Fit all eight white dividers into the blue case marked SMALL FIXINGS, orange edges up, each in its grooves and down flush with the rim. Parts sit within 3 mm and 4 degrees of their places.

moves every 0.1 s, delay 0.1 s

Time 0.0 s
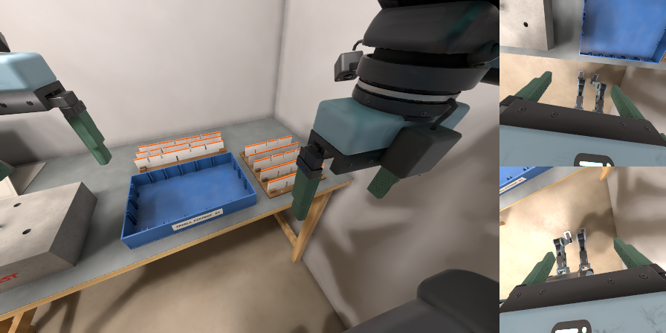C540 R530546286501600500596499528110e604511298 L432540296500600499596501529110e384505239

hold
R500501500 L500501500
Re501497500 Le499497500
Re502494500 Le498494499
Re502492500 Le498491499
Re502492500 Le498491499
R500500500e502491500 Le498490499
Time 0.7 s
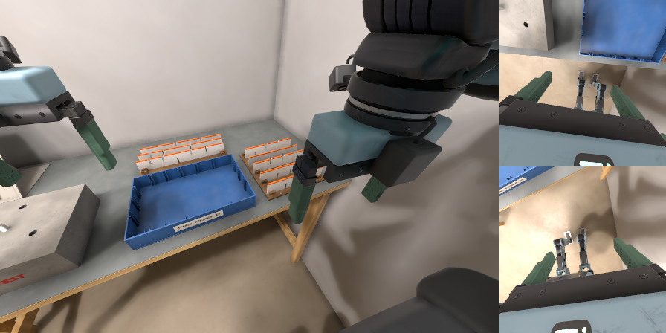C540 R530552288501600500596499528110e604513300 L432545297499600500596501528110e383508240

Re502492500 L500500500e498492499
R500499500 Le499494499
R500500500
hold
hold
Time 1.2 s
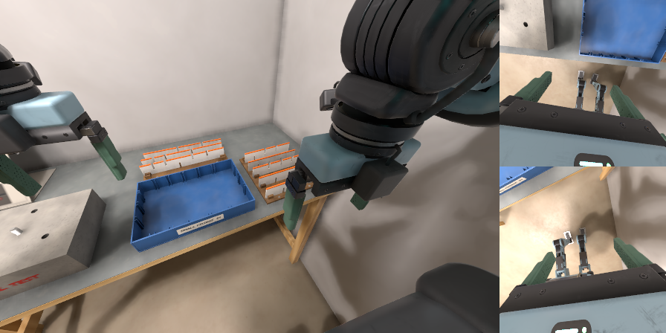C540 R529556289501600500596499528110e604515301 L432550299499600499596501529110e382509241

hold
B501501502
B507504511
B515508526
B524513541
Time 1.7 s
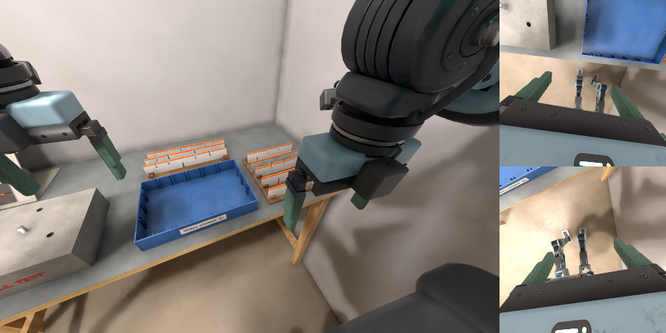C540 R529556289501600500596499528110e603515302 L432549298499600500596501529110e382509242

B531518553
B536521562
B539523568
B540524570
B539524568
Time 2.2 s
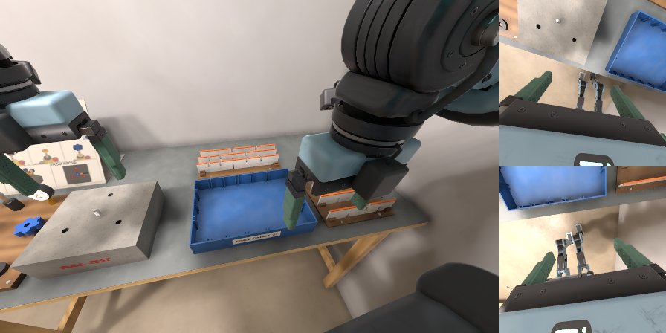C540 R529556289501600500596499528110e604515301 L432550298499600500596501529110e382509241

B536522563
B532518555
B525514544
B517510530
B509505515
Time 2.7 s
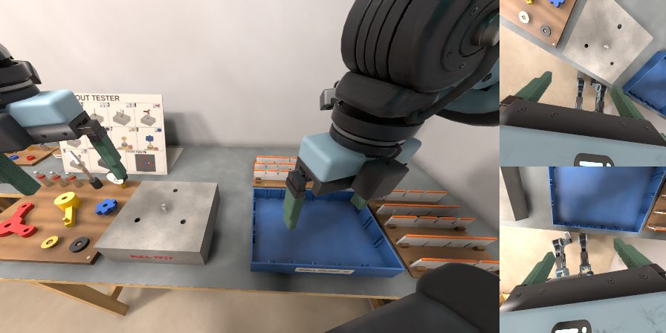C540 R530556289501600500596499528110e605515300 L432550298500600499596500528110e383509240

hold
hold
hold
hold
hold
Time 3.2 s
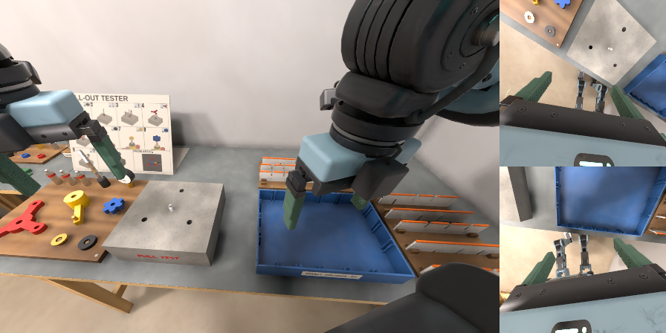C540 R529556289501600500596499528110e604515301 L432550298499600500596501529110e382509241

hold
hold
R506502501500502500460
R513504504500504500460
R526508508500509500460
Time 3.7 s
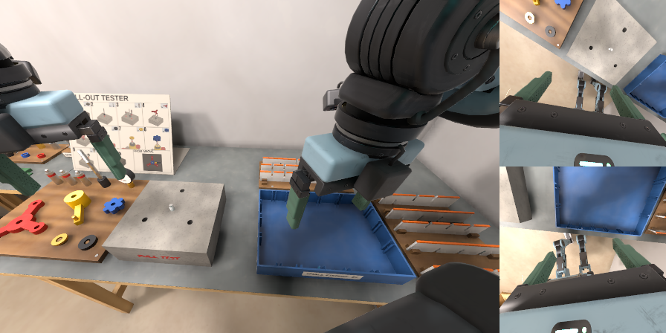C540 R534557290501600500597499524085e607517300 L432550298500600500596501529110e383509241

R537511511500514500460
R546514513500520500460e545522471
R550515514500525500460
R551515514500529500467
R550515514500531500500
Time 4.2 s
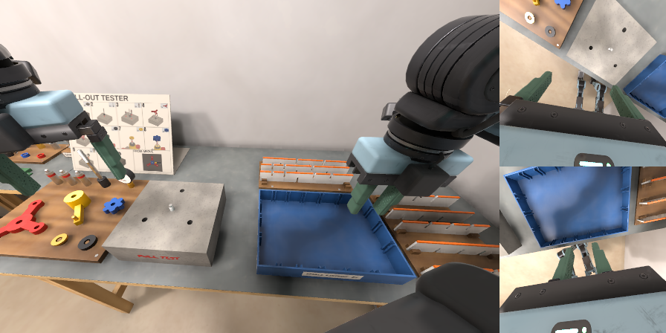C540 R560565297501600499598499478016e630530283 L432550298500600500596501529110e382509241

R550515515501532499500
R549515515501532499500
R549514515500533500500
R549514515500534500500
R549515515501533500500
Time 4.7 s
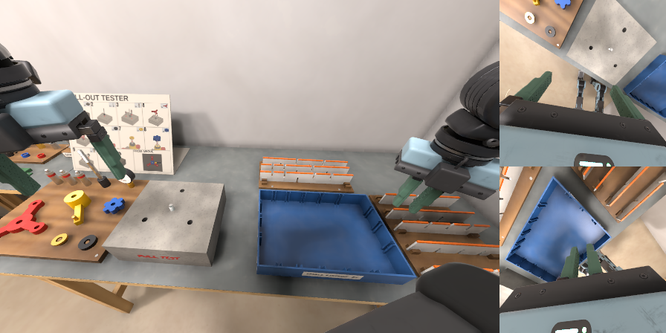C540 R588574305501600499566499425016e644543261 L432550298499600500596501529110e382509241

R550515515501532500500
R550514516500532500500e507515473 Le500500500
R551515516500531500500
R552515517501528500500
R551516516501525500500
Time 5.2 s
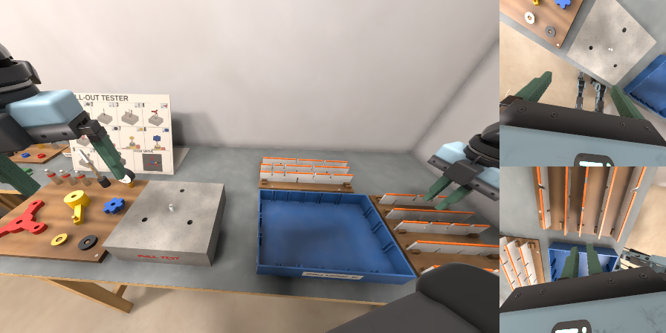C540 R617582313500600500514500401016e647550246 L432550298499600500596501529110e382509241

R545515515501520500500
R537515513501515500500e500504495
R524513509501508499500
R512511505501503499500
R504507502
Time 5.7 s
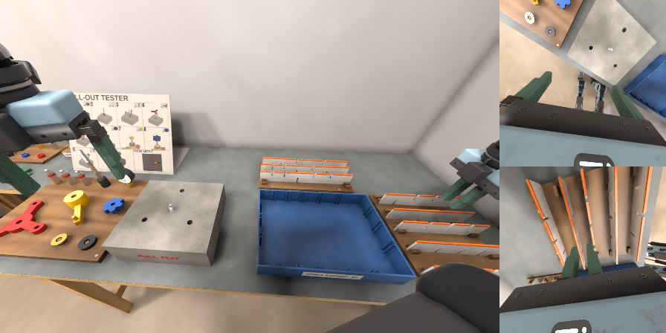C540 R631589317500600500494500400016e648551243 L432550298499600500596501529110e382509241

R501504501
hold
R499501501
hold
hold
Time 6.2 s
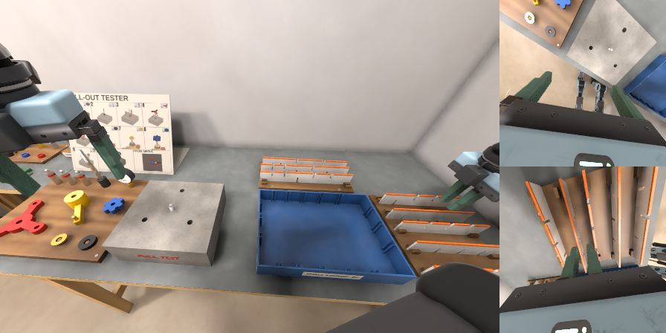C540 R631591317501600501494501400016e648551243 L432550298499600500596501529110e382509241

hold
R501503496
R501508491499500500500
R502512487499501500500
R502515487
R501515490499501500500
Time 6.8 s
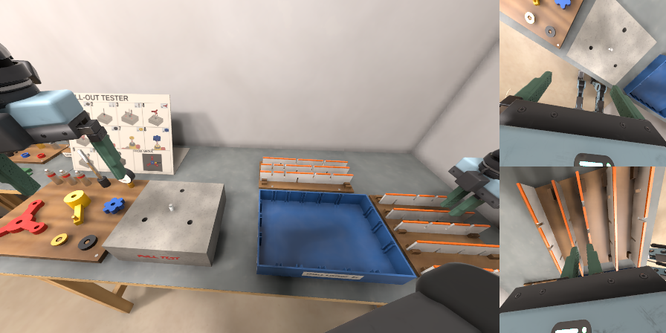C540 R632594313501600500494500400016e648553238 L432550298499600500596501529110e382509241

R501514493e500504493
R500513497e500504495
R500512500e500503497
R501512500
R500512500
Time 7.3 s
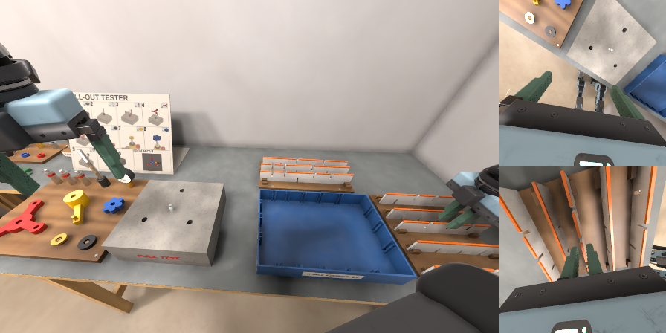C540 R632603310501600499493499400016e648554236 L432549298499600500596501529110e382509241

R500511500
R500509500
R500506500
R500502500
hold
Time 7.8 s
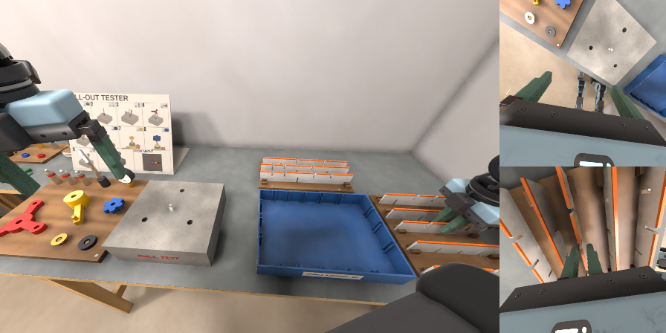C540 R632607310501600499493499400016e648554235 L432549298499600500596501529110e382509241

R500500500500500500484
R500500500
hold
hold
hold
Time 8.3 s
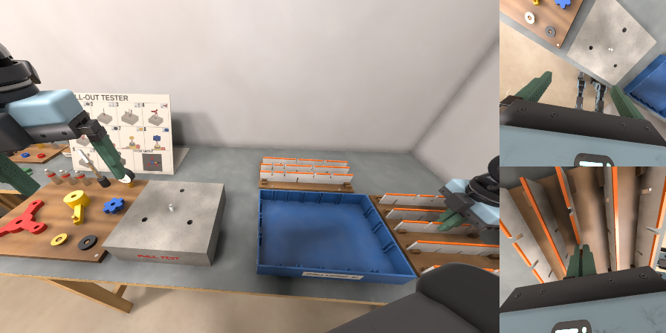C540 R632607310501600499493499400003e648554235 L432549298499600500596501529110e382509241

hold
R500494500
R500486500
R500477500
R498470500500499500500e500501503
R486466500500497500500e499500511
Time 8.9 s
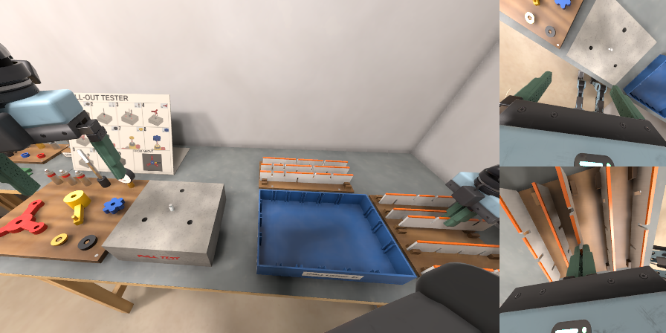C540 R631595310501600499494499400003e648553236 L432550298499600499596501529110e382509241

R472466501500494499500e500495515
R458478500500486499500e499493519
R448492499499478500500e498494523
R444498500499473500500e497491527
R444500500499470500500e495490531
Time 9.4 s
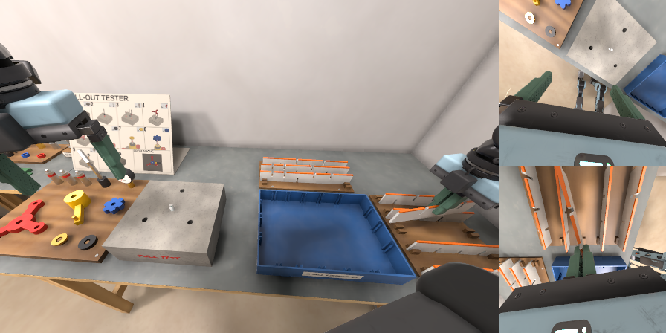C540 R609588311502600499525499403003e647550247 L432550298499600500596501529110e382509241

R445500500500468501500
R447499500500467501500
R447499500500466501500
R447500501500466501500
R447500500500467501500
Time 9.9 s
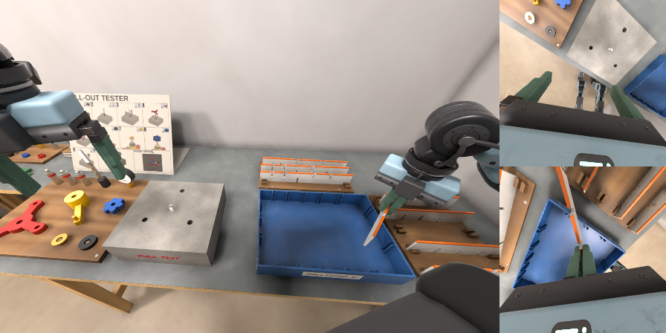C540 R576587312502600500582499442003e641543268 L432550298499600499596501529110e382509241

R447499500500468501500
R446499500500470500500e469483545
R446500501500472500500e465483544
R451503501500478501500e466488537
R461507500500485501500
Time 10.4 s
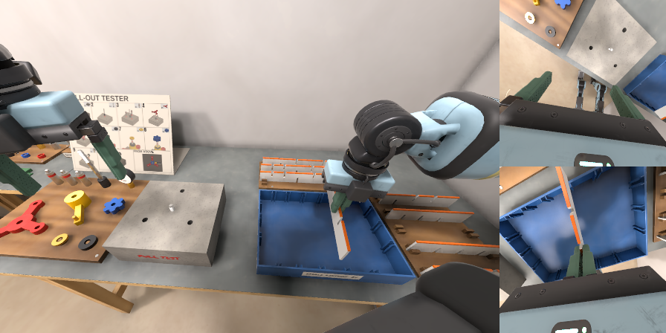C540 R547588312501600500599499489003e624535292 L432550298499600499596501529110e383509241

R477509500500492501500
R490510500
R497509500
R500505501
hold
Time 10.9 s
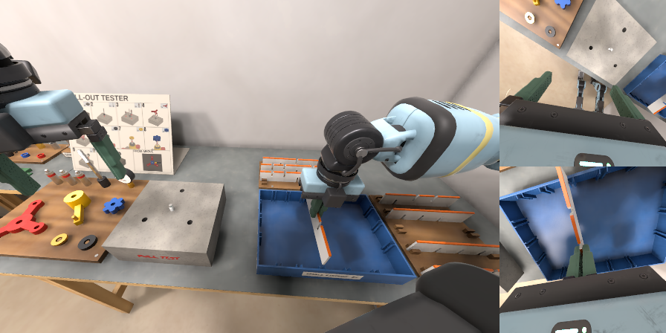C540 R542592312500600500600500494003e618535297 L432550298499600500596501529110e382509241

hold
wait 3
R501503499500500499500
R501506498
R501508498
R502509499499500499500
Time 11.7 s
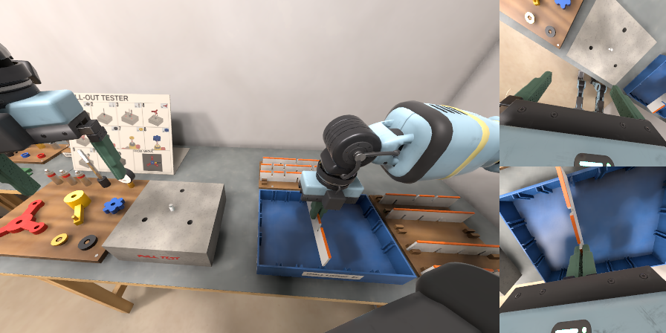C540 R543594312501600500600499494003e618536297 L432550298499600500596501529110e382509241

R502508500
R500506500
hold
R500501500
hold
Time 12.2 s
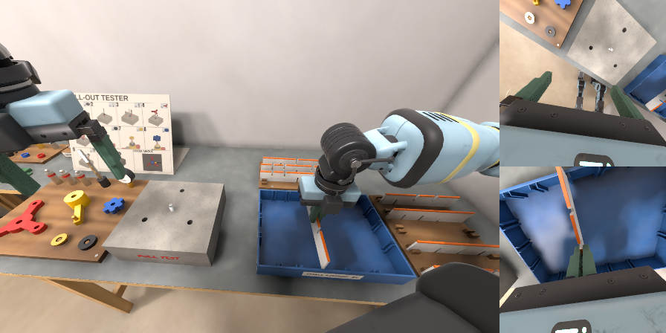C540 R543597312502600499600498494003e618537297 L432550298499600500596501529110e382509241

hold
R500502500
R500505500
R500508500
R500511500
R500513500
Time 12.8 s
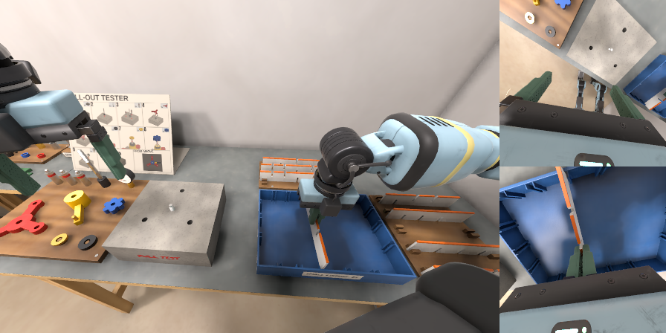C540 R543601312502600499600498494003e618539298 L432550298499600500596501529110e382509241

R500514500
R500514500
R501512500
R500509500e501501500
R500506500e499499501
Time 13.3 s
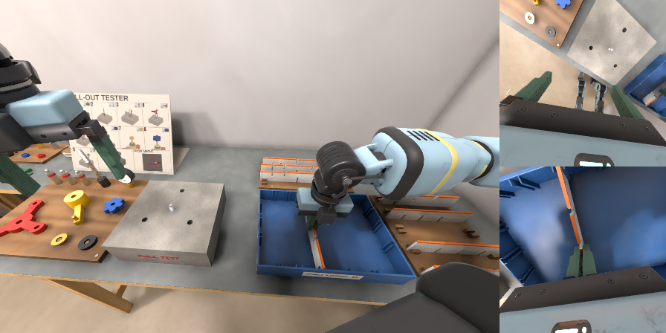C540 R543608312502600499600498494003e618542298 L432550299499600500596501528110e382509241

hold
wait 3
R500500500
hold
hold
hold
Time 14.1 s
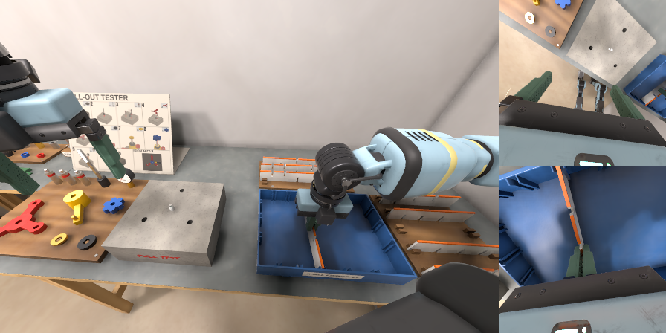C540 R544608312502600499600498494003e618541298 L432549298499600500596501529110e383509241

R500500500500500500513
hold
hold
hold
hold
hold
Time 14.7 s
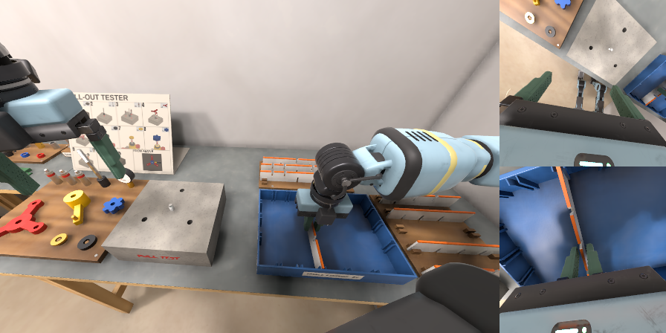C540 R544608312502600499600498494016e618541298 L432549298499600500596501529110e383509241

hold
hold
R500499500
R500494499
R501486499500501500500
R501472503500505500500
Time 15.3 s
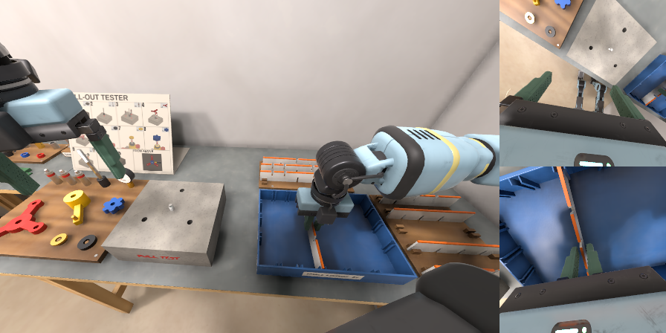C540 R544605311502600499600498493016e618540298 L432549298499600499596501529110e383509241

R501460509500510500500
R503463523500522499500
R505473538500533499500e495486502
R507485545500539500500
R507493546500541500500
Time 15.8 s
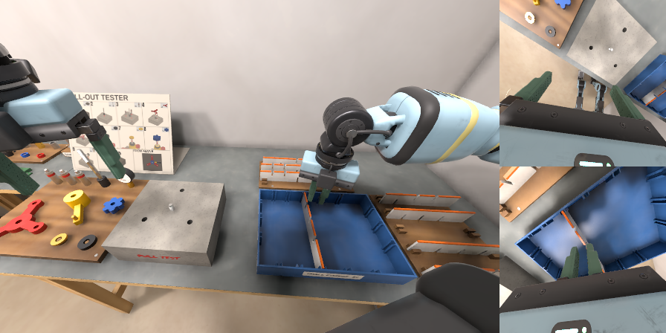C540 R547588329502600498581497441016e617533298 L432549298499600499596501529110e383509241

R507498546501542500500
R507499546501542500500
R507500546501542500500e485497510
R508500547501540500500e484496510
R507501547502534500500e482499511
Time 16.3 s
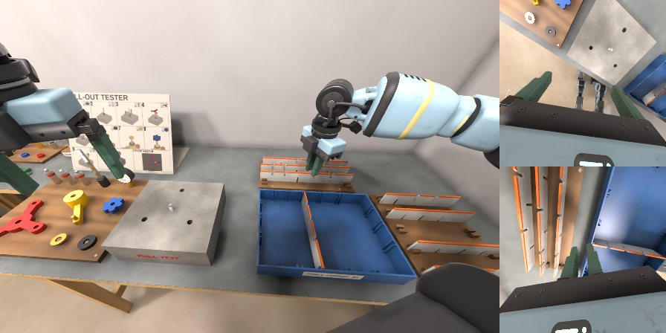C540 R551587354502600499516499401016e609533303 L432549298499600500596501529110e383509241

R507504543501527500500e480501512
R505507531501517500500
R503508518501507500500
R501508508501502500500
R500506503
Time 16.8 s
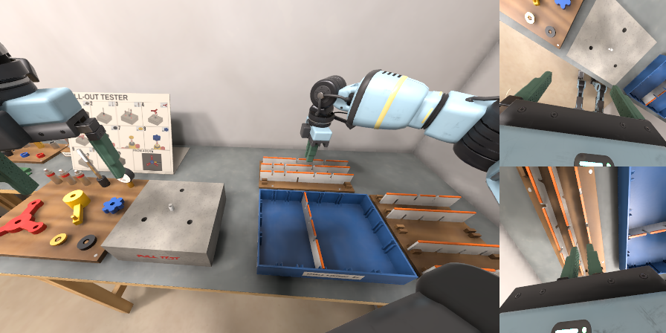C540 R553590366501600499494499400016e603534307 L432549298499600500596501529110e383509241

hold
hold
hold
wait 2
R500504496
R500509492
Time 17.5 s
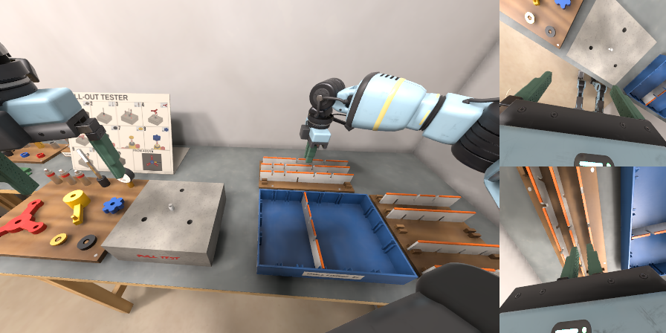C540 R553592365501600500494500400016e603534307 L432549298499600500596501529110e383509241

R501513490
R501514490
R501515492
R500514495
R499512498
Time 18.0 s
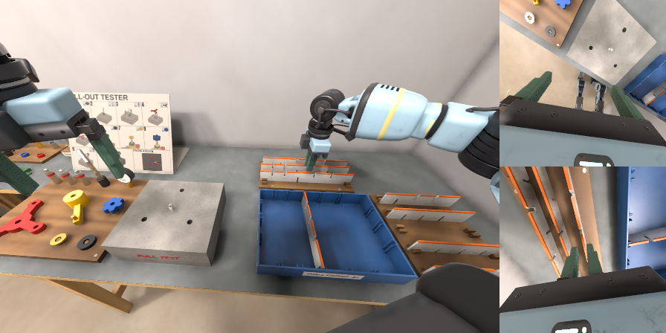C540 R553598361502600500494500400016e606537306 L432549298499600500596501529110e383509241

R500512500
R500512500
R500511500
R500510500
R500509500
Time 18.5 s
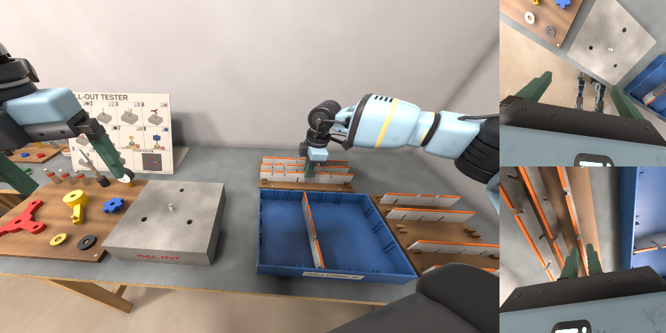C540 R553605361502600500494500400016e606540306 L432549298499600500596501529110e383509241

R500505500
hold
hold
R500500500500500500484
hold
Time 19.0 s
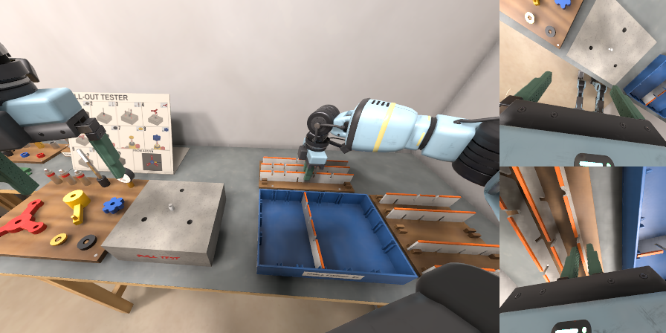C540 R553607361502600500494500400009e606540306 L432549298499600500596501529110e383509241

hold
hold
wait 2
R500493500
R500486500
R500476500
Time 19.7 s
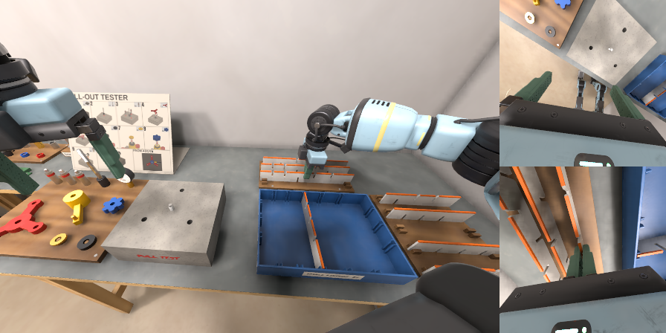C540 R553605361502600500494500400003e606539306 L432549298499600499596501529110e383509241

R500468497e500485498 Le500499500
R499464484e508483493
R498467468e516486488
R498480452499500500500e522492484
R498493443e523498483
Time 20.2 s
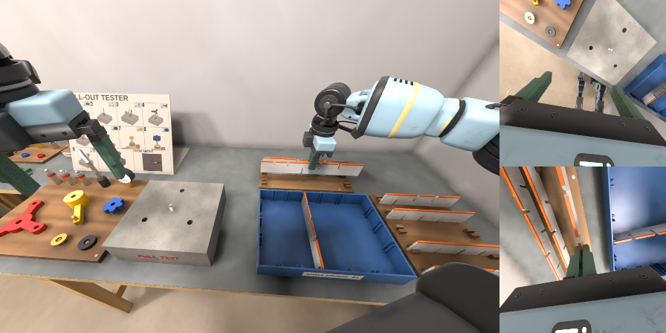C540 R552589351501600501494501400003e613533301 L432550298499600499596501529110e382509241

R499502445e522501483
R499506453
R499510470
R498512486
R499510495
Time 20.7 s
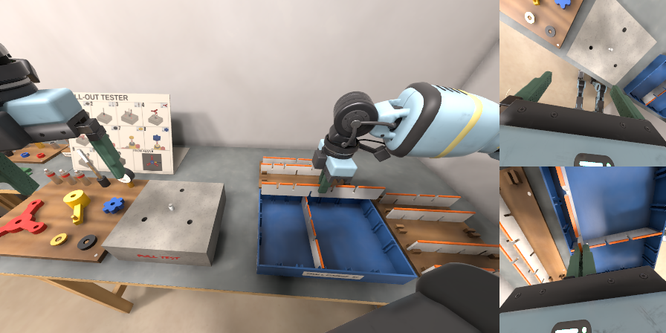C540 R551590328501600500494500400003e621534295 L432549298499600500596501529110e382509241

R500507499
hold
hold
hold
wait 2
R500502500
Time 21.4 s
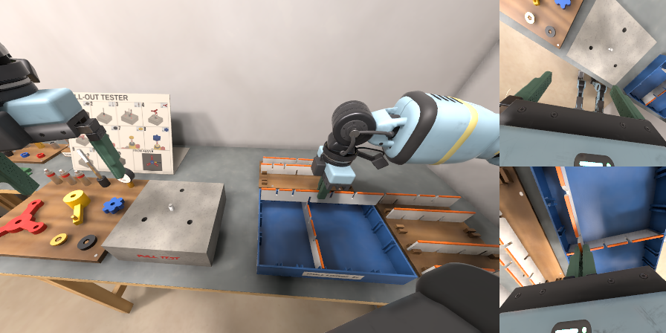C540 R551593328501600500494500400003e621535295 L432549298499600500596501529110e383509241

R500504501
R500506501
R499507501
R500507500
R500505500
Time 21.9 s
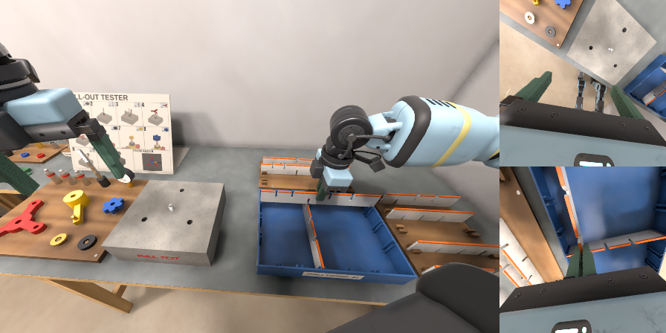C540 R551596328501600500494500400003e621536295 L432549298499600500596501529110e383509241

R500503500
hold
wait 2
R500501500
R500504500
R500508500
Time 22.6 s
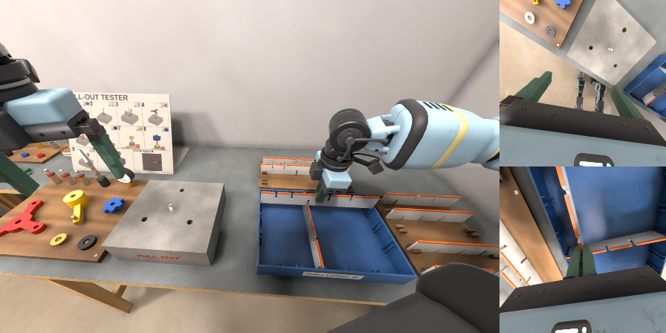C540 R551597328501600500494500400003e621537295 L432549298499600500596501529110e383509241

R500512500
R500514500
R500514500
R500513500
R501512500
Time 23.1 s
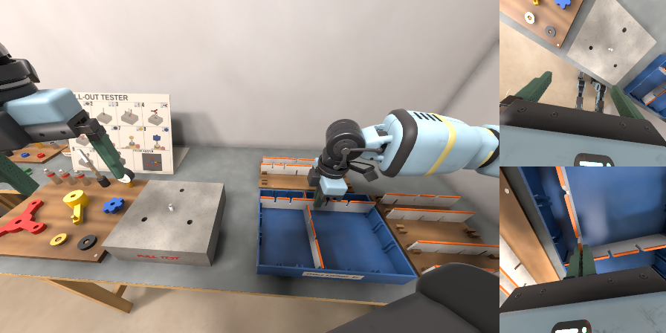C540 R551605328501600500494500400003e620539296 L432549298499600500596501529110e383509241

R500509500
R500506500
hold
hold
R500501500500501500513
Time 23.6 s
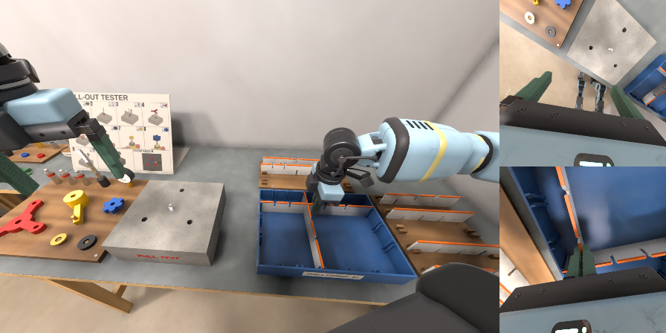C540 R551608328501600500494500400003e620541296 L432549298499600500596501529110e383509241

hold
R500501500500500500500
hold
hold
hold
R500493500
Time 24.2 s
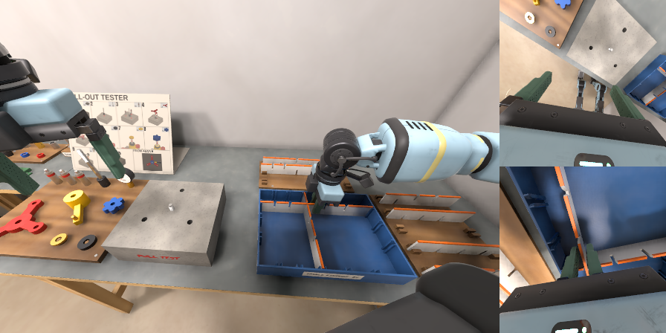C540 R551608328502600500494500400016e620541296 L432549298499600500596501529110e383509241

R500485500
R501473500e502487497 Le500500500
R506464500
R522463503
R539469505
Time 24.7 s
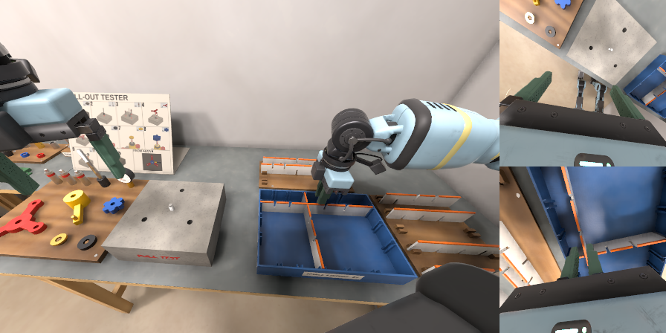C540 R558591329501600500493500400016e624536292 L432549298500600500596501529110e383509241

R551481507
R556493508
R557498508
R557500508
R558500508501500499500
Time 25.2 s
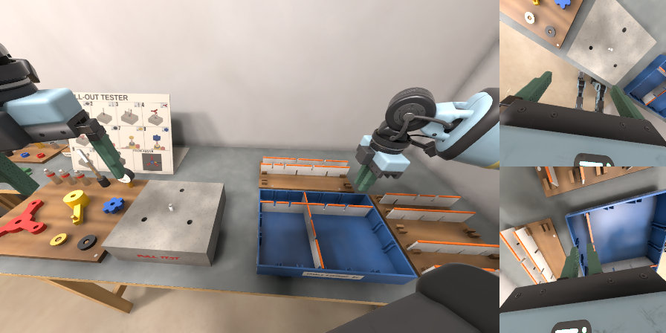C540 R586588332501600499493499400016e637541275 L432549298500600500596501529110e383509241

R558500508
R558500508
R558499508
R557499509
R556500509
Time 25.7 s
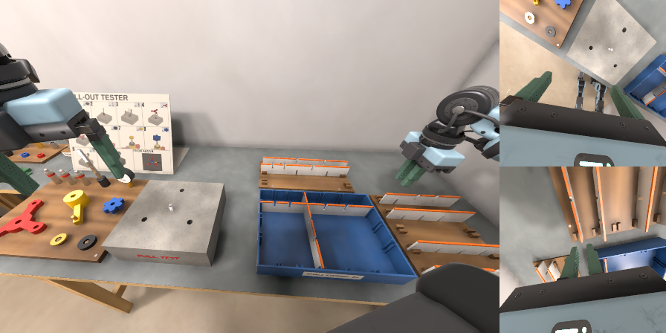C540 R621587337501600499493499400016e643544264 L432549298499600500596501529110e383509241

R550503507
R540504505
R526506504
R513508502
R505507501
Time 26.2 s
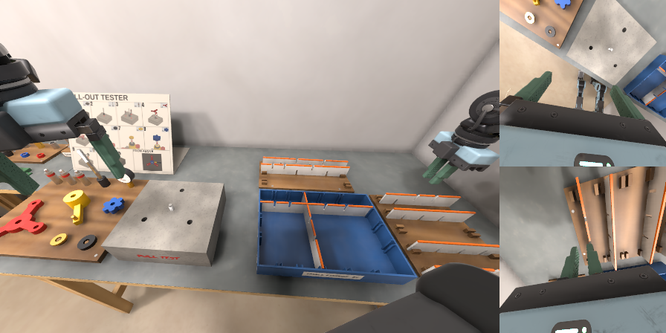C540 R637590338501600498493499400016e643545262 L432549298499600500596501529110e382509241

R501504501
R500502500
hold
hold
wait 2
R499505496
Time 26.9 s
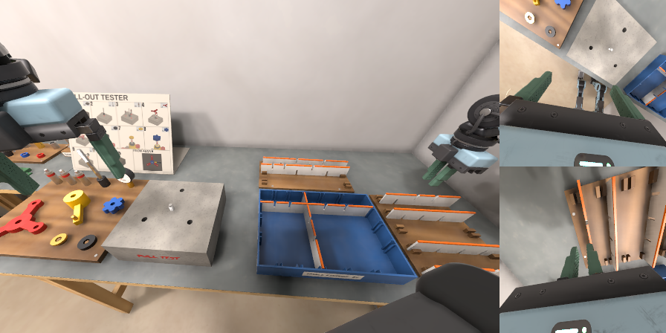C540 R637591338501600499493499400016e644545262 L432549298499600500596501529110e383509241

R499511491
R500514490
R500515491
R499516495
R500515498
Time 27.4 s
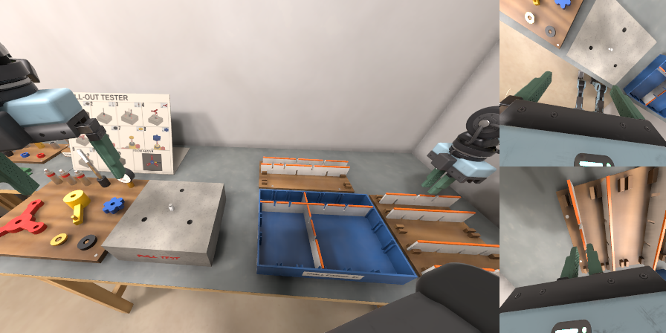C540 R637598334501600499493499400016e645546258 L432549298499600500596501529110e383509241

R500514500
R500513500
R500512500
R500510500
R500506500
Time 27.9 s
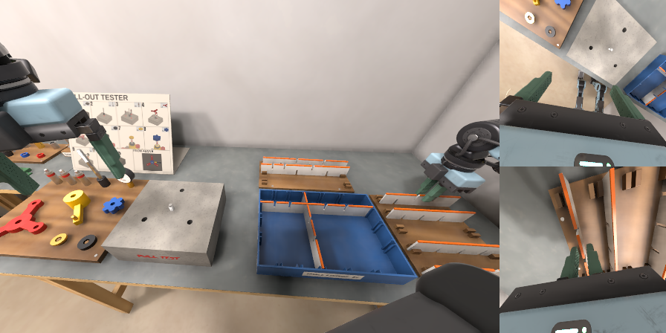C540 R637605334501600499493499400016e645547257 L432549298499600500596501529110e383509241

R500502500
hold
R500500500500501500484
hold
R500500500500500500500
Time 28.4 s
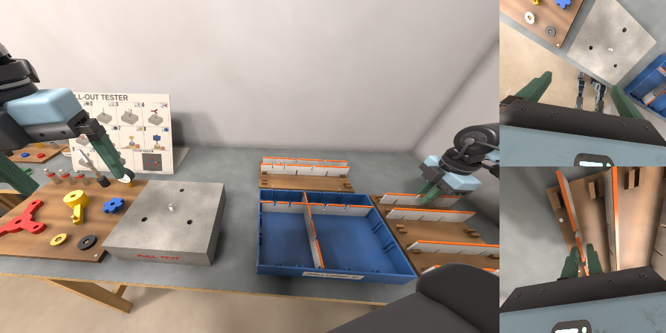C540 R637606334501600499493499400004e645547258 L432549298499600500596501529110e383509241

hold
hold
hold
R500494500
R500487500
R500478500
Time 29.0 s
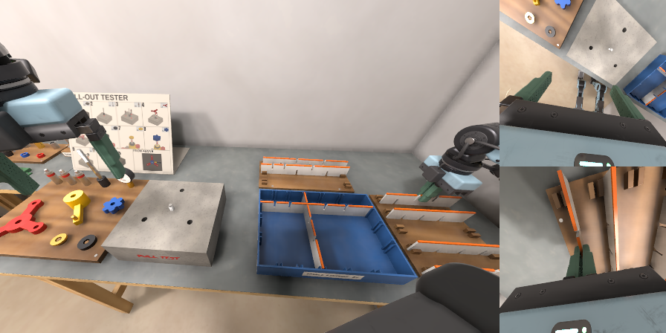C540 R637604334501600499493499400003e645546257 L432549298499600499596501529110e382509241

R498470500
R488465496500503500500
R476466491500507500500
R464478485499517500500
R455492482499527500500
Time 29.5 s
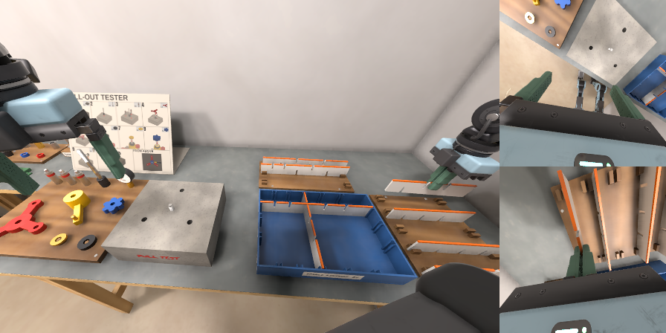C540 R630588331502600499484500401003e645545257 L432549298499600499596501529110e383509241

R453499482499533501500
R454500482499536501500
R455500482500538501500
R457500483500539501500
R457501483500539501500
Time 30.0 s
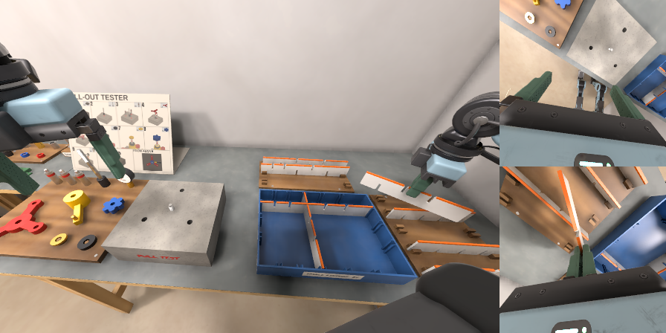C540 R602587321502600499422501437003e645545258 L432549298499600499596501529110e383509241

R457501483499538501500
R456500483499536501500
R455501483500534500500
R459504484500528500500e490495522 Le500501500
R466507486500521501500
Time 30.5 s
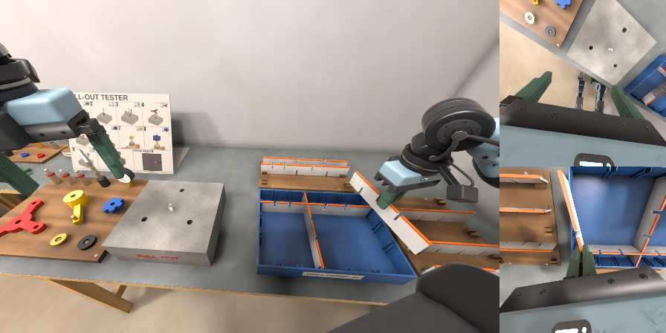C540 R578588312502600500400502495003e641543269 L432549298499600499596501529110e383509241

R478509491500512501500
R491511496
R498508500500501500500
R500505500
R500502500
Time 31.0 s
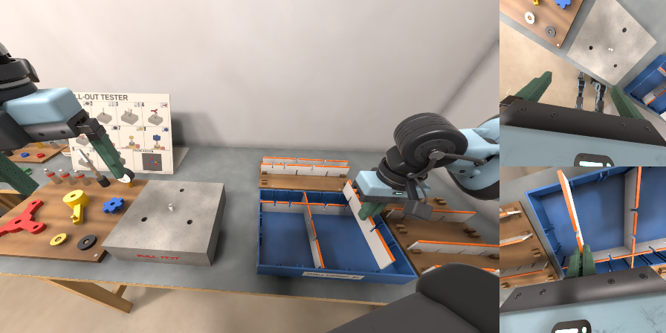C540 R572592310502600500400502506003e639543272 L432549298499600500596501529110e382509241

hold
hold
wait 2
R500502500
R500505500
R500507500
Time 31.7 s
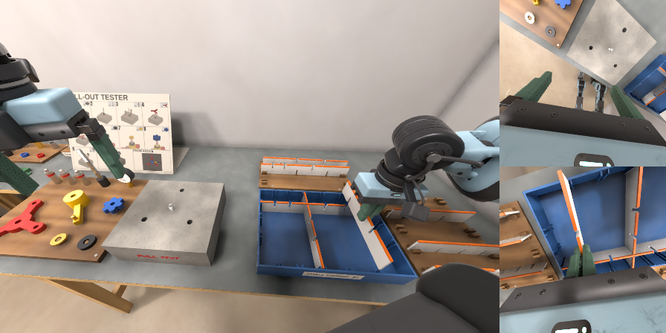C540 R572593310502600500400502506003e639543272 L432549298499600500596501529110e383509241

R500508500
R500507500
R500505499
hold
hold
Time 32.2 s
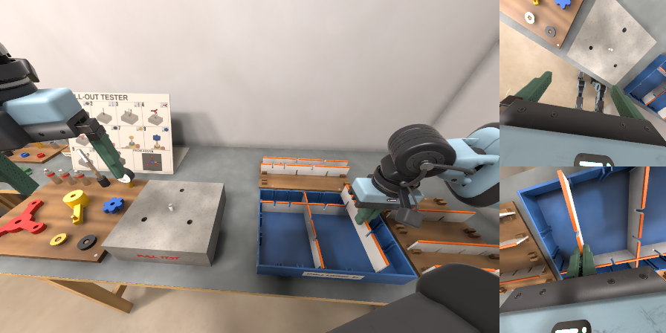C540 R572597310502600500400502506003e639544272 L432549298499600500596501529110e383509241

R500500501
hold
hold
R500502500
R500504500
R500508500
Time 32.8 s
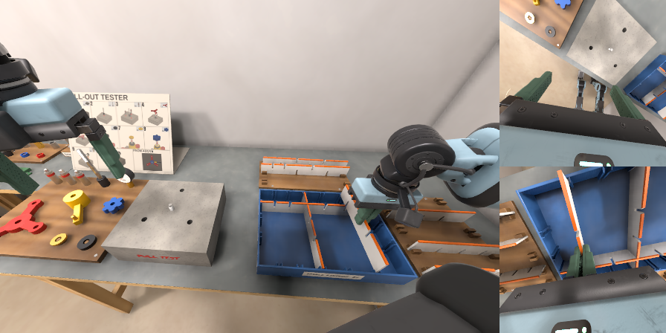C540 R572597310502600500400502506003e639544272 L432549298499600500596501529110e383509241

R500512499
R500514499
R501514500
R500513500
R500512500
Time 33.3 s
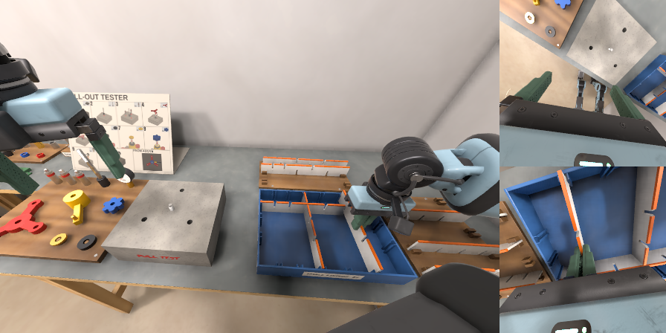C540 R573604310502600500400502506003e639545272 L432549298499600500596501529110e383509241

R500509500
R500506501
hold
hold
hold
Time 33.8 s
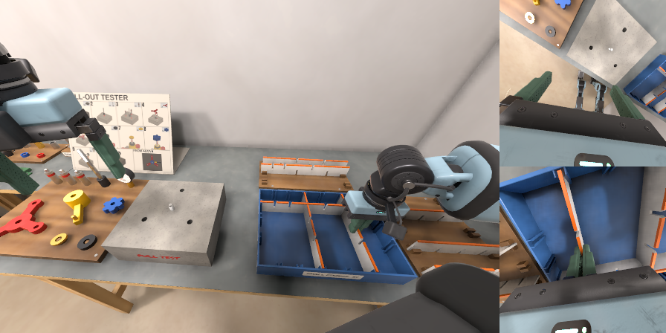C540 R573607310502600500400502506003e639546272 L432549298499600499596501529110e383509241

R500500500
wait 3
R500500501500500500513
hold
R500500500
hold
hold
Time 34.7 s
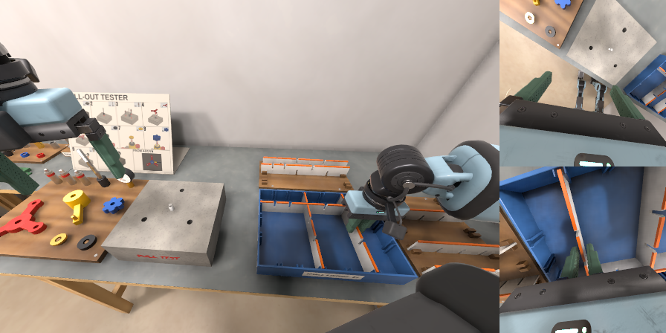C540 R573607310502600500400502506016e639546272 L432549298499600500596501529110e383509241

hold
R500495500
R500487500
R499473502500497500500
R497463508500492500500
R493465523500482500500
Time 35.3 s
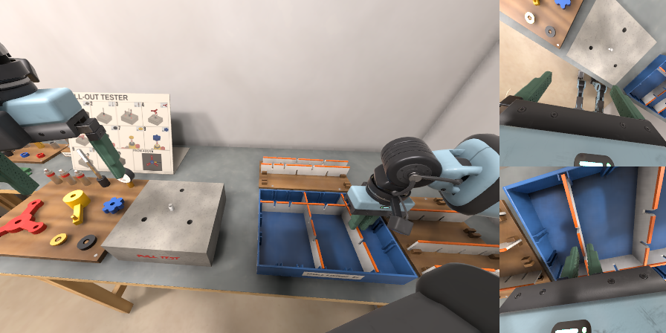C540 R572598311502600500400502503016e638544273 L432549298499600500596501529110e382509241

R489472538500473499500
R487483547500468499500
R487493549500465500500e476492532
R487498549500463500500e475493529
R487499549501462500500e473495528
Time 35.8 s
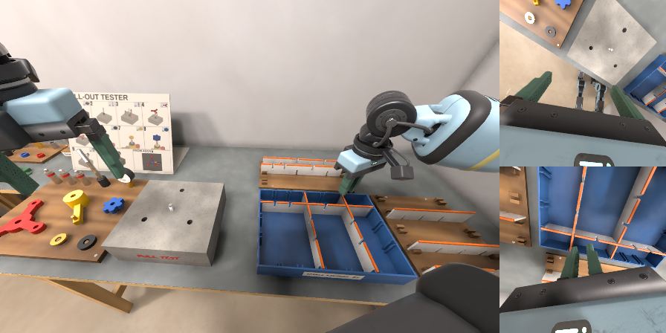C540 R566588333502600499414501449016e626540290 L432549298499600500596501529110e383509241

R487500548501462500500
R487500549501462500500
R486500551501463500500
R486500551501466500500
R487502547501472500500
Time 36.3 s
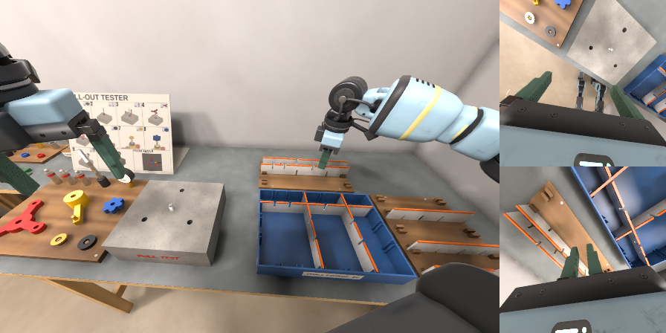C540 R558588362501600499473499404016e608539305 L432549298499600500596501529110e382509241

R490505541501479500500
R494507528501488499500
R497508516
R499508507501499500500
R500506502
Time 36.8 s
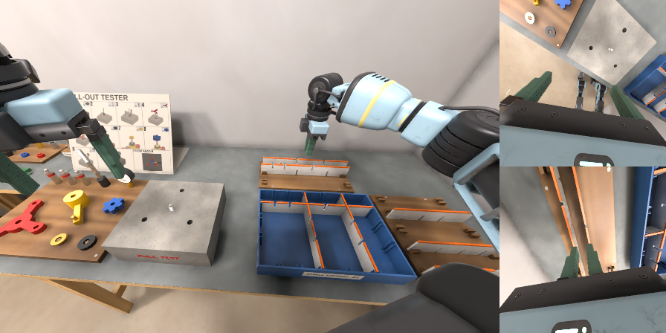C540 R554591375502600499494499400016e596541311 L432549298499600500596501529110e383509241

hold
hold
hold
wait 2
R500505495e505498498
R499511491
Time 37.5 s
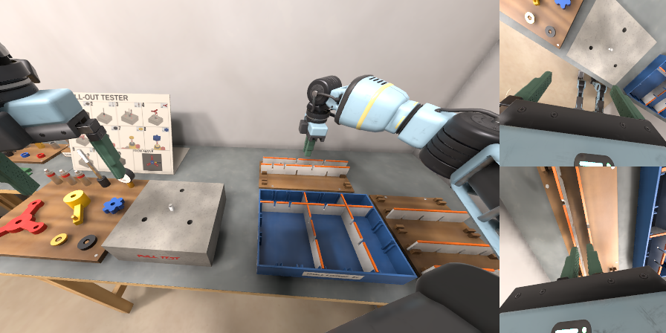C540 R554592375502600499494499400016e597541311 L432549298499600499596501529110e382509241

R500515490500501500500
R500516491
R500516494
R500515498
R500514500
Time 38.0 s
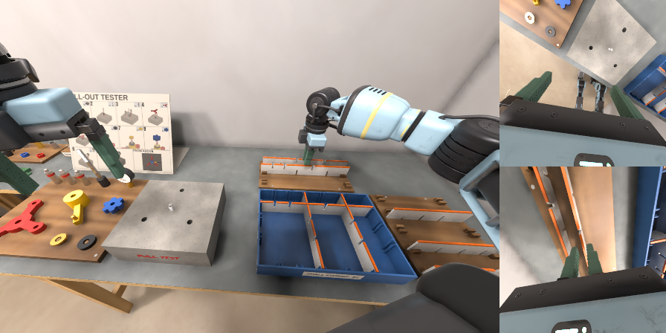C540 R554601371502600499493500400016e600544309 L432549298499600500596501529110e383509241

R500513500
R500512500
R501511500
R501507500
R500502500
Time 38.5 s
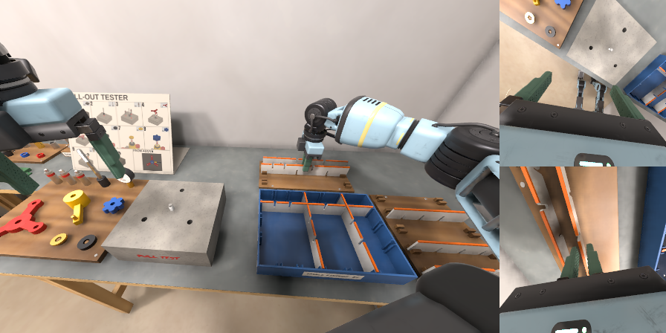C540 R554607371502600499493499400016e600546309 L432549298499600500596501529110e383509241

hold
R500499500500500500484
hold
hold
hold
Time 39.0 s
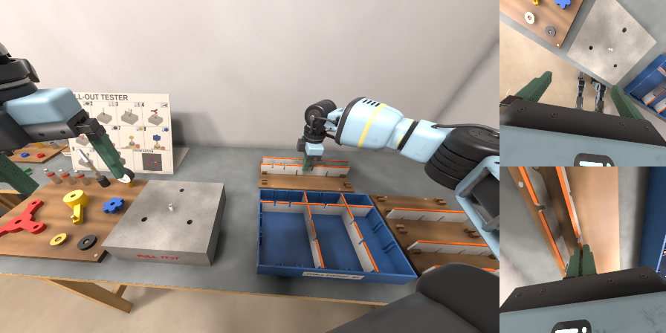C540 R554607371502600499493499400003e600546309 L432549298499600499596501529110e383509241

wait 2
R500494500
R499487500
R499477500
R499469498
R499465487
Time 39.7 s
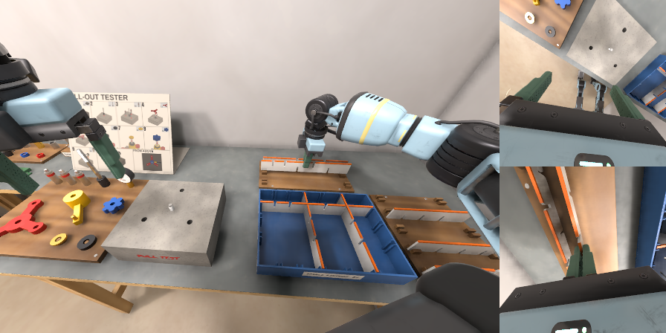C540 R554597370502600500493500400003e600543309 L432549298499600499596501529110e383509241

R498467472
R497478456
R497492445e531495481
R497500440
R496501439
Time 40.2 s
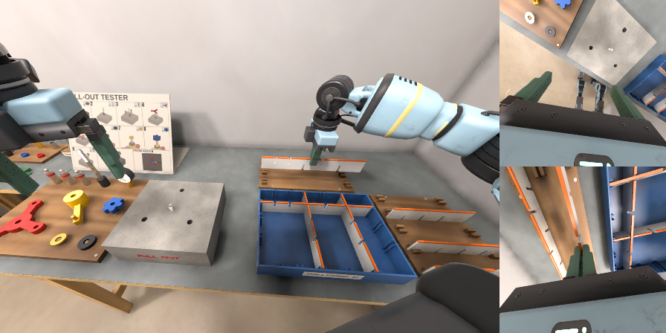C540 R553588350502600501493501400003e614539301 L432549298500600500596501529110e382509241

R496501439
R497501439
R497501439
R497502440e512497489
R497504448
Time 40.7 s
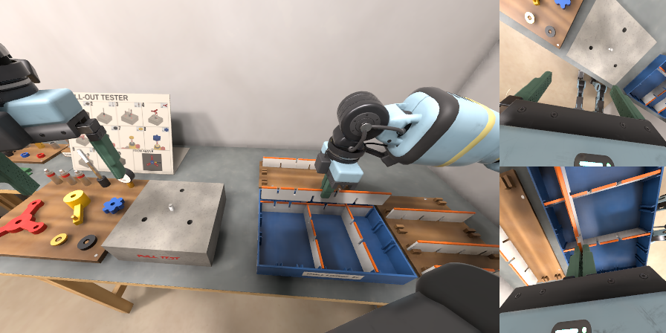C540 R550588314502600501493501400003e624539293 L432549298500600499596501529110e382509241

R498507458498500500500
R498511474
R499512489
R500509497
R500505499
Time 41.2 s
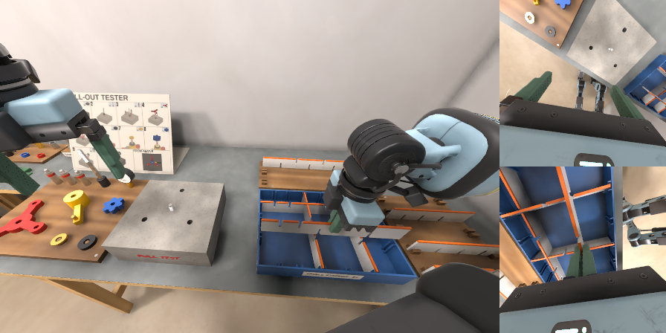C540 R550592302502600500493500400003e625541291 L432549298499600499596501529110e382509241

hold
hold
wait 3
R499502500
R499505500
R499507500
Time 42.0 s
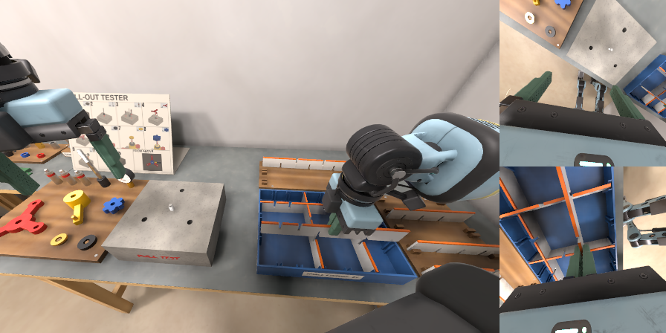C540 R549594302501600500493500400003e625542291 L432549298499600500596501529110e382509241

R499507500
R499506500
R500505500
hold
hold
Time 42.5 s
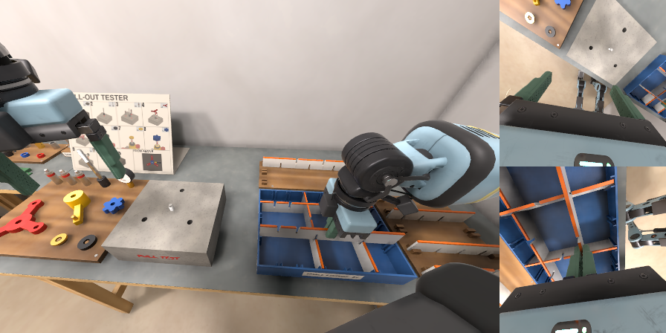C540 R549597302502600500493500400003e625543292 L432549298499600500596501529110e382509241

R500500500
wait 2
R500502500
R500504500
R500508500
R500511500
R500513500
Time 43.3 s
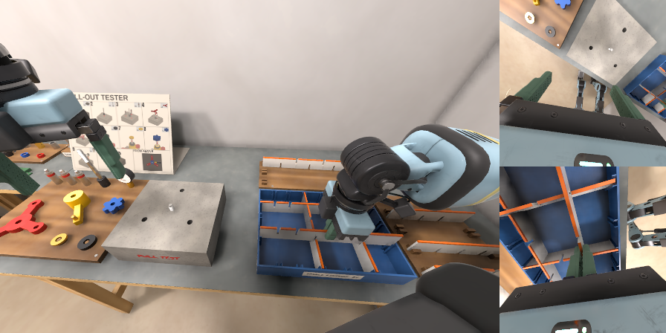C540 R549600302502600500493500400003e625544292 L432549298499600500596501529110e382509241

R500514500
R500514500
R500512500
R500509500
R500506500e501498500
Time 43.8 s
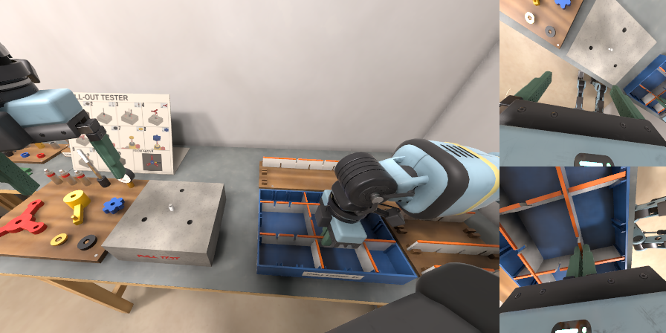C540 R549607302502600500493500400003e625547292 L432549298499600500596501529110e382509241

hold
hold
hold
R500500501
hold
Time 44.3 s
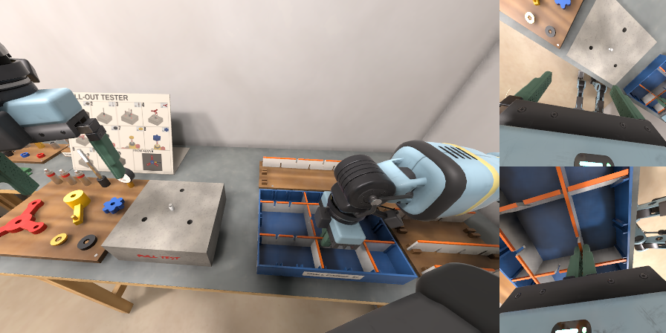C540 R549607302501600500494500400003e625546292 L432549298499600500596501529110e382509241

R500500500
hold
R500500500500500500513
hold
hold
hold
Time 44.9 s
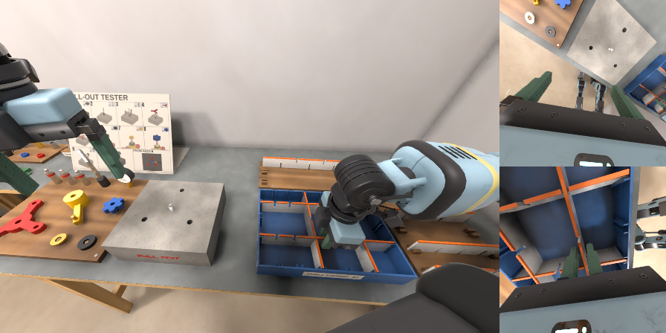C540 R549607302501600500493500400016e625546292 L432549298499600500596501529110e383509241

hold
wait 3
R500494499
R501486499
R503472499
R508460498
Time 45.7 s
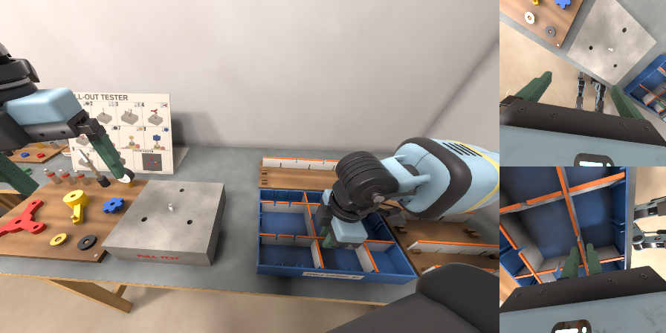C540 R550600302501600500493500400016e626544291 L432549298499600499596501529110e383509241

R526463495
R545472492
R557485490
R560495489
R560499489
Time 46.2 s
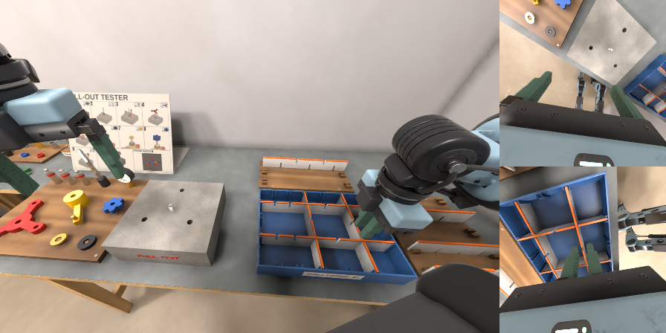C540 R574587297501600500493500400016e642544265 L432549298500600500596501529110e382509241

R561500490500500499500e520515429 Le500500500
R561500490e513517432
R561500490
R561500490e500499440
R560501490e497487446
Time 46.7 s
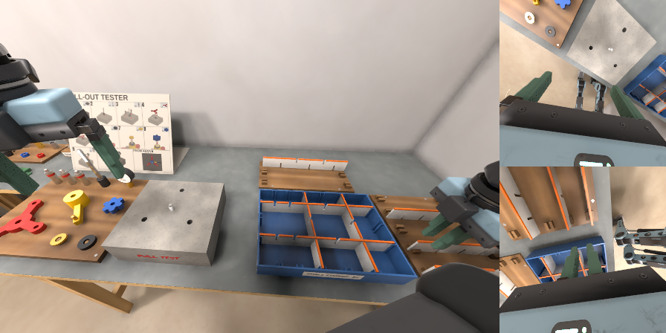C540 R604587292501600499493499400016e648549228 L432549298500600500596501529110e382509241

R556502491e495482455
R548503493501500499500e494488467
R532505496e496496480
R517508498
R507507500
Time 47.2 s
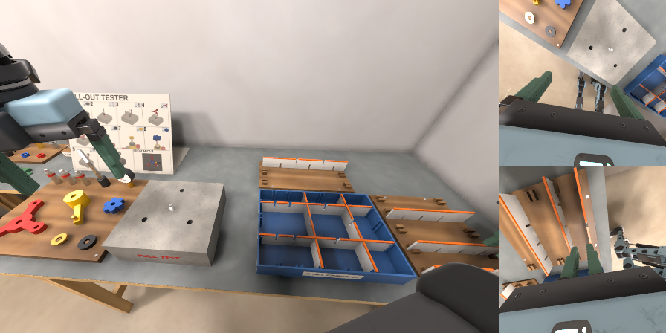C540 R629590287501600499493499400016e646545212 L432550298499600500596501529110e382509241

R502505500
R500502500
hold
hold
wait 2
R500506496
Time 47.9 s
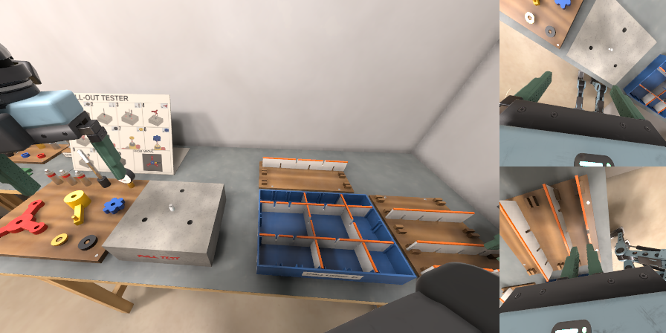C540 R630591287501600499493499400016e646545212 L432550298499600500596501529110e382509241

R499512492
R500515490
R500517492
R500517495
R500515498e499504498
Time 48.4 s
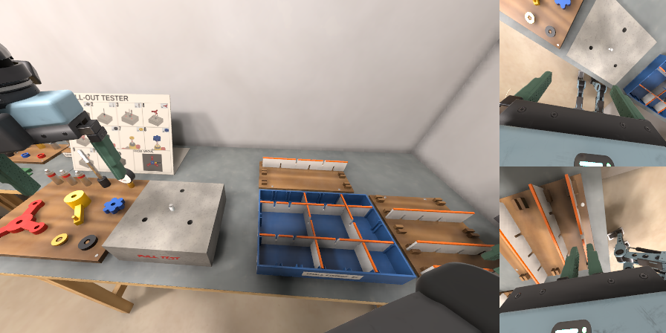C540 R630600283501600499493499400016e644545207 L432550298499600500596501529110e382509241

R500513499
R500513500
R500512500
R500511500
hold
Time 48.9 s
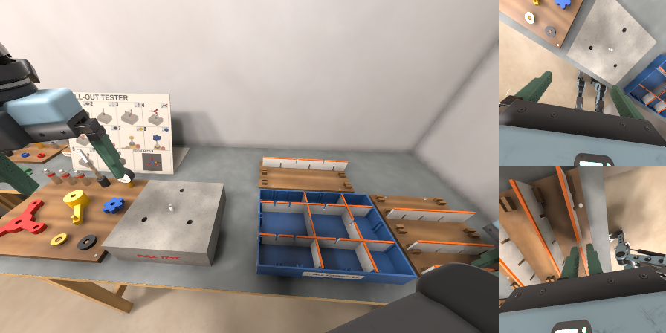C540 R630606282502600499493499400016e644545207 L432549298499600500596501529110e382509241

R500502500
hold
R500500500500500500484
hold
hold
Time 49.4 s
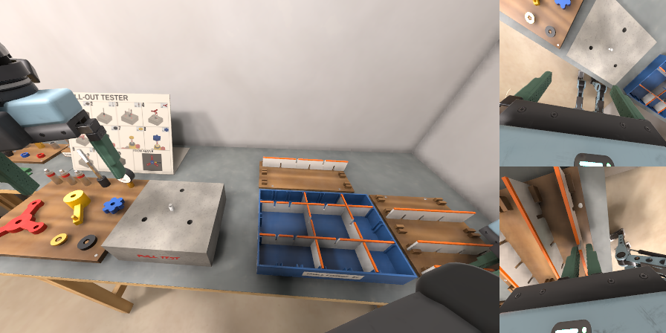C540 R630607282502600499493499400004e644545207 L432549298499600500596501529110e382509241

hold
hold
hold
R500493500
R500485500e500501499
R500475499e499501501
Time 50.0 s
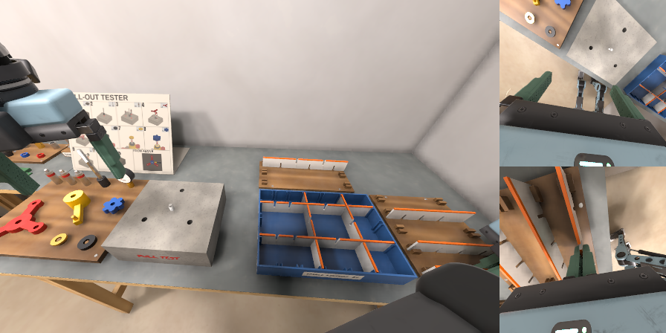C540 R630605282502600499493499400003e644545207 L432549298499600499596501529110e382509241

R497468500e500499504
R483465504499497500500e504496514
R466469509499493500500e508496524
R452482513500487500500e509498535
R444494515500482500500e508499548
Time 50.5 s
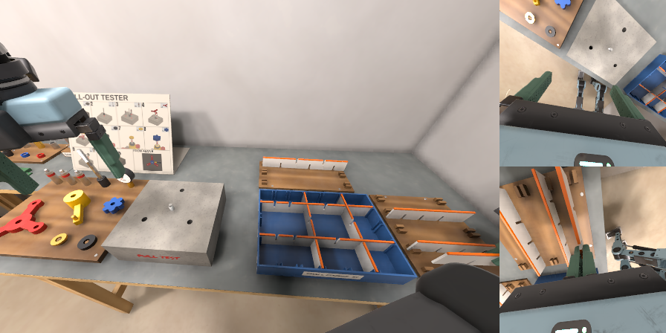C540 R620588285502600499501499400003e647544217 L432549298499600500596501529110e382509241

R442499515499478500500e507500556
R442501515499475500500e503500563
R442501515500473500500e496499568
R443500515500472501500
R443500514500471501500
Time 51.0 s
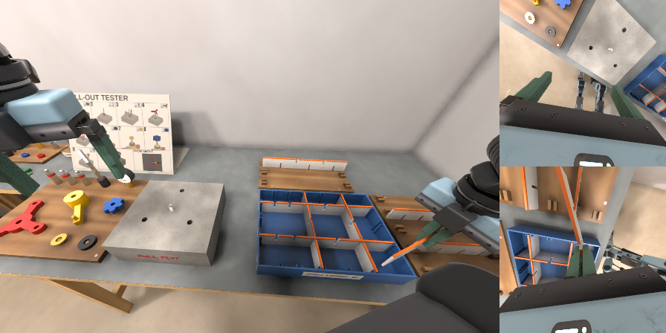C540 R587588294503600499545498411003e646544253 L432549298499600499596501529110e382509241

R443499515500470500500
R443500515500470500500
R443500515500471501500e460501564
R443500516500472501500e454498558
R442499516500473500500e449499554
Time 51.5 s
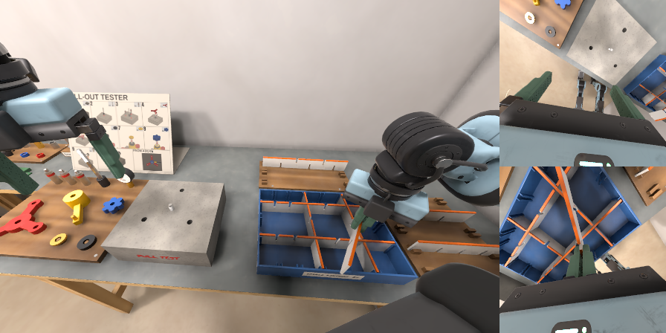C540 R552588304502600500588498453003e626544290 L432549298499600499596501529110e383509241

R442500516500475500500e446501547
R442500516500477501500e445501539
R447502514500481501500e449501530
R456506512500487501500e457504521
R472510508501493501500e475505511
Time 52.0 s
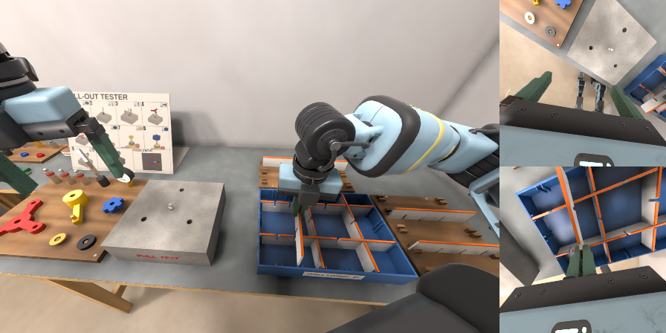C540 R525588311503600499599497489003e598545310 L432549298499600500596501529110e383509241

R488512504501497501500
R497509501
R500505500
R500503500
R500501500
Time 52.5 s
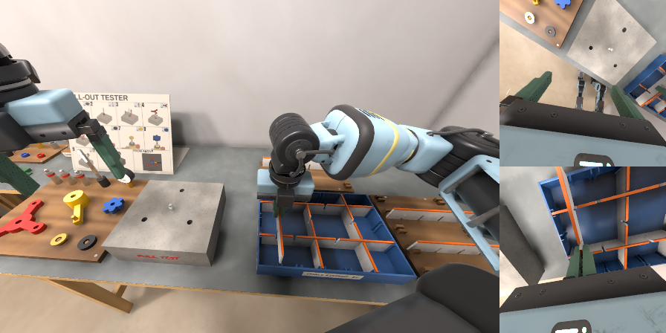C540 R519594313502600500600498494003e595548311 L432549298499600499596501529110e382509241

hold
hold
hold
R500502501
R500504501
R500506501
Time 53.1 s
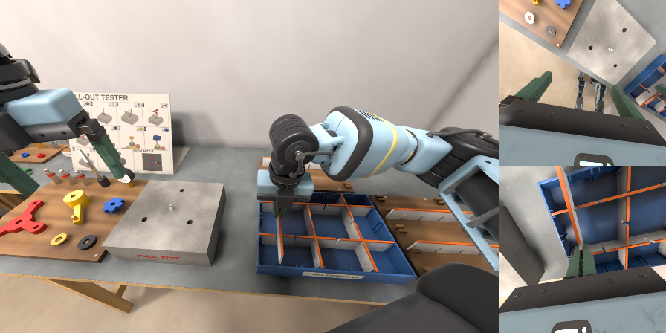C540 R519595313502600500600498493003e595548311 L432549298499600500596501529110e382509241

R501507501
R501506500
R500505500
hold
hold
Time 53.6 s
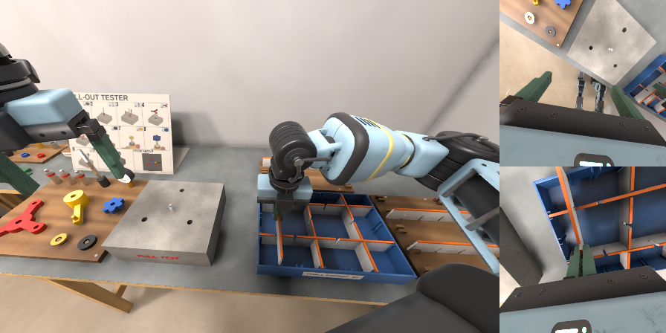C540 R519597313502600500600498493003e596550311 L432549298499600500596501529110e382509241

hold
R500502500
R500504500
R500508500
R500512500
R500513500
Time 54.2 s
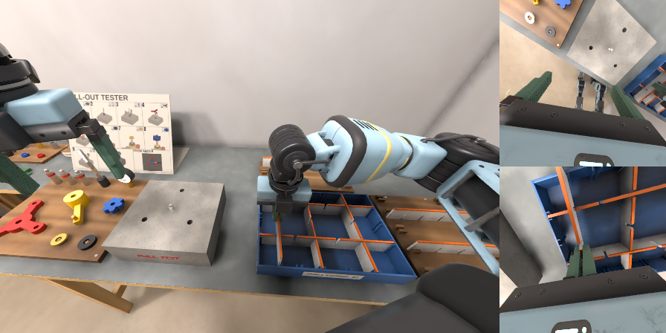C540 R519600313502600500600498493003e596552311 L432549298499600500596501529110e382509241

R500513500
R501514500
R501513500
R500509500
R500505500
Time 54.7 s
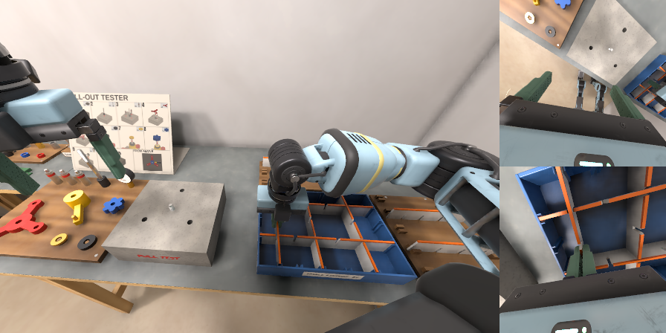C540 R520608313502600500600498494003e596555310 L432549298499600500596501529110e382509241

R500502500
hold
hold
R500500500500500500513
hold
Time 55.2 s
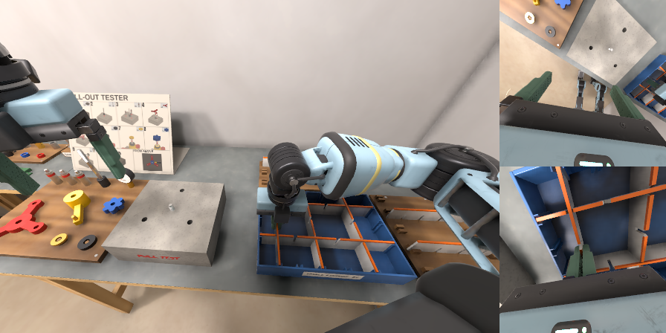C540 R520608313502600500600498494016e596555310 L432549298499600500596501529110e382509241

hold
hold
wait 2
R500493500
R500484500500501500500
R501472501499507500500
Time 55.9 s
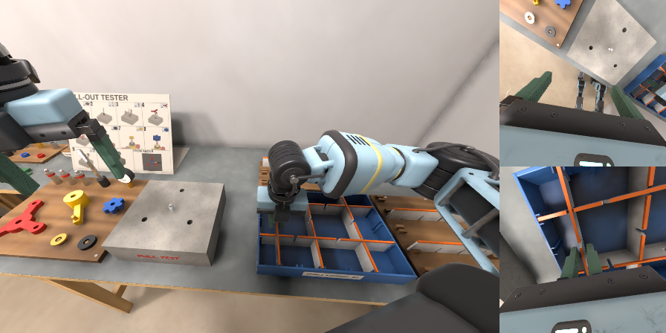C540 R520605313502600500600498493016e596554311 L432549298499600499596501529110e382509241

R502465504499516499500e500480502
R506467512500529499500e503480500
R509475518499540500500e505487498
R512484521499545500500e510491496
R513491522499547500500
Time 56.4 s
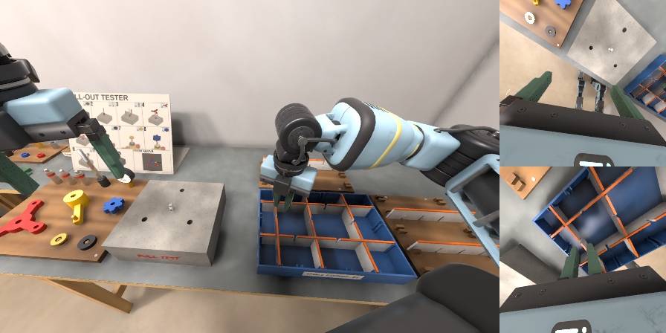C540 R523590320502600498579497439016e598545310 L432549298499600499596501529110e382509241

R512495522499547500500
R512498521499546499500
R512499521499547499500
R511499520500547500500
R510500519500547500500
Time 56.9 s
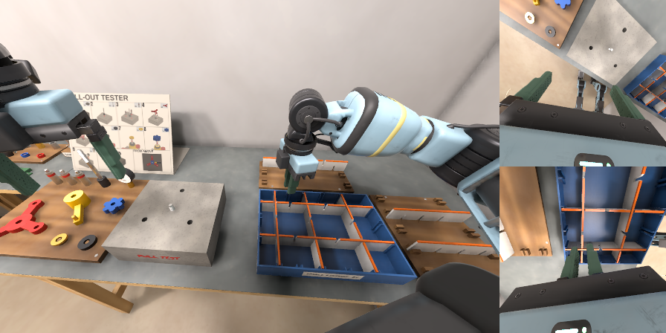C540 R530588332500600497501497400016e602545308 L432549298499600499596501529110e382509241

R510500519499547499500e504495498
R510500519499547499500
R510499518500546499500
R510499518500546499500
R510499519500547500500
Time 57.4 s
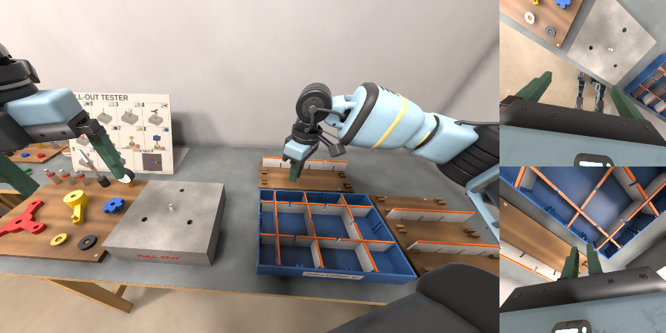C540 R536588343499600497417498444016e604544307 L432549298499600500596501529110e382509241

R510500519499547500500
R511500518499547499500
R511499519500547499500
R510499519500547499500e500496500
R511500520500546499500e498495501
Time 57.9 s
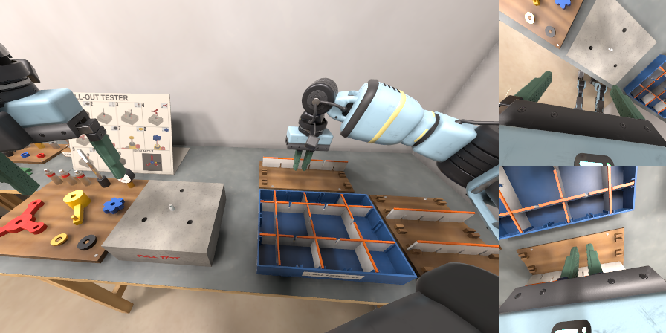C540 R543588353499600498405500530016e604543307 L432549298499600499596501529110e383509241

R512500521500546499500
R512499521500547499500
R512500522499547499500
R513499524500546499500
R515500525500545499500
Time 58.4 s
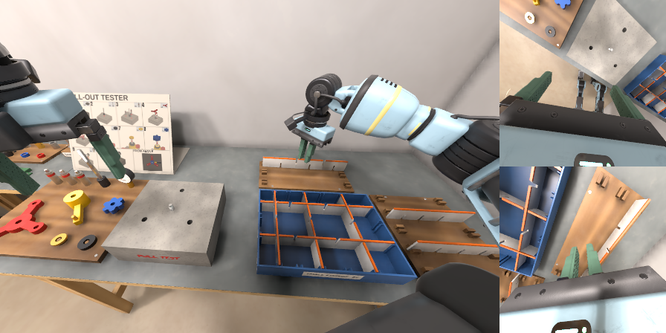C540 R550588366501600499463501593016e601543309 L432549298499600499596501529110e383509241

R515502526500542499500
R514504525500535499500
R510506519500522500500
R506508512501510500500
R503507505501504500500
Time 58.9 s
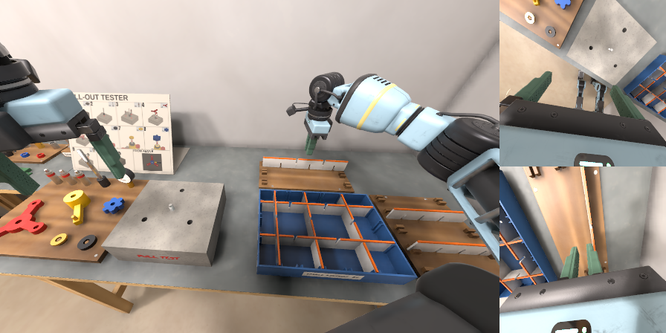C540 R555590375501600499508501600016e596544311 L432549298499600500596501529110e383509241

R501504501
R500502500
R500501500
hold
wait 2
R501505505
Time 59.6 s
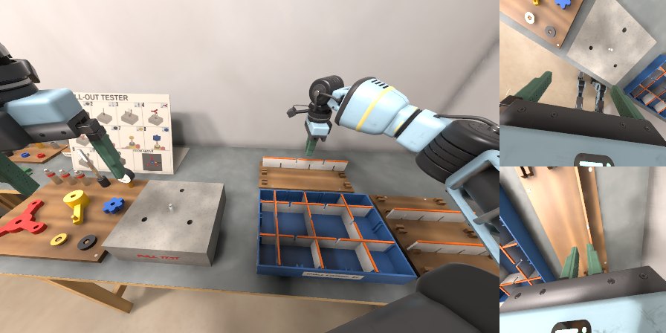C540 R556592376501600499509501600016e596544311 L432549298499600500596501529110e382509241

R501511509
R501516510
R501517509500500499500
R501517506
R500515502
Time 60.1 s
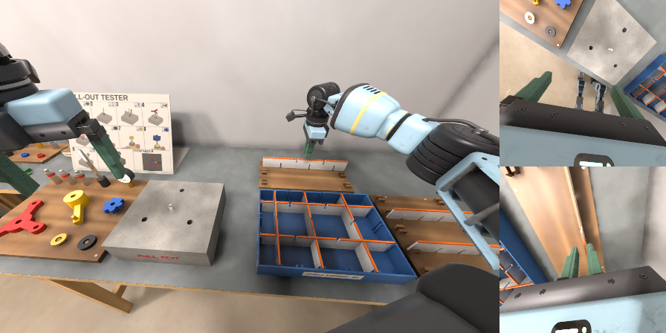C540 R556599380502600499509501600016e592547312 L432549298499600500596501529110e382509241

R501514500
R501513500
R500512500
R500511500
R500507500
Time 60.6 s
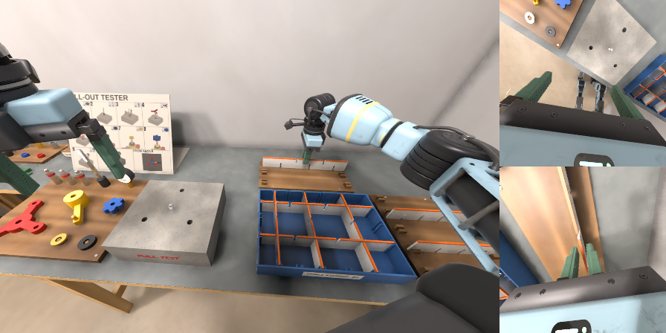C540 R556606380502600499509501600016e592551312 L432549298499600500596501529110e382509241

hold
hold
R500499500500500500484
hold
R500500500
hold
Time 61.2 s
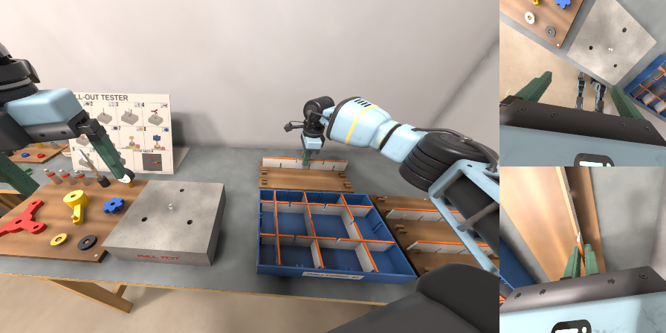C540 R557607380502600499509501600003e592551312 L432549298499600500596501529110e382509241

hold
hold
R500494500
R499486500
R499476500
R499469498e502484499
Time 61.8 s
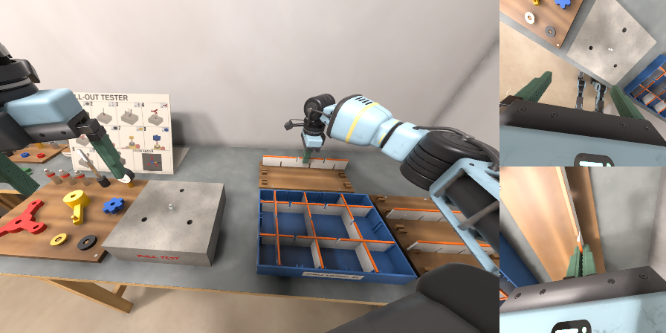C540 R556603380502600499509501600003e592548312 L432549298499600499596501529110e382509241

R498465485e514482494
R497466470499498500500
R496478458499491500500
R496493453499482500500
R496499459500470500500
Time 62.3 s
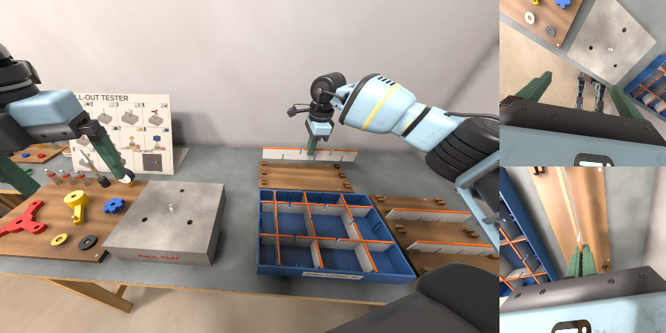C540 R555588366503600500499500600003e605543307 L432550298499600500596501529110e382509241

R496500467500460499500
R497501473500455499500
R498501476499455499500
R498500478499456499500e509498494
R498500479500455499500e509497494
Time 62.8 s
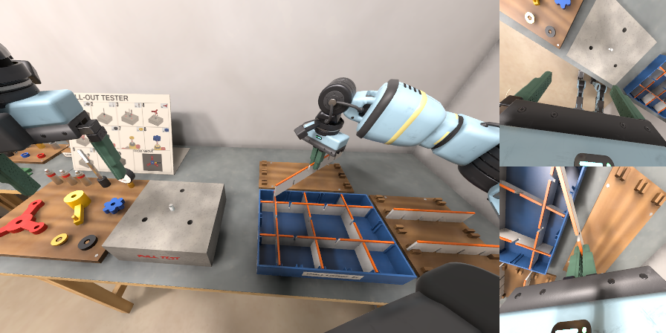C540 R553588350503600501430502571003e612544302 L432550298499600499596501529110e382509241

R498500479500455499500e510498493
R498500480500456499500
R497499481500455500500
R498501480499455500500
R498500480499455499500
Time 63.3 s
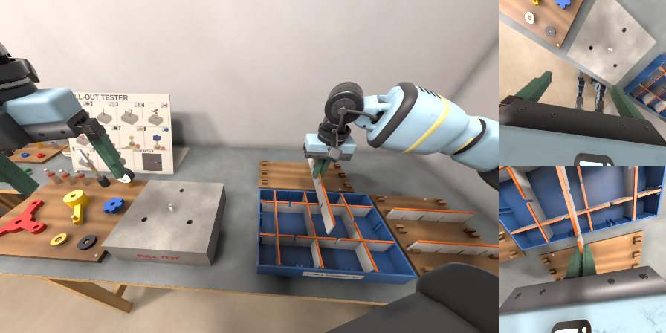C540 R552588339502600502400503493003e617544299 L432549298499600500596501529110e382509241

R498500480500455499500
R498500479500456500500e507498494
R498500478499456500500
R498500476499455499500
R497501475499456499500
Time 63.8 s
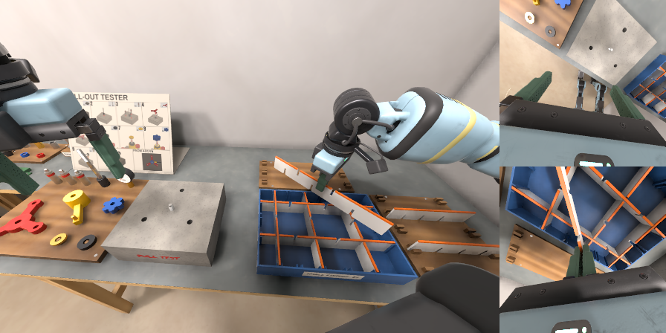C540 R550587327501600502440502420003e621544296 L432549298499600499596501529110e382509241

R497503475499461500500
R498506477499469500500
R499509484499481500500
R499511492499492500500
R499509497
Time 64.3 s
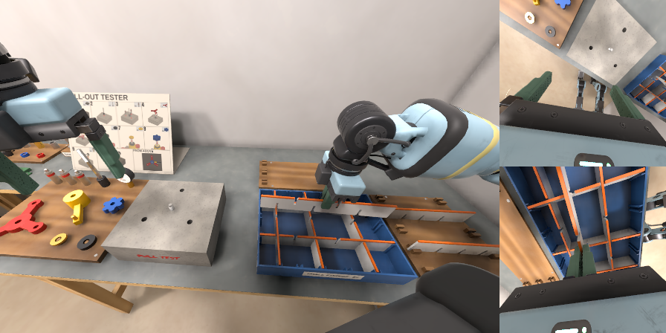C540 R549591316501600500493500400003e622546294 L432549298499600500596501529110e383509241

R500505499
R500502500
hold
hold
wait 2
R501502500e501498499
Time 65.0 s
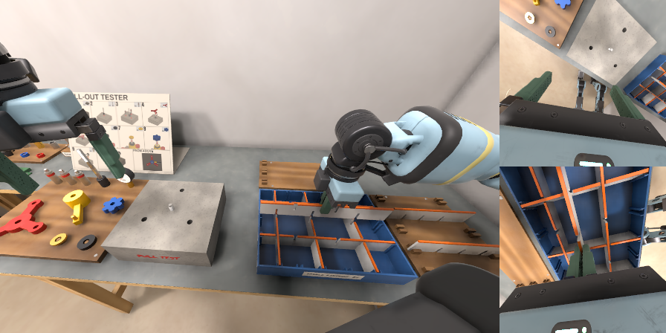C540 R549593316501600500493500400003e622546294 L432549298499600500596501529110e383509241

R501504499e500497499
R501506499
R501507500
R500507500
R500505500
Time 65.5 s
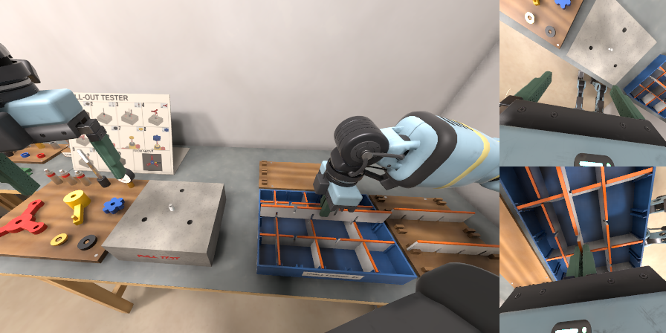C540 R550596316501600500493500400003e623547294 L432549298499600499596501529110e382509241

hold
hold
hold
R500502500
R500505500
R500508500
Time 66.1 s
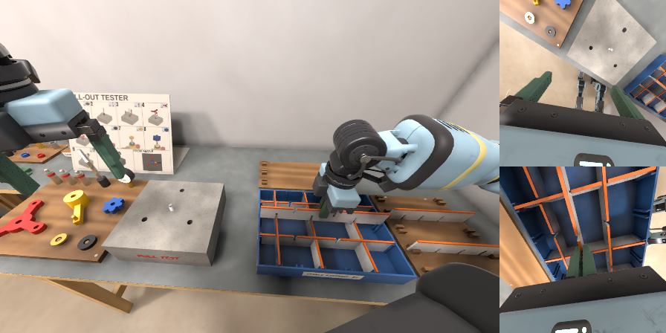C540 R550598315501600500494500400003e623548293 L432549298499600500596501529110e382509241

R500511500
R500513500
R500514500
R500513501
R501512500
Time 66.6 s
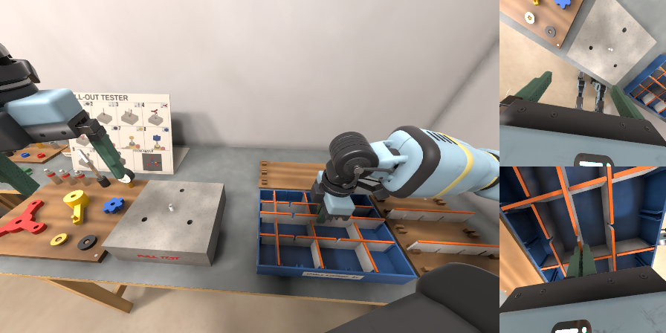C540 R550605316501600500493500400003e623550293 L432549298499600500596501529110e382509241

R500509500
R500506500
hold
R500501500
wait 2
R500501500500500500513
hold
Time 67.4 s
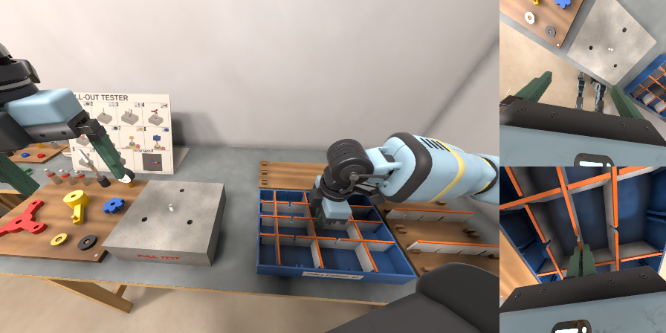C540 R550608316502600500494500400003e623551293 L432549298499600500596501529110e382509241

hold
hold
hold
hold
hold
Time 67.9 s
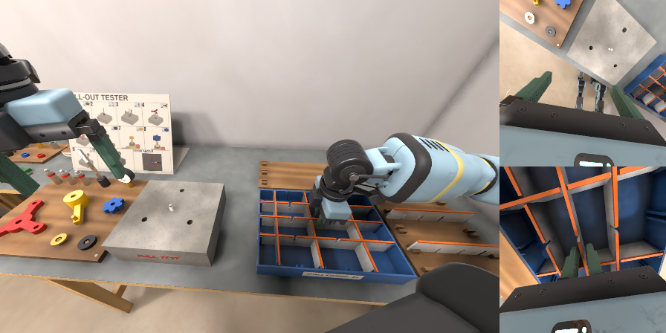C540 R550608316502600500494500400016e623551293 L432549298499600500596501529110e382509241

R500493500
R501484500
R503470499
R510460498
R528463495
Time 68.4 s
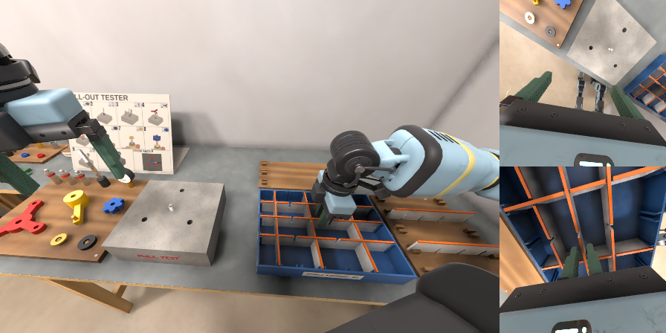C540 R552596315501600500493500400016e625547292 L432549298499600499596501529110e383509241

R547474491
R557487489
R560496489
R561499490
R561500490
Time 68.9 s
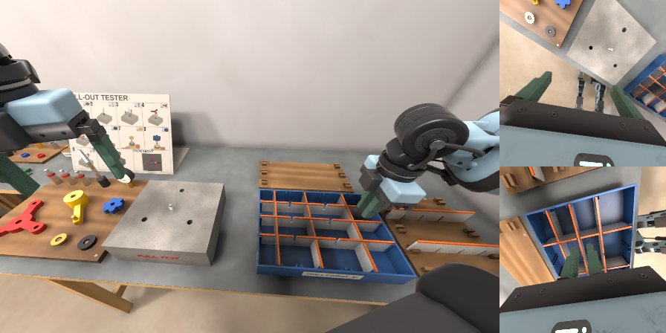C540 R582588310501600499493500400016e643544264 L432549298500600500596501529110e382509241

R561500490e517501443
R561499490e511504448
R561499490
R560500491
R555502491
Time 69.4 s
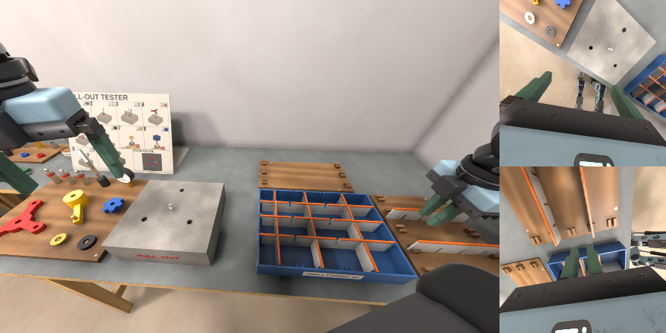C540 R616588303501600499493499400016e649544235 L432549298499600500596501529110e382509241

R547503493e500502473
R532506495e499503484
R518508498
R508507499
R502504500
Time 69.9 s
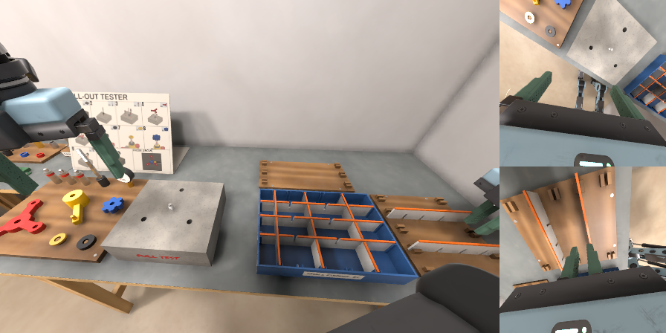C540 R632590301501600498493498400016e648544226 L432548298499600499596501529110e383509241

R499503500
hold
hold
R500500500
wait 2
R500505496
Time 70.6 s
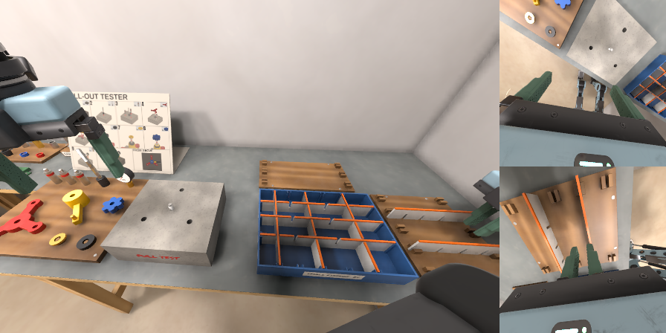C540 R632591300501600498493498400016e648544226 L432548298499600500596501529110e383509241

R500510491
R500514490
R499516492
R499516495
R500514498e500504497
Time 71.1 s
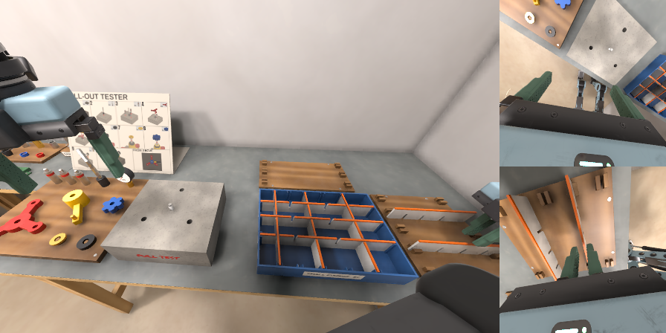C540 R631597296501600498494498400016e648543222 L432548298499600500596501529110e383509241

R500513500
R500513500
R500513500
R500510500
R501506500
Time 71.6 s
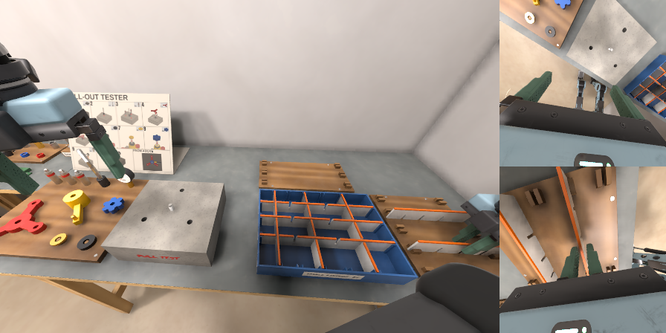C540 R632605296501600498494498400016e648545222 L432549298499600499596501529110e383509241

R501502500
hold
R500499500501500500484
R500500500
hold
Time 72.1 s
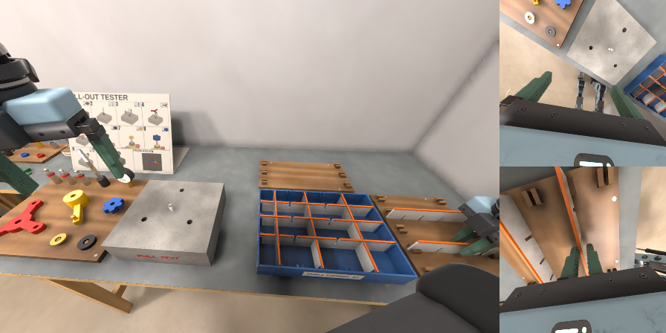C540 R632606296501600499494499400004e648545221 L432549298499600499596501529110e383509241

hold
hold
hold
R499494500
R499486500
R500477500e500501499
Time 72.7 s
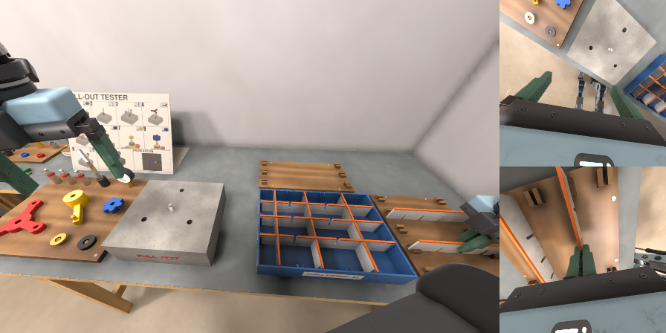C540 R632602296501600499494499400003e648544221 L432549298499600499596501529110e383509241

R498469501e500501504
R486465503499497500500e502500509
R471468505499491500500e502499520
R457480507500481499500e502499527
R449493508499473499500e502500534
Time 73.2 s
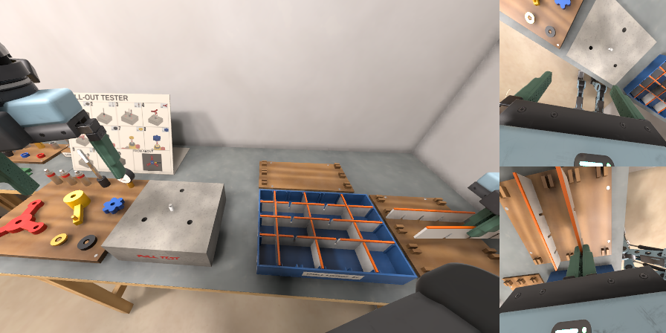C540 R620587299502600499509499400003e649544229 L432549298499600499596501529110e383509241

R447498509500468500500e500501539
R449500509500465500500
R450500509500463500500
R451500509499462500500
R451499508499462501500
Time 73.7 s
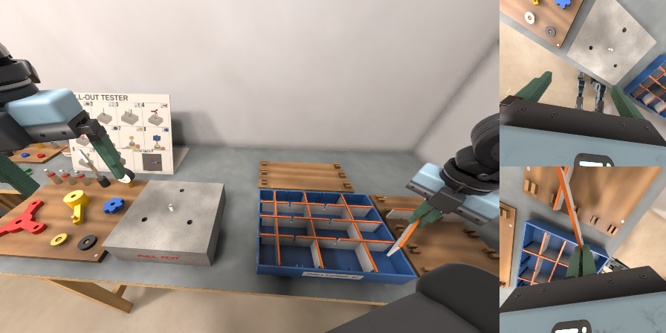C540 R589587305503600499574497433003e646544253 L432549298499600499596501529110e383509241

R451499508500463501500
R449500509500464500500
R448501509500467500500
R453503509500474501500
R461506507500481501500e475500536
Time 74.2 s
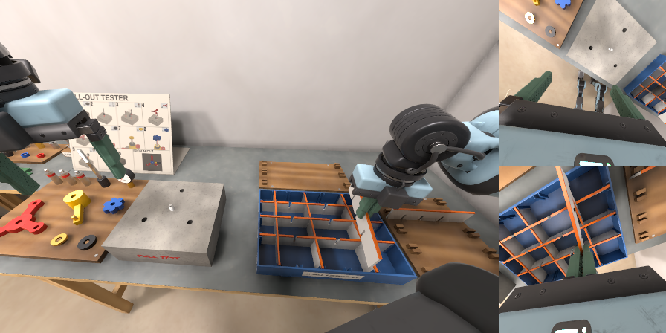C540 R562588310502600500599498487003e634545281 L432549298499600499596501529110e383509241

R476509504500489500500
R489511502
R497509501
R500505500500500501500
hold
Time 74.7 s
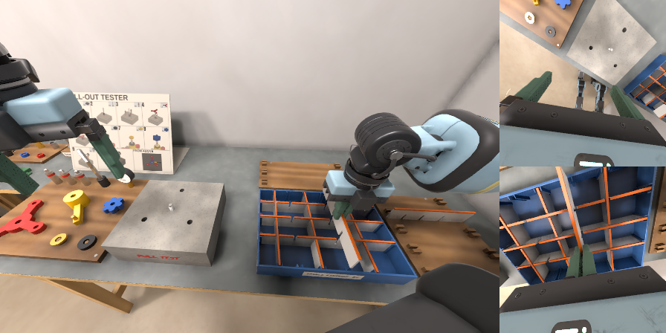C540 R557592311502600500600498493003e629545287 L432549298499600500596501529110e382509241

hold
hold
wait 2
R501502501
R501504501
R501507501
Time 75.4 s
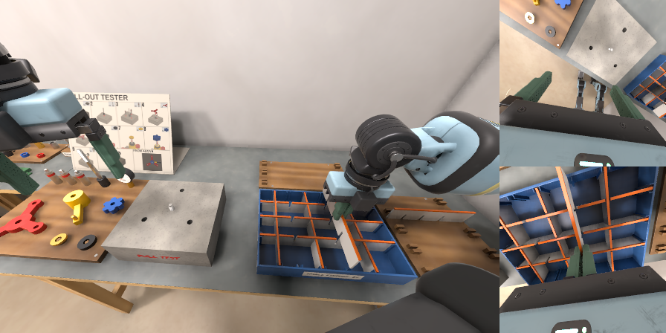C540 R557594311501600500600499493003e629546287 L432549298499600500596501529110e382509241

R501508501
R501507501
R500505500
hold
R500501500
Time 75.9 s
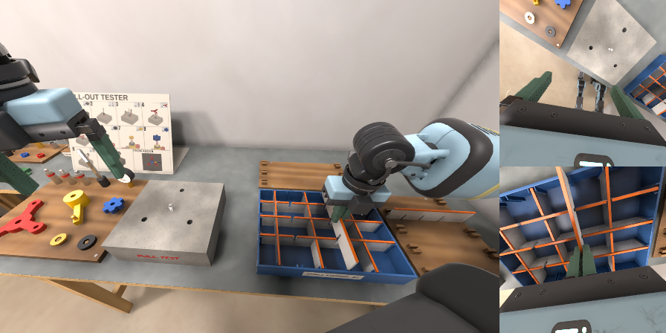C540 R557597311502600500600498493003e630547286 L432549298499600500596501529110e383509241

hold
R500500500
hold
R500501500
R500504500
R500509500
R500512500
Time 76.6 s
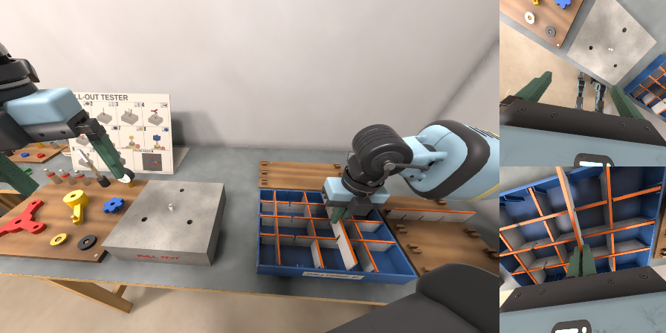C540 R557599311502600500600498493003e630547286 L432549298499600500596501529110e383509241

R500513500
R500513500
R500513500
R500513500
R500510500
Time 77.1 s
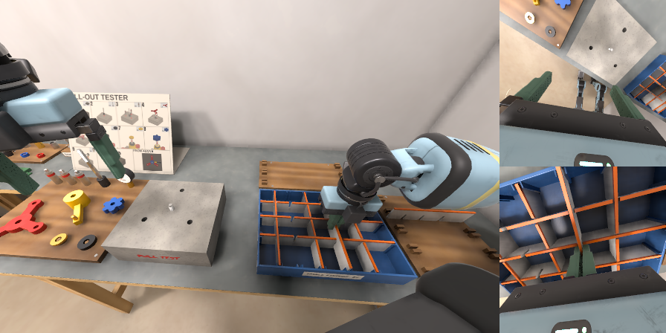C540 R557606311502600500600498493003e630550286 L432549298499600500596501529110e382509241

R500505500
R500502500
hold
hold
R500500500500500500513
hold
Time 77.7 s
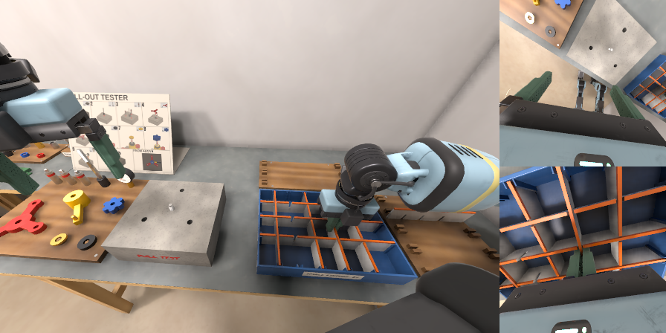C540 R557608311502600499600498494003e630550286 L432549298499600500596501529110e382509241

hold
hold
hold
hold
hold
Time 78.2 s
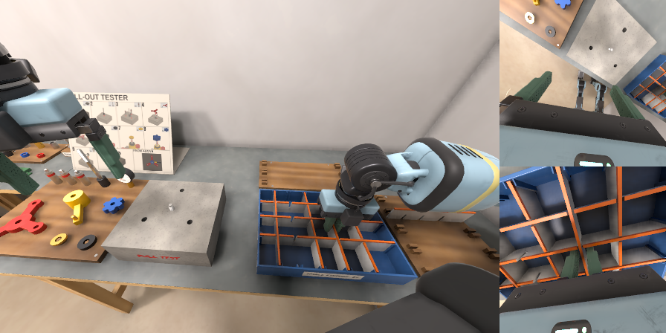C540 R557608311502600499600498494016e630550286 L432549298499600500596501529110e382509241

hold
R500493500
R501484500500501499500
R504469500500503499500
R509459502500508500500e504484495
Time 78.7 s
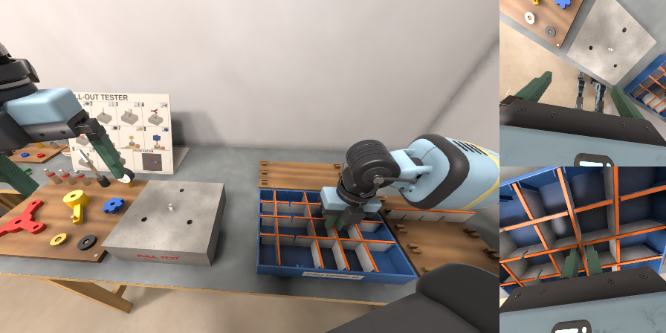C540 R558603311502600499600498492016e630548286 L432549298499600499596501529110e382509241

R527462505500517500500
R545473508500525500500
R554486510500531500500
R556495511500535500500
R555499510500537500500
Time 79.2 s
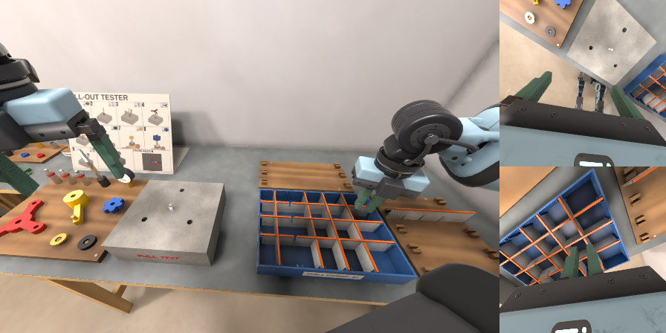C540 R581587315502600499584498445016e641544269 L432549298499600500596501529110e382509241

R554500510500538499500
R554500510500537499500
R555499511500537500500
R556499511501535500500
R556500511501533500500e505501483
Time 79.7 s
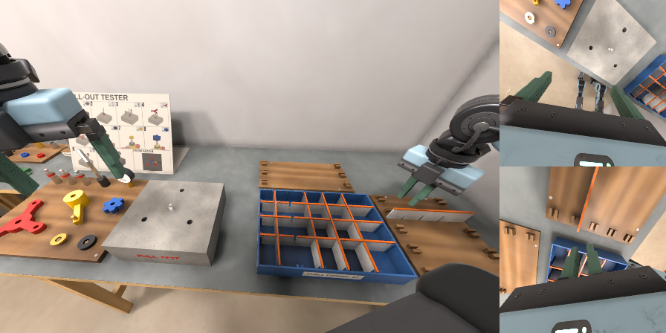C540 R609587320501600498533498406016e646543253 L432549298500600500596501529110e382509241

R553502510501528500500e503504489
R547503509501521499500
R533506506500512499500
R519508504500505499500
R507507502
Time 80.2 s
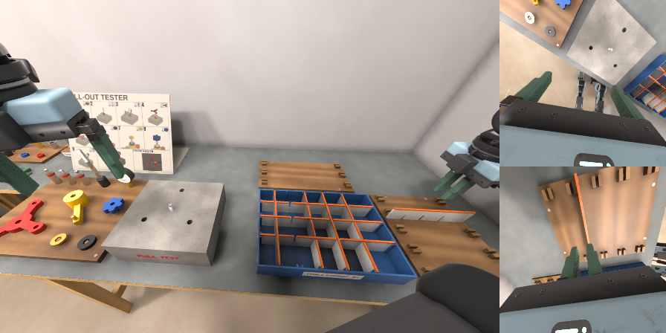C540 R633589324501600498494498400016e647544249 L432549298499600500596501529110e382509241

R501505501
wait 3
R500500500
hold
hold
R500506496
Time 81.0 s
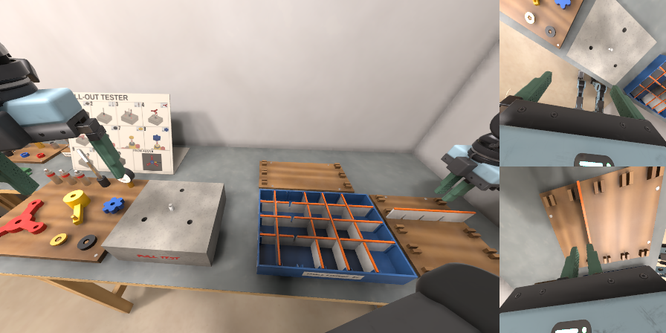C540 R634591324502600499493499400016e647544249 L432549298499600500596501529110e383509241

R500512492
R500515490
R500516492
R500516495
R500515498
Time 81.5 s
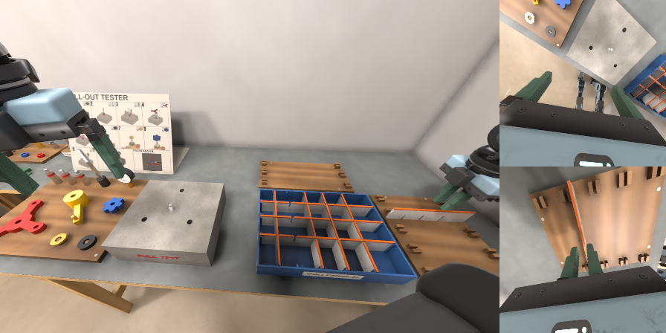C540 R634598320502600499494499400016e648544245 L432549298499600500596501529110e383509241

R500514500
R500513500
R500512500
R500511500500500501500
R500507500
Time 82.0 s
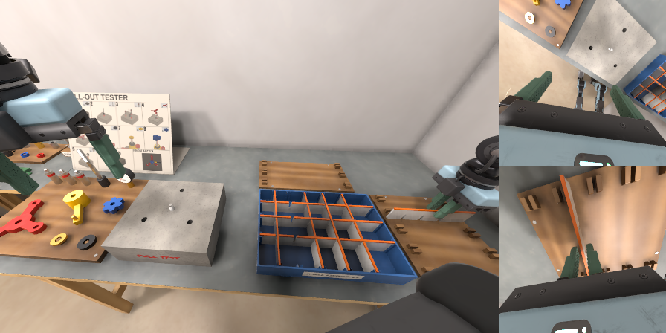C540 R634605320502600499494499400016e648544245 L432549298499600500596501529110e383509241

hold
hold
R500499500500500500484
hold
hold
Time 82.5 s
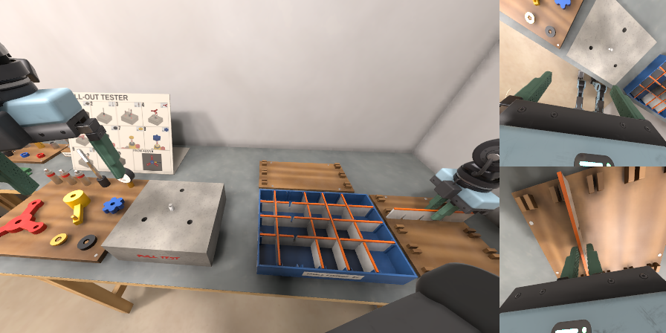C540 R634606320501600499494499400004e648544245 L432549298499600500596501529110e383509241

hold
hold
hold
R500493500
R500485500
R500474500e500502500
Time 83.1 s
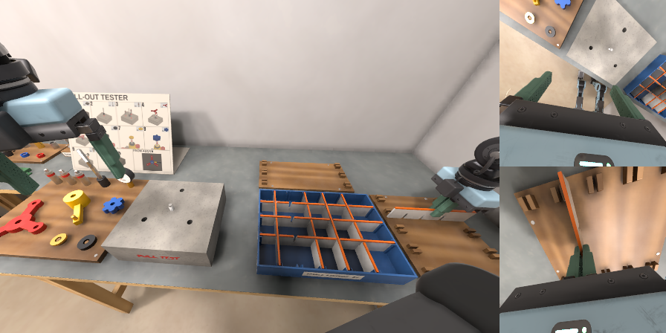C540 R634602320501600499494499400003e648544244 L432549298499600500596501529110e383509241

R497466499500501499500e500503501
R480465498500504500500
R461470497500509500500
R448483495499515500500
R441495494499521500500
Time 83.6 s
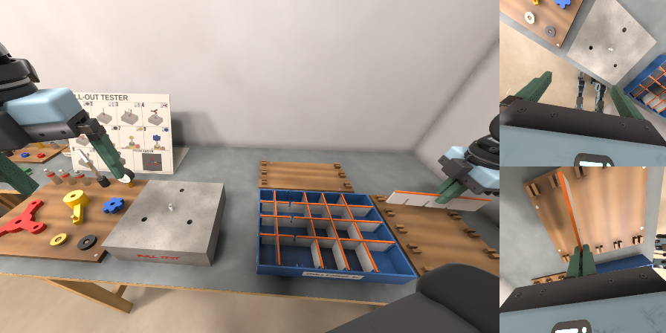C540 R619587319502600499480500402003e647544248 L432549298499600499596501529110e383509241

R439501494499527501500
R439501494500530501500
R440501494500531501500
R440501494499533501500
R441501494499534500500
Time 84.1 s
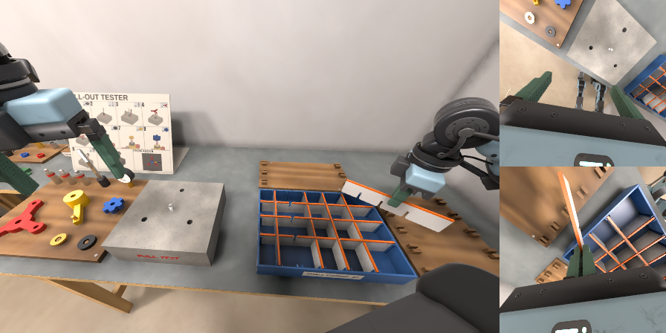C540 R586588316502600499431500428003e642544266 L432549298499600499596501529110e383509241

R442501494500533500500e477499545
R441500495500533500500e473496546
R441499495500532500500
R440500494500530500500
R440501495500527501500
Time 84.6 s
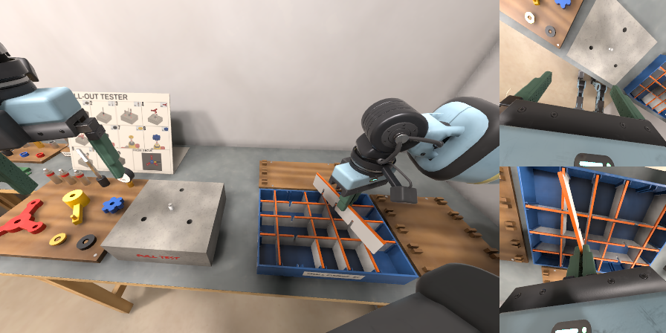C540 R549587313503600499401502484003e625543292 L432548298499600499596501529110e383509241

R445504496500523501500
R453506496501517500500
R469509497501510500500
R485512499500505501500
R496510500
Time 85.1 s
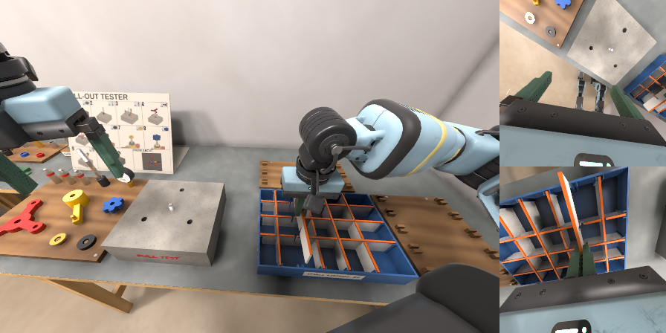C540 R531592312502600500400502507003e607545306 L432549298499600499596501529110e383509241

R500506500
hold
hold
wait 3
R499503501
R499506502
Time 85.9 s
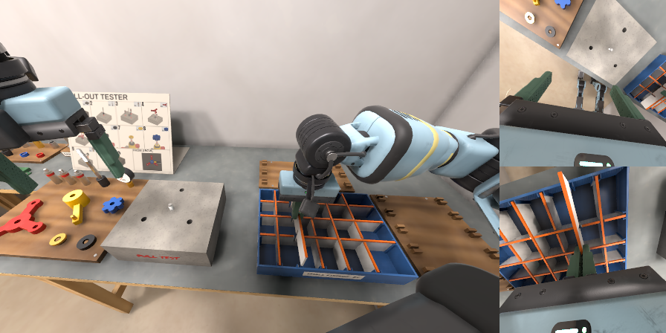C540 R531594312502600500400502507003e607546306 L432549298499600500596501529110e383509241

R499508501
R500507500e502499499
R500504500
hold
hold
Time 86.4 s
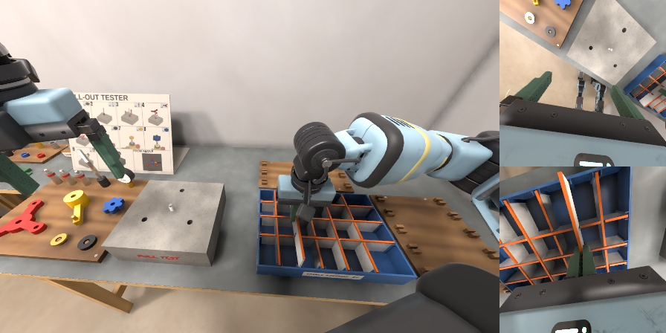C540 R531597312502600500400502507003e607547306 L432549298499600500596501529110e382509241

hold
R500501500
R500504500
R500509500
R500512500
R501514500
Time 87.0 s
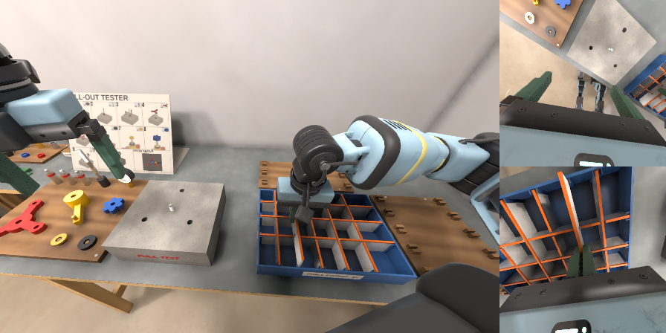C540 R531601312502600500400502507003e607549306 L432549298499600500596501529110e382509241

R500514500
R500513500
R500512500
R500509500
R500506500
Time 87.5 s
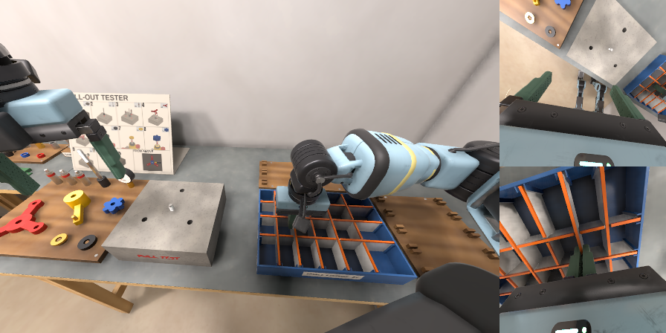C540 R531607312502600500400502507003e607552305 L432549298499600500596501529110e382509241

hold
hold
hold
R500500500
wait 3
R500500500500500500513
hold
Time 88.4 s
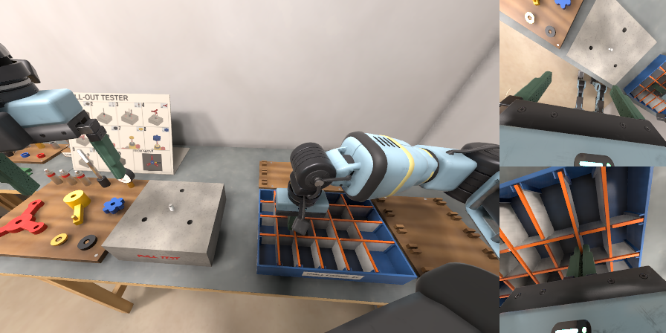C540 R531608312502600500400502507004e607552305 L432549298499600499596501529110e382509241

hold
hold
R500498500
R500494500
R500485500500500500540
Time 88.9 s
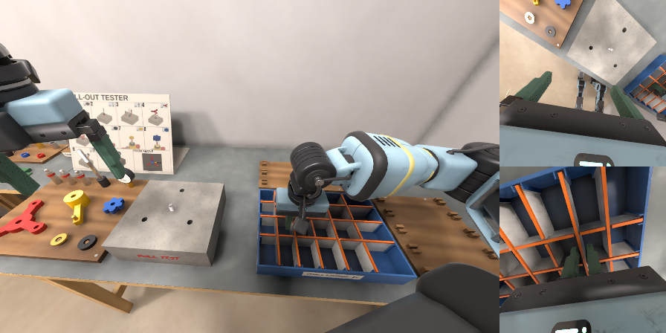C540 R531607312502600500400502507016e607552305 L432549298499600500596501529110e382509241

R501472500500500500540
R501460498500500500540
R503452494500500500540
R505452490500499500540
R506461487500500500540e503478497
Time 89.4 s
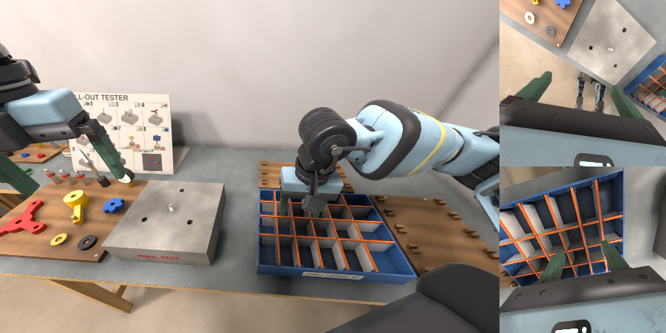C540 R532585310501600501400501506083e608542305 L432549298499600499596501529110e383509241

R506473486500500499527
R505484490
R503492494499500500500
R501497498
hold
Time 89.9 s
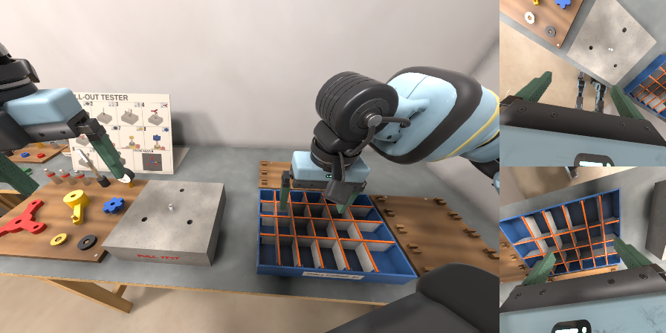C540 R534576305502600500400501506110e609537304 L432549298499600500596501529110e382509241

hold
hold
hold
hold
hold
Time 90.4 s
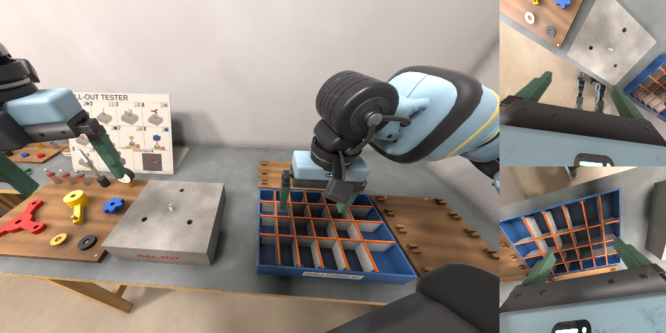C540 R534576306502600500400502506110e609537304 L432549298499600500596501529110e382509241

hold
hold
hold
hold
hold
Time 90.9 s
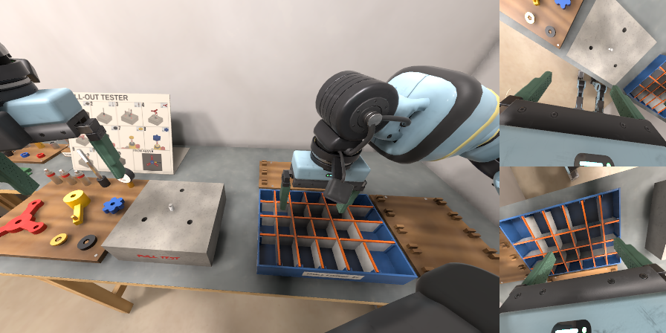C540 R534576306502600500400502506110e609537304 L432549298499600500596501529110e382509241

done
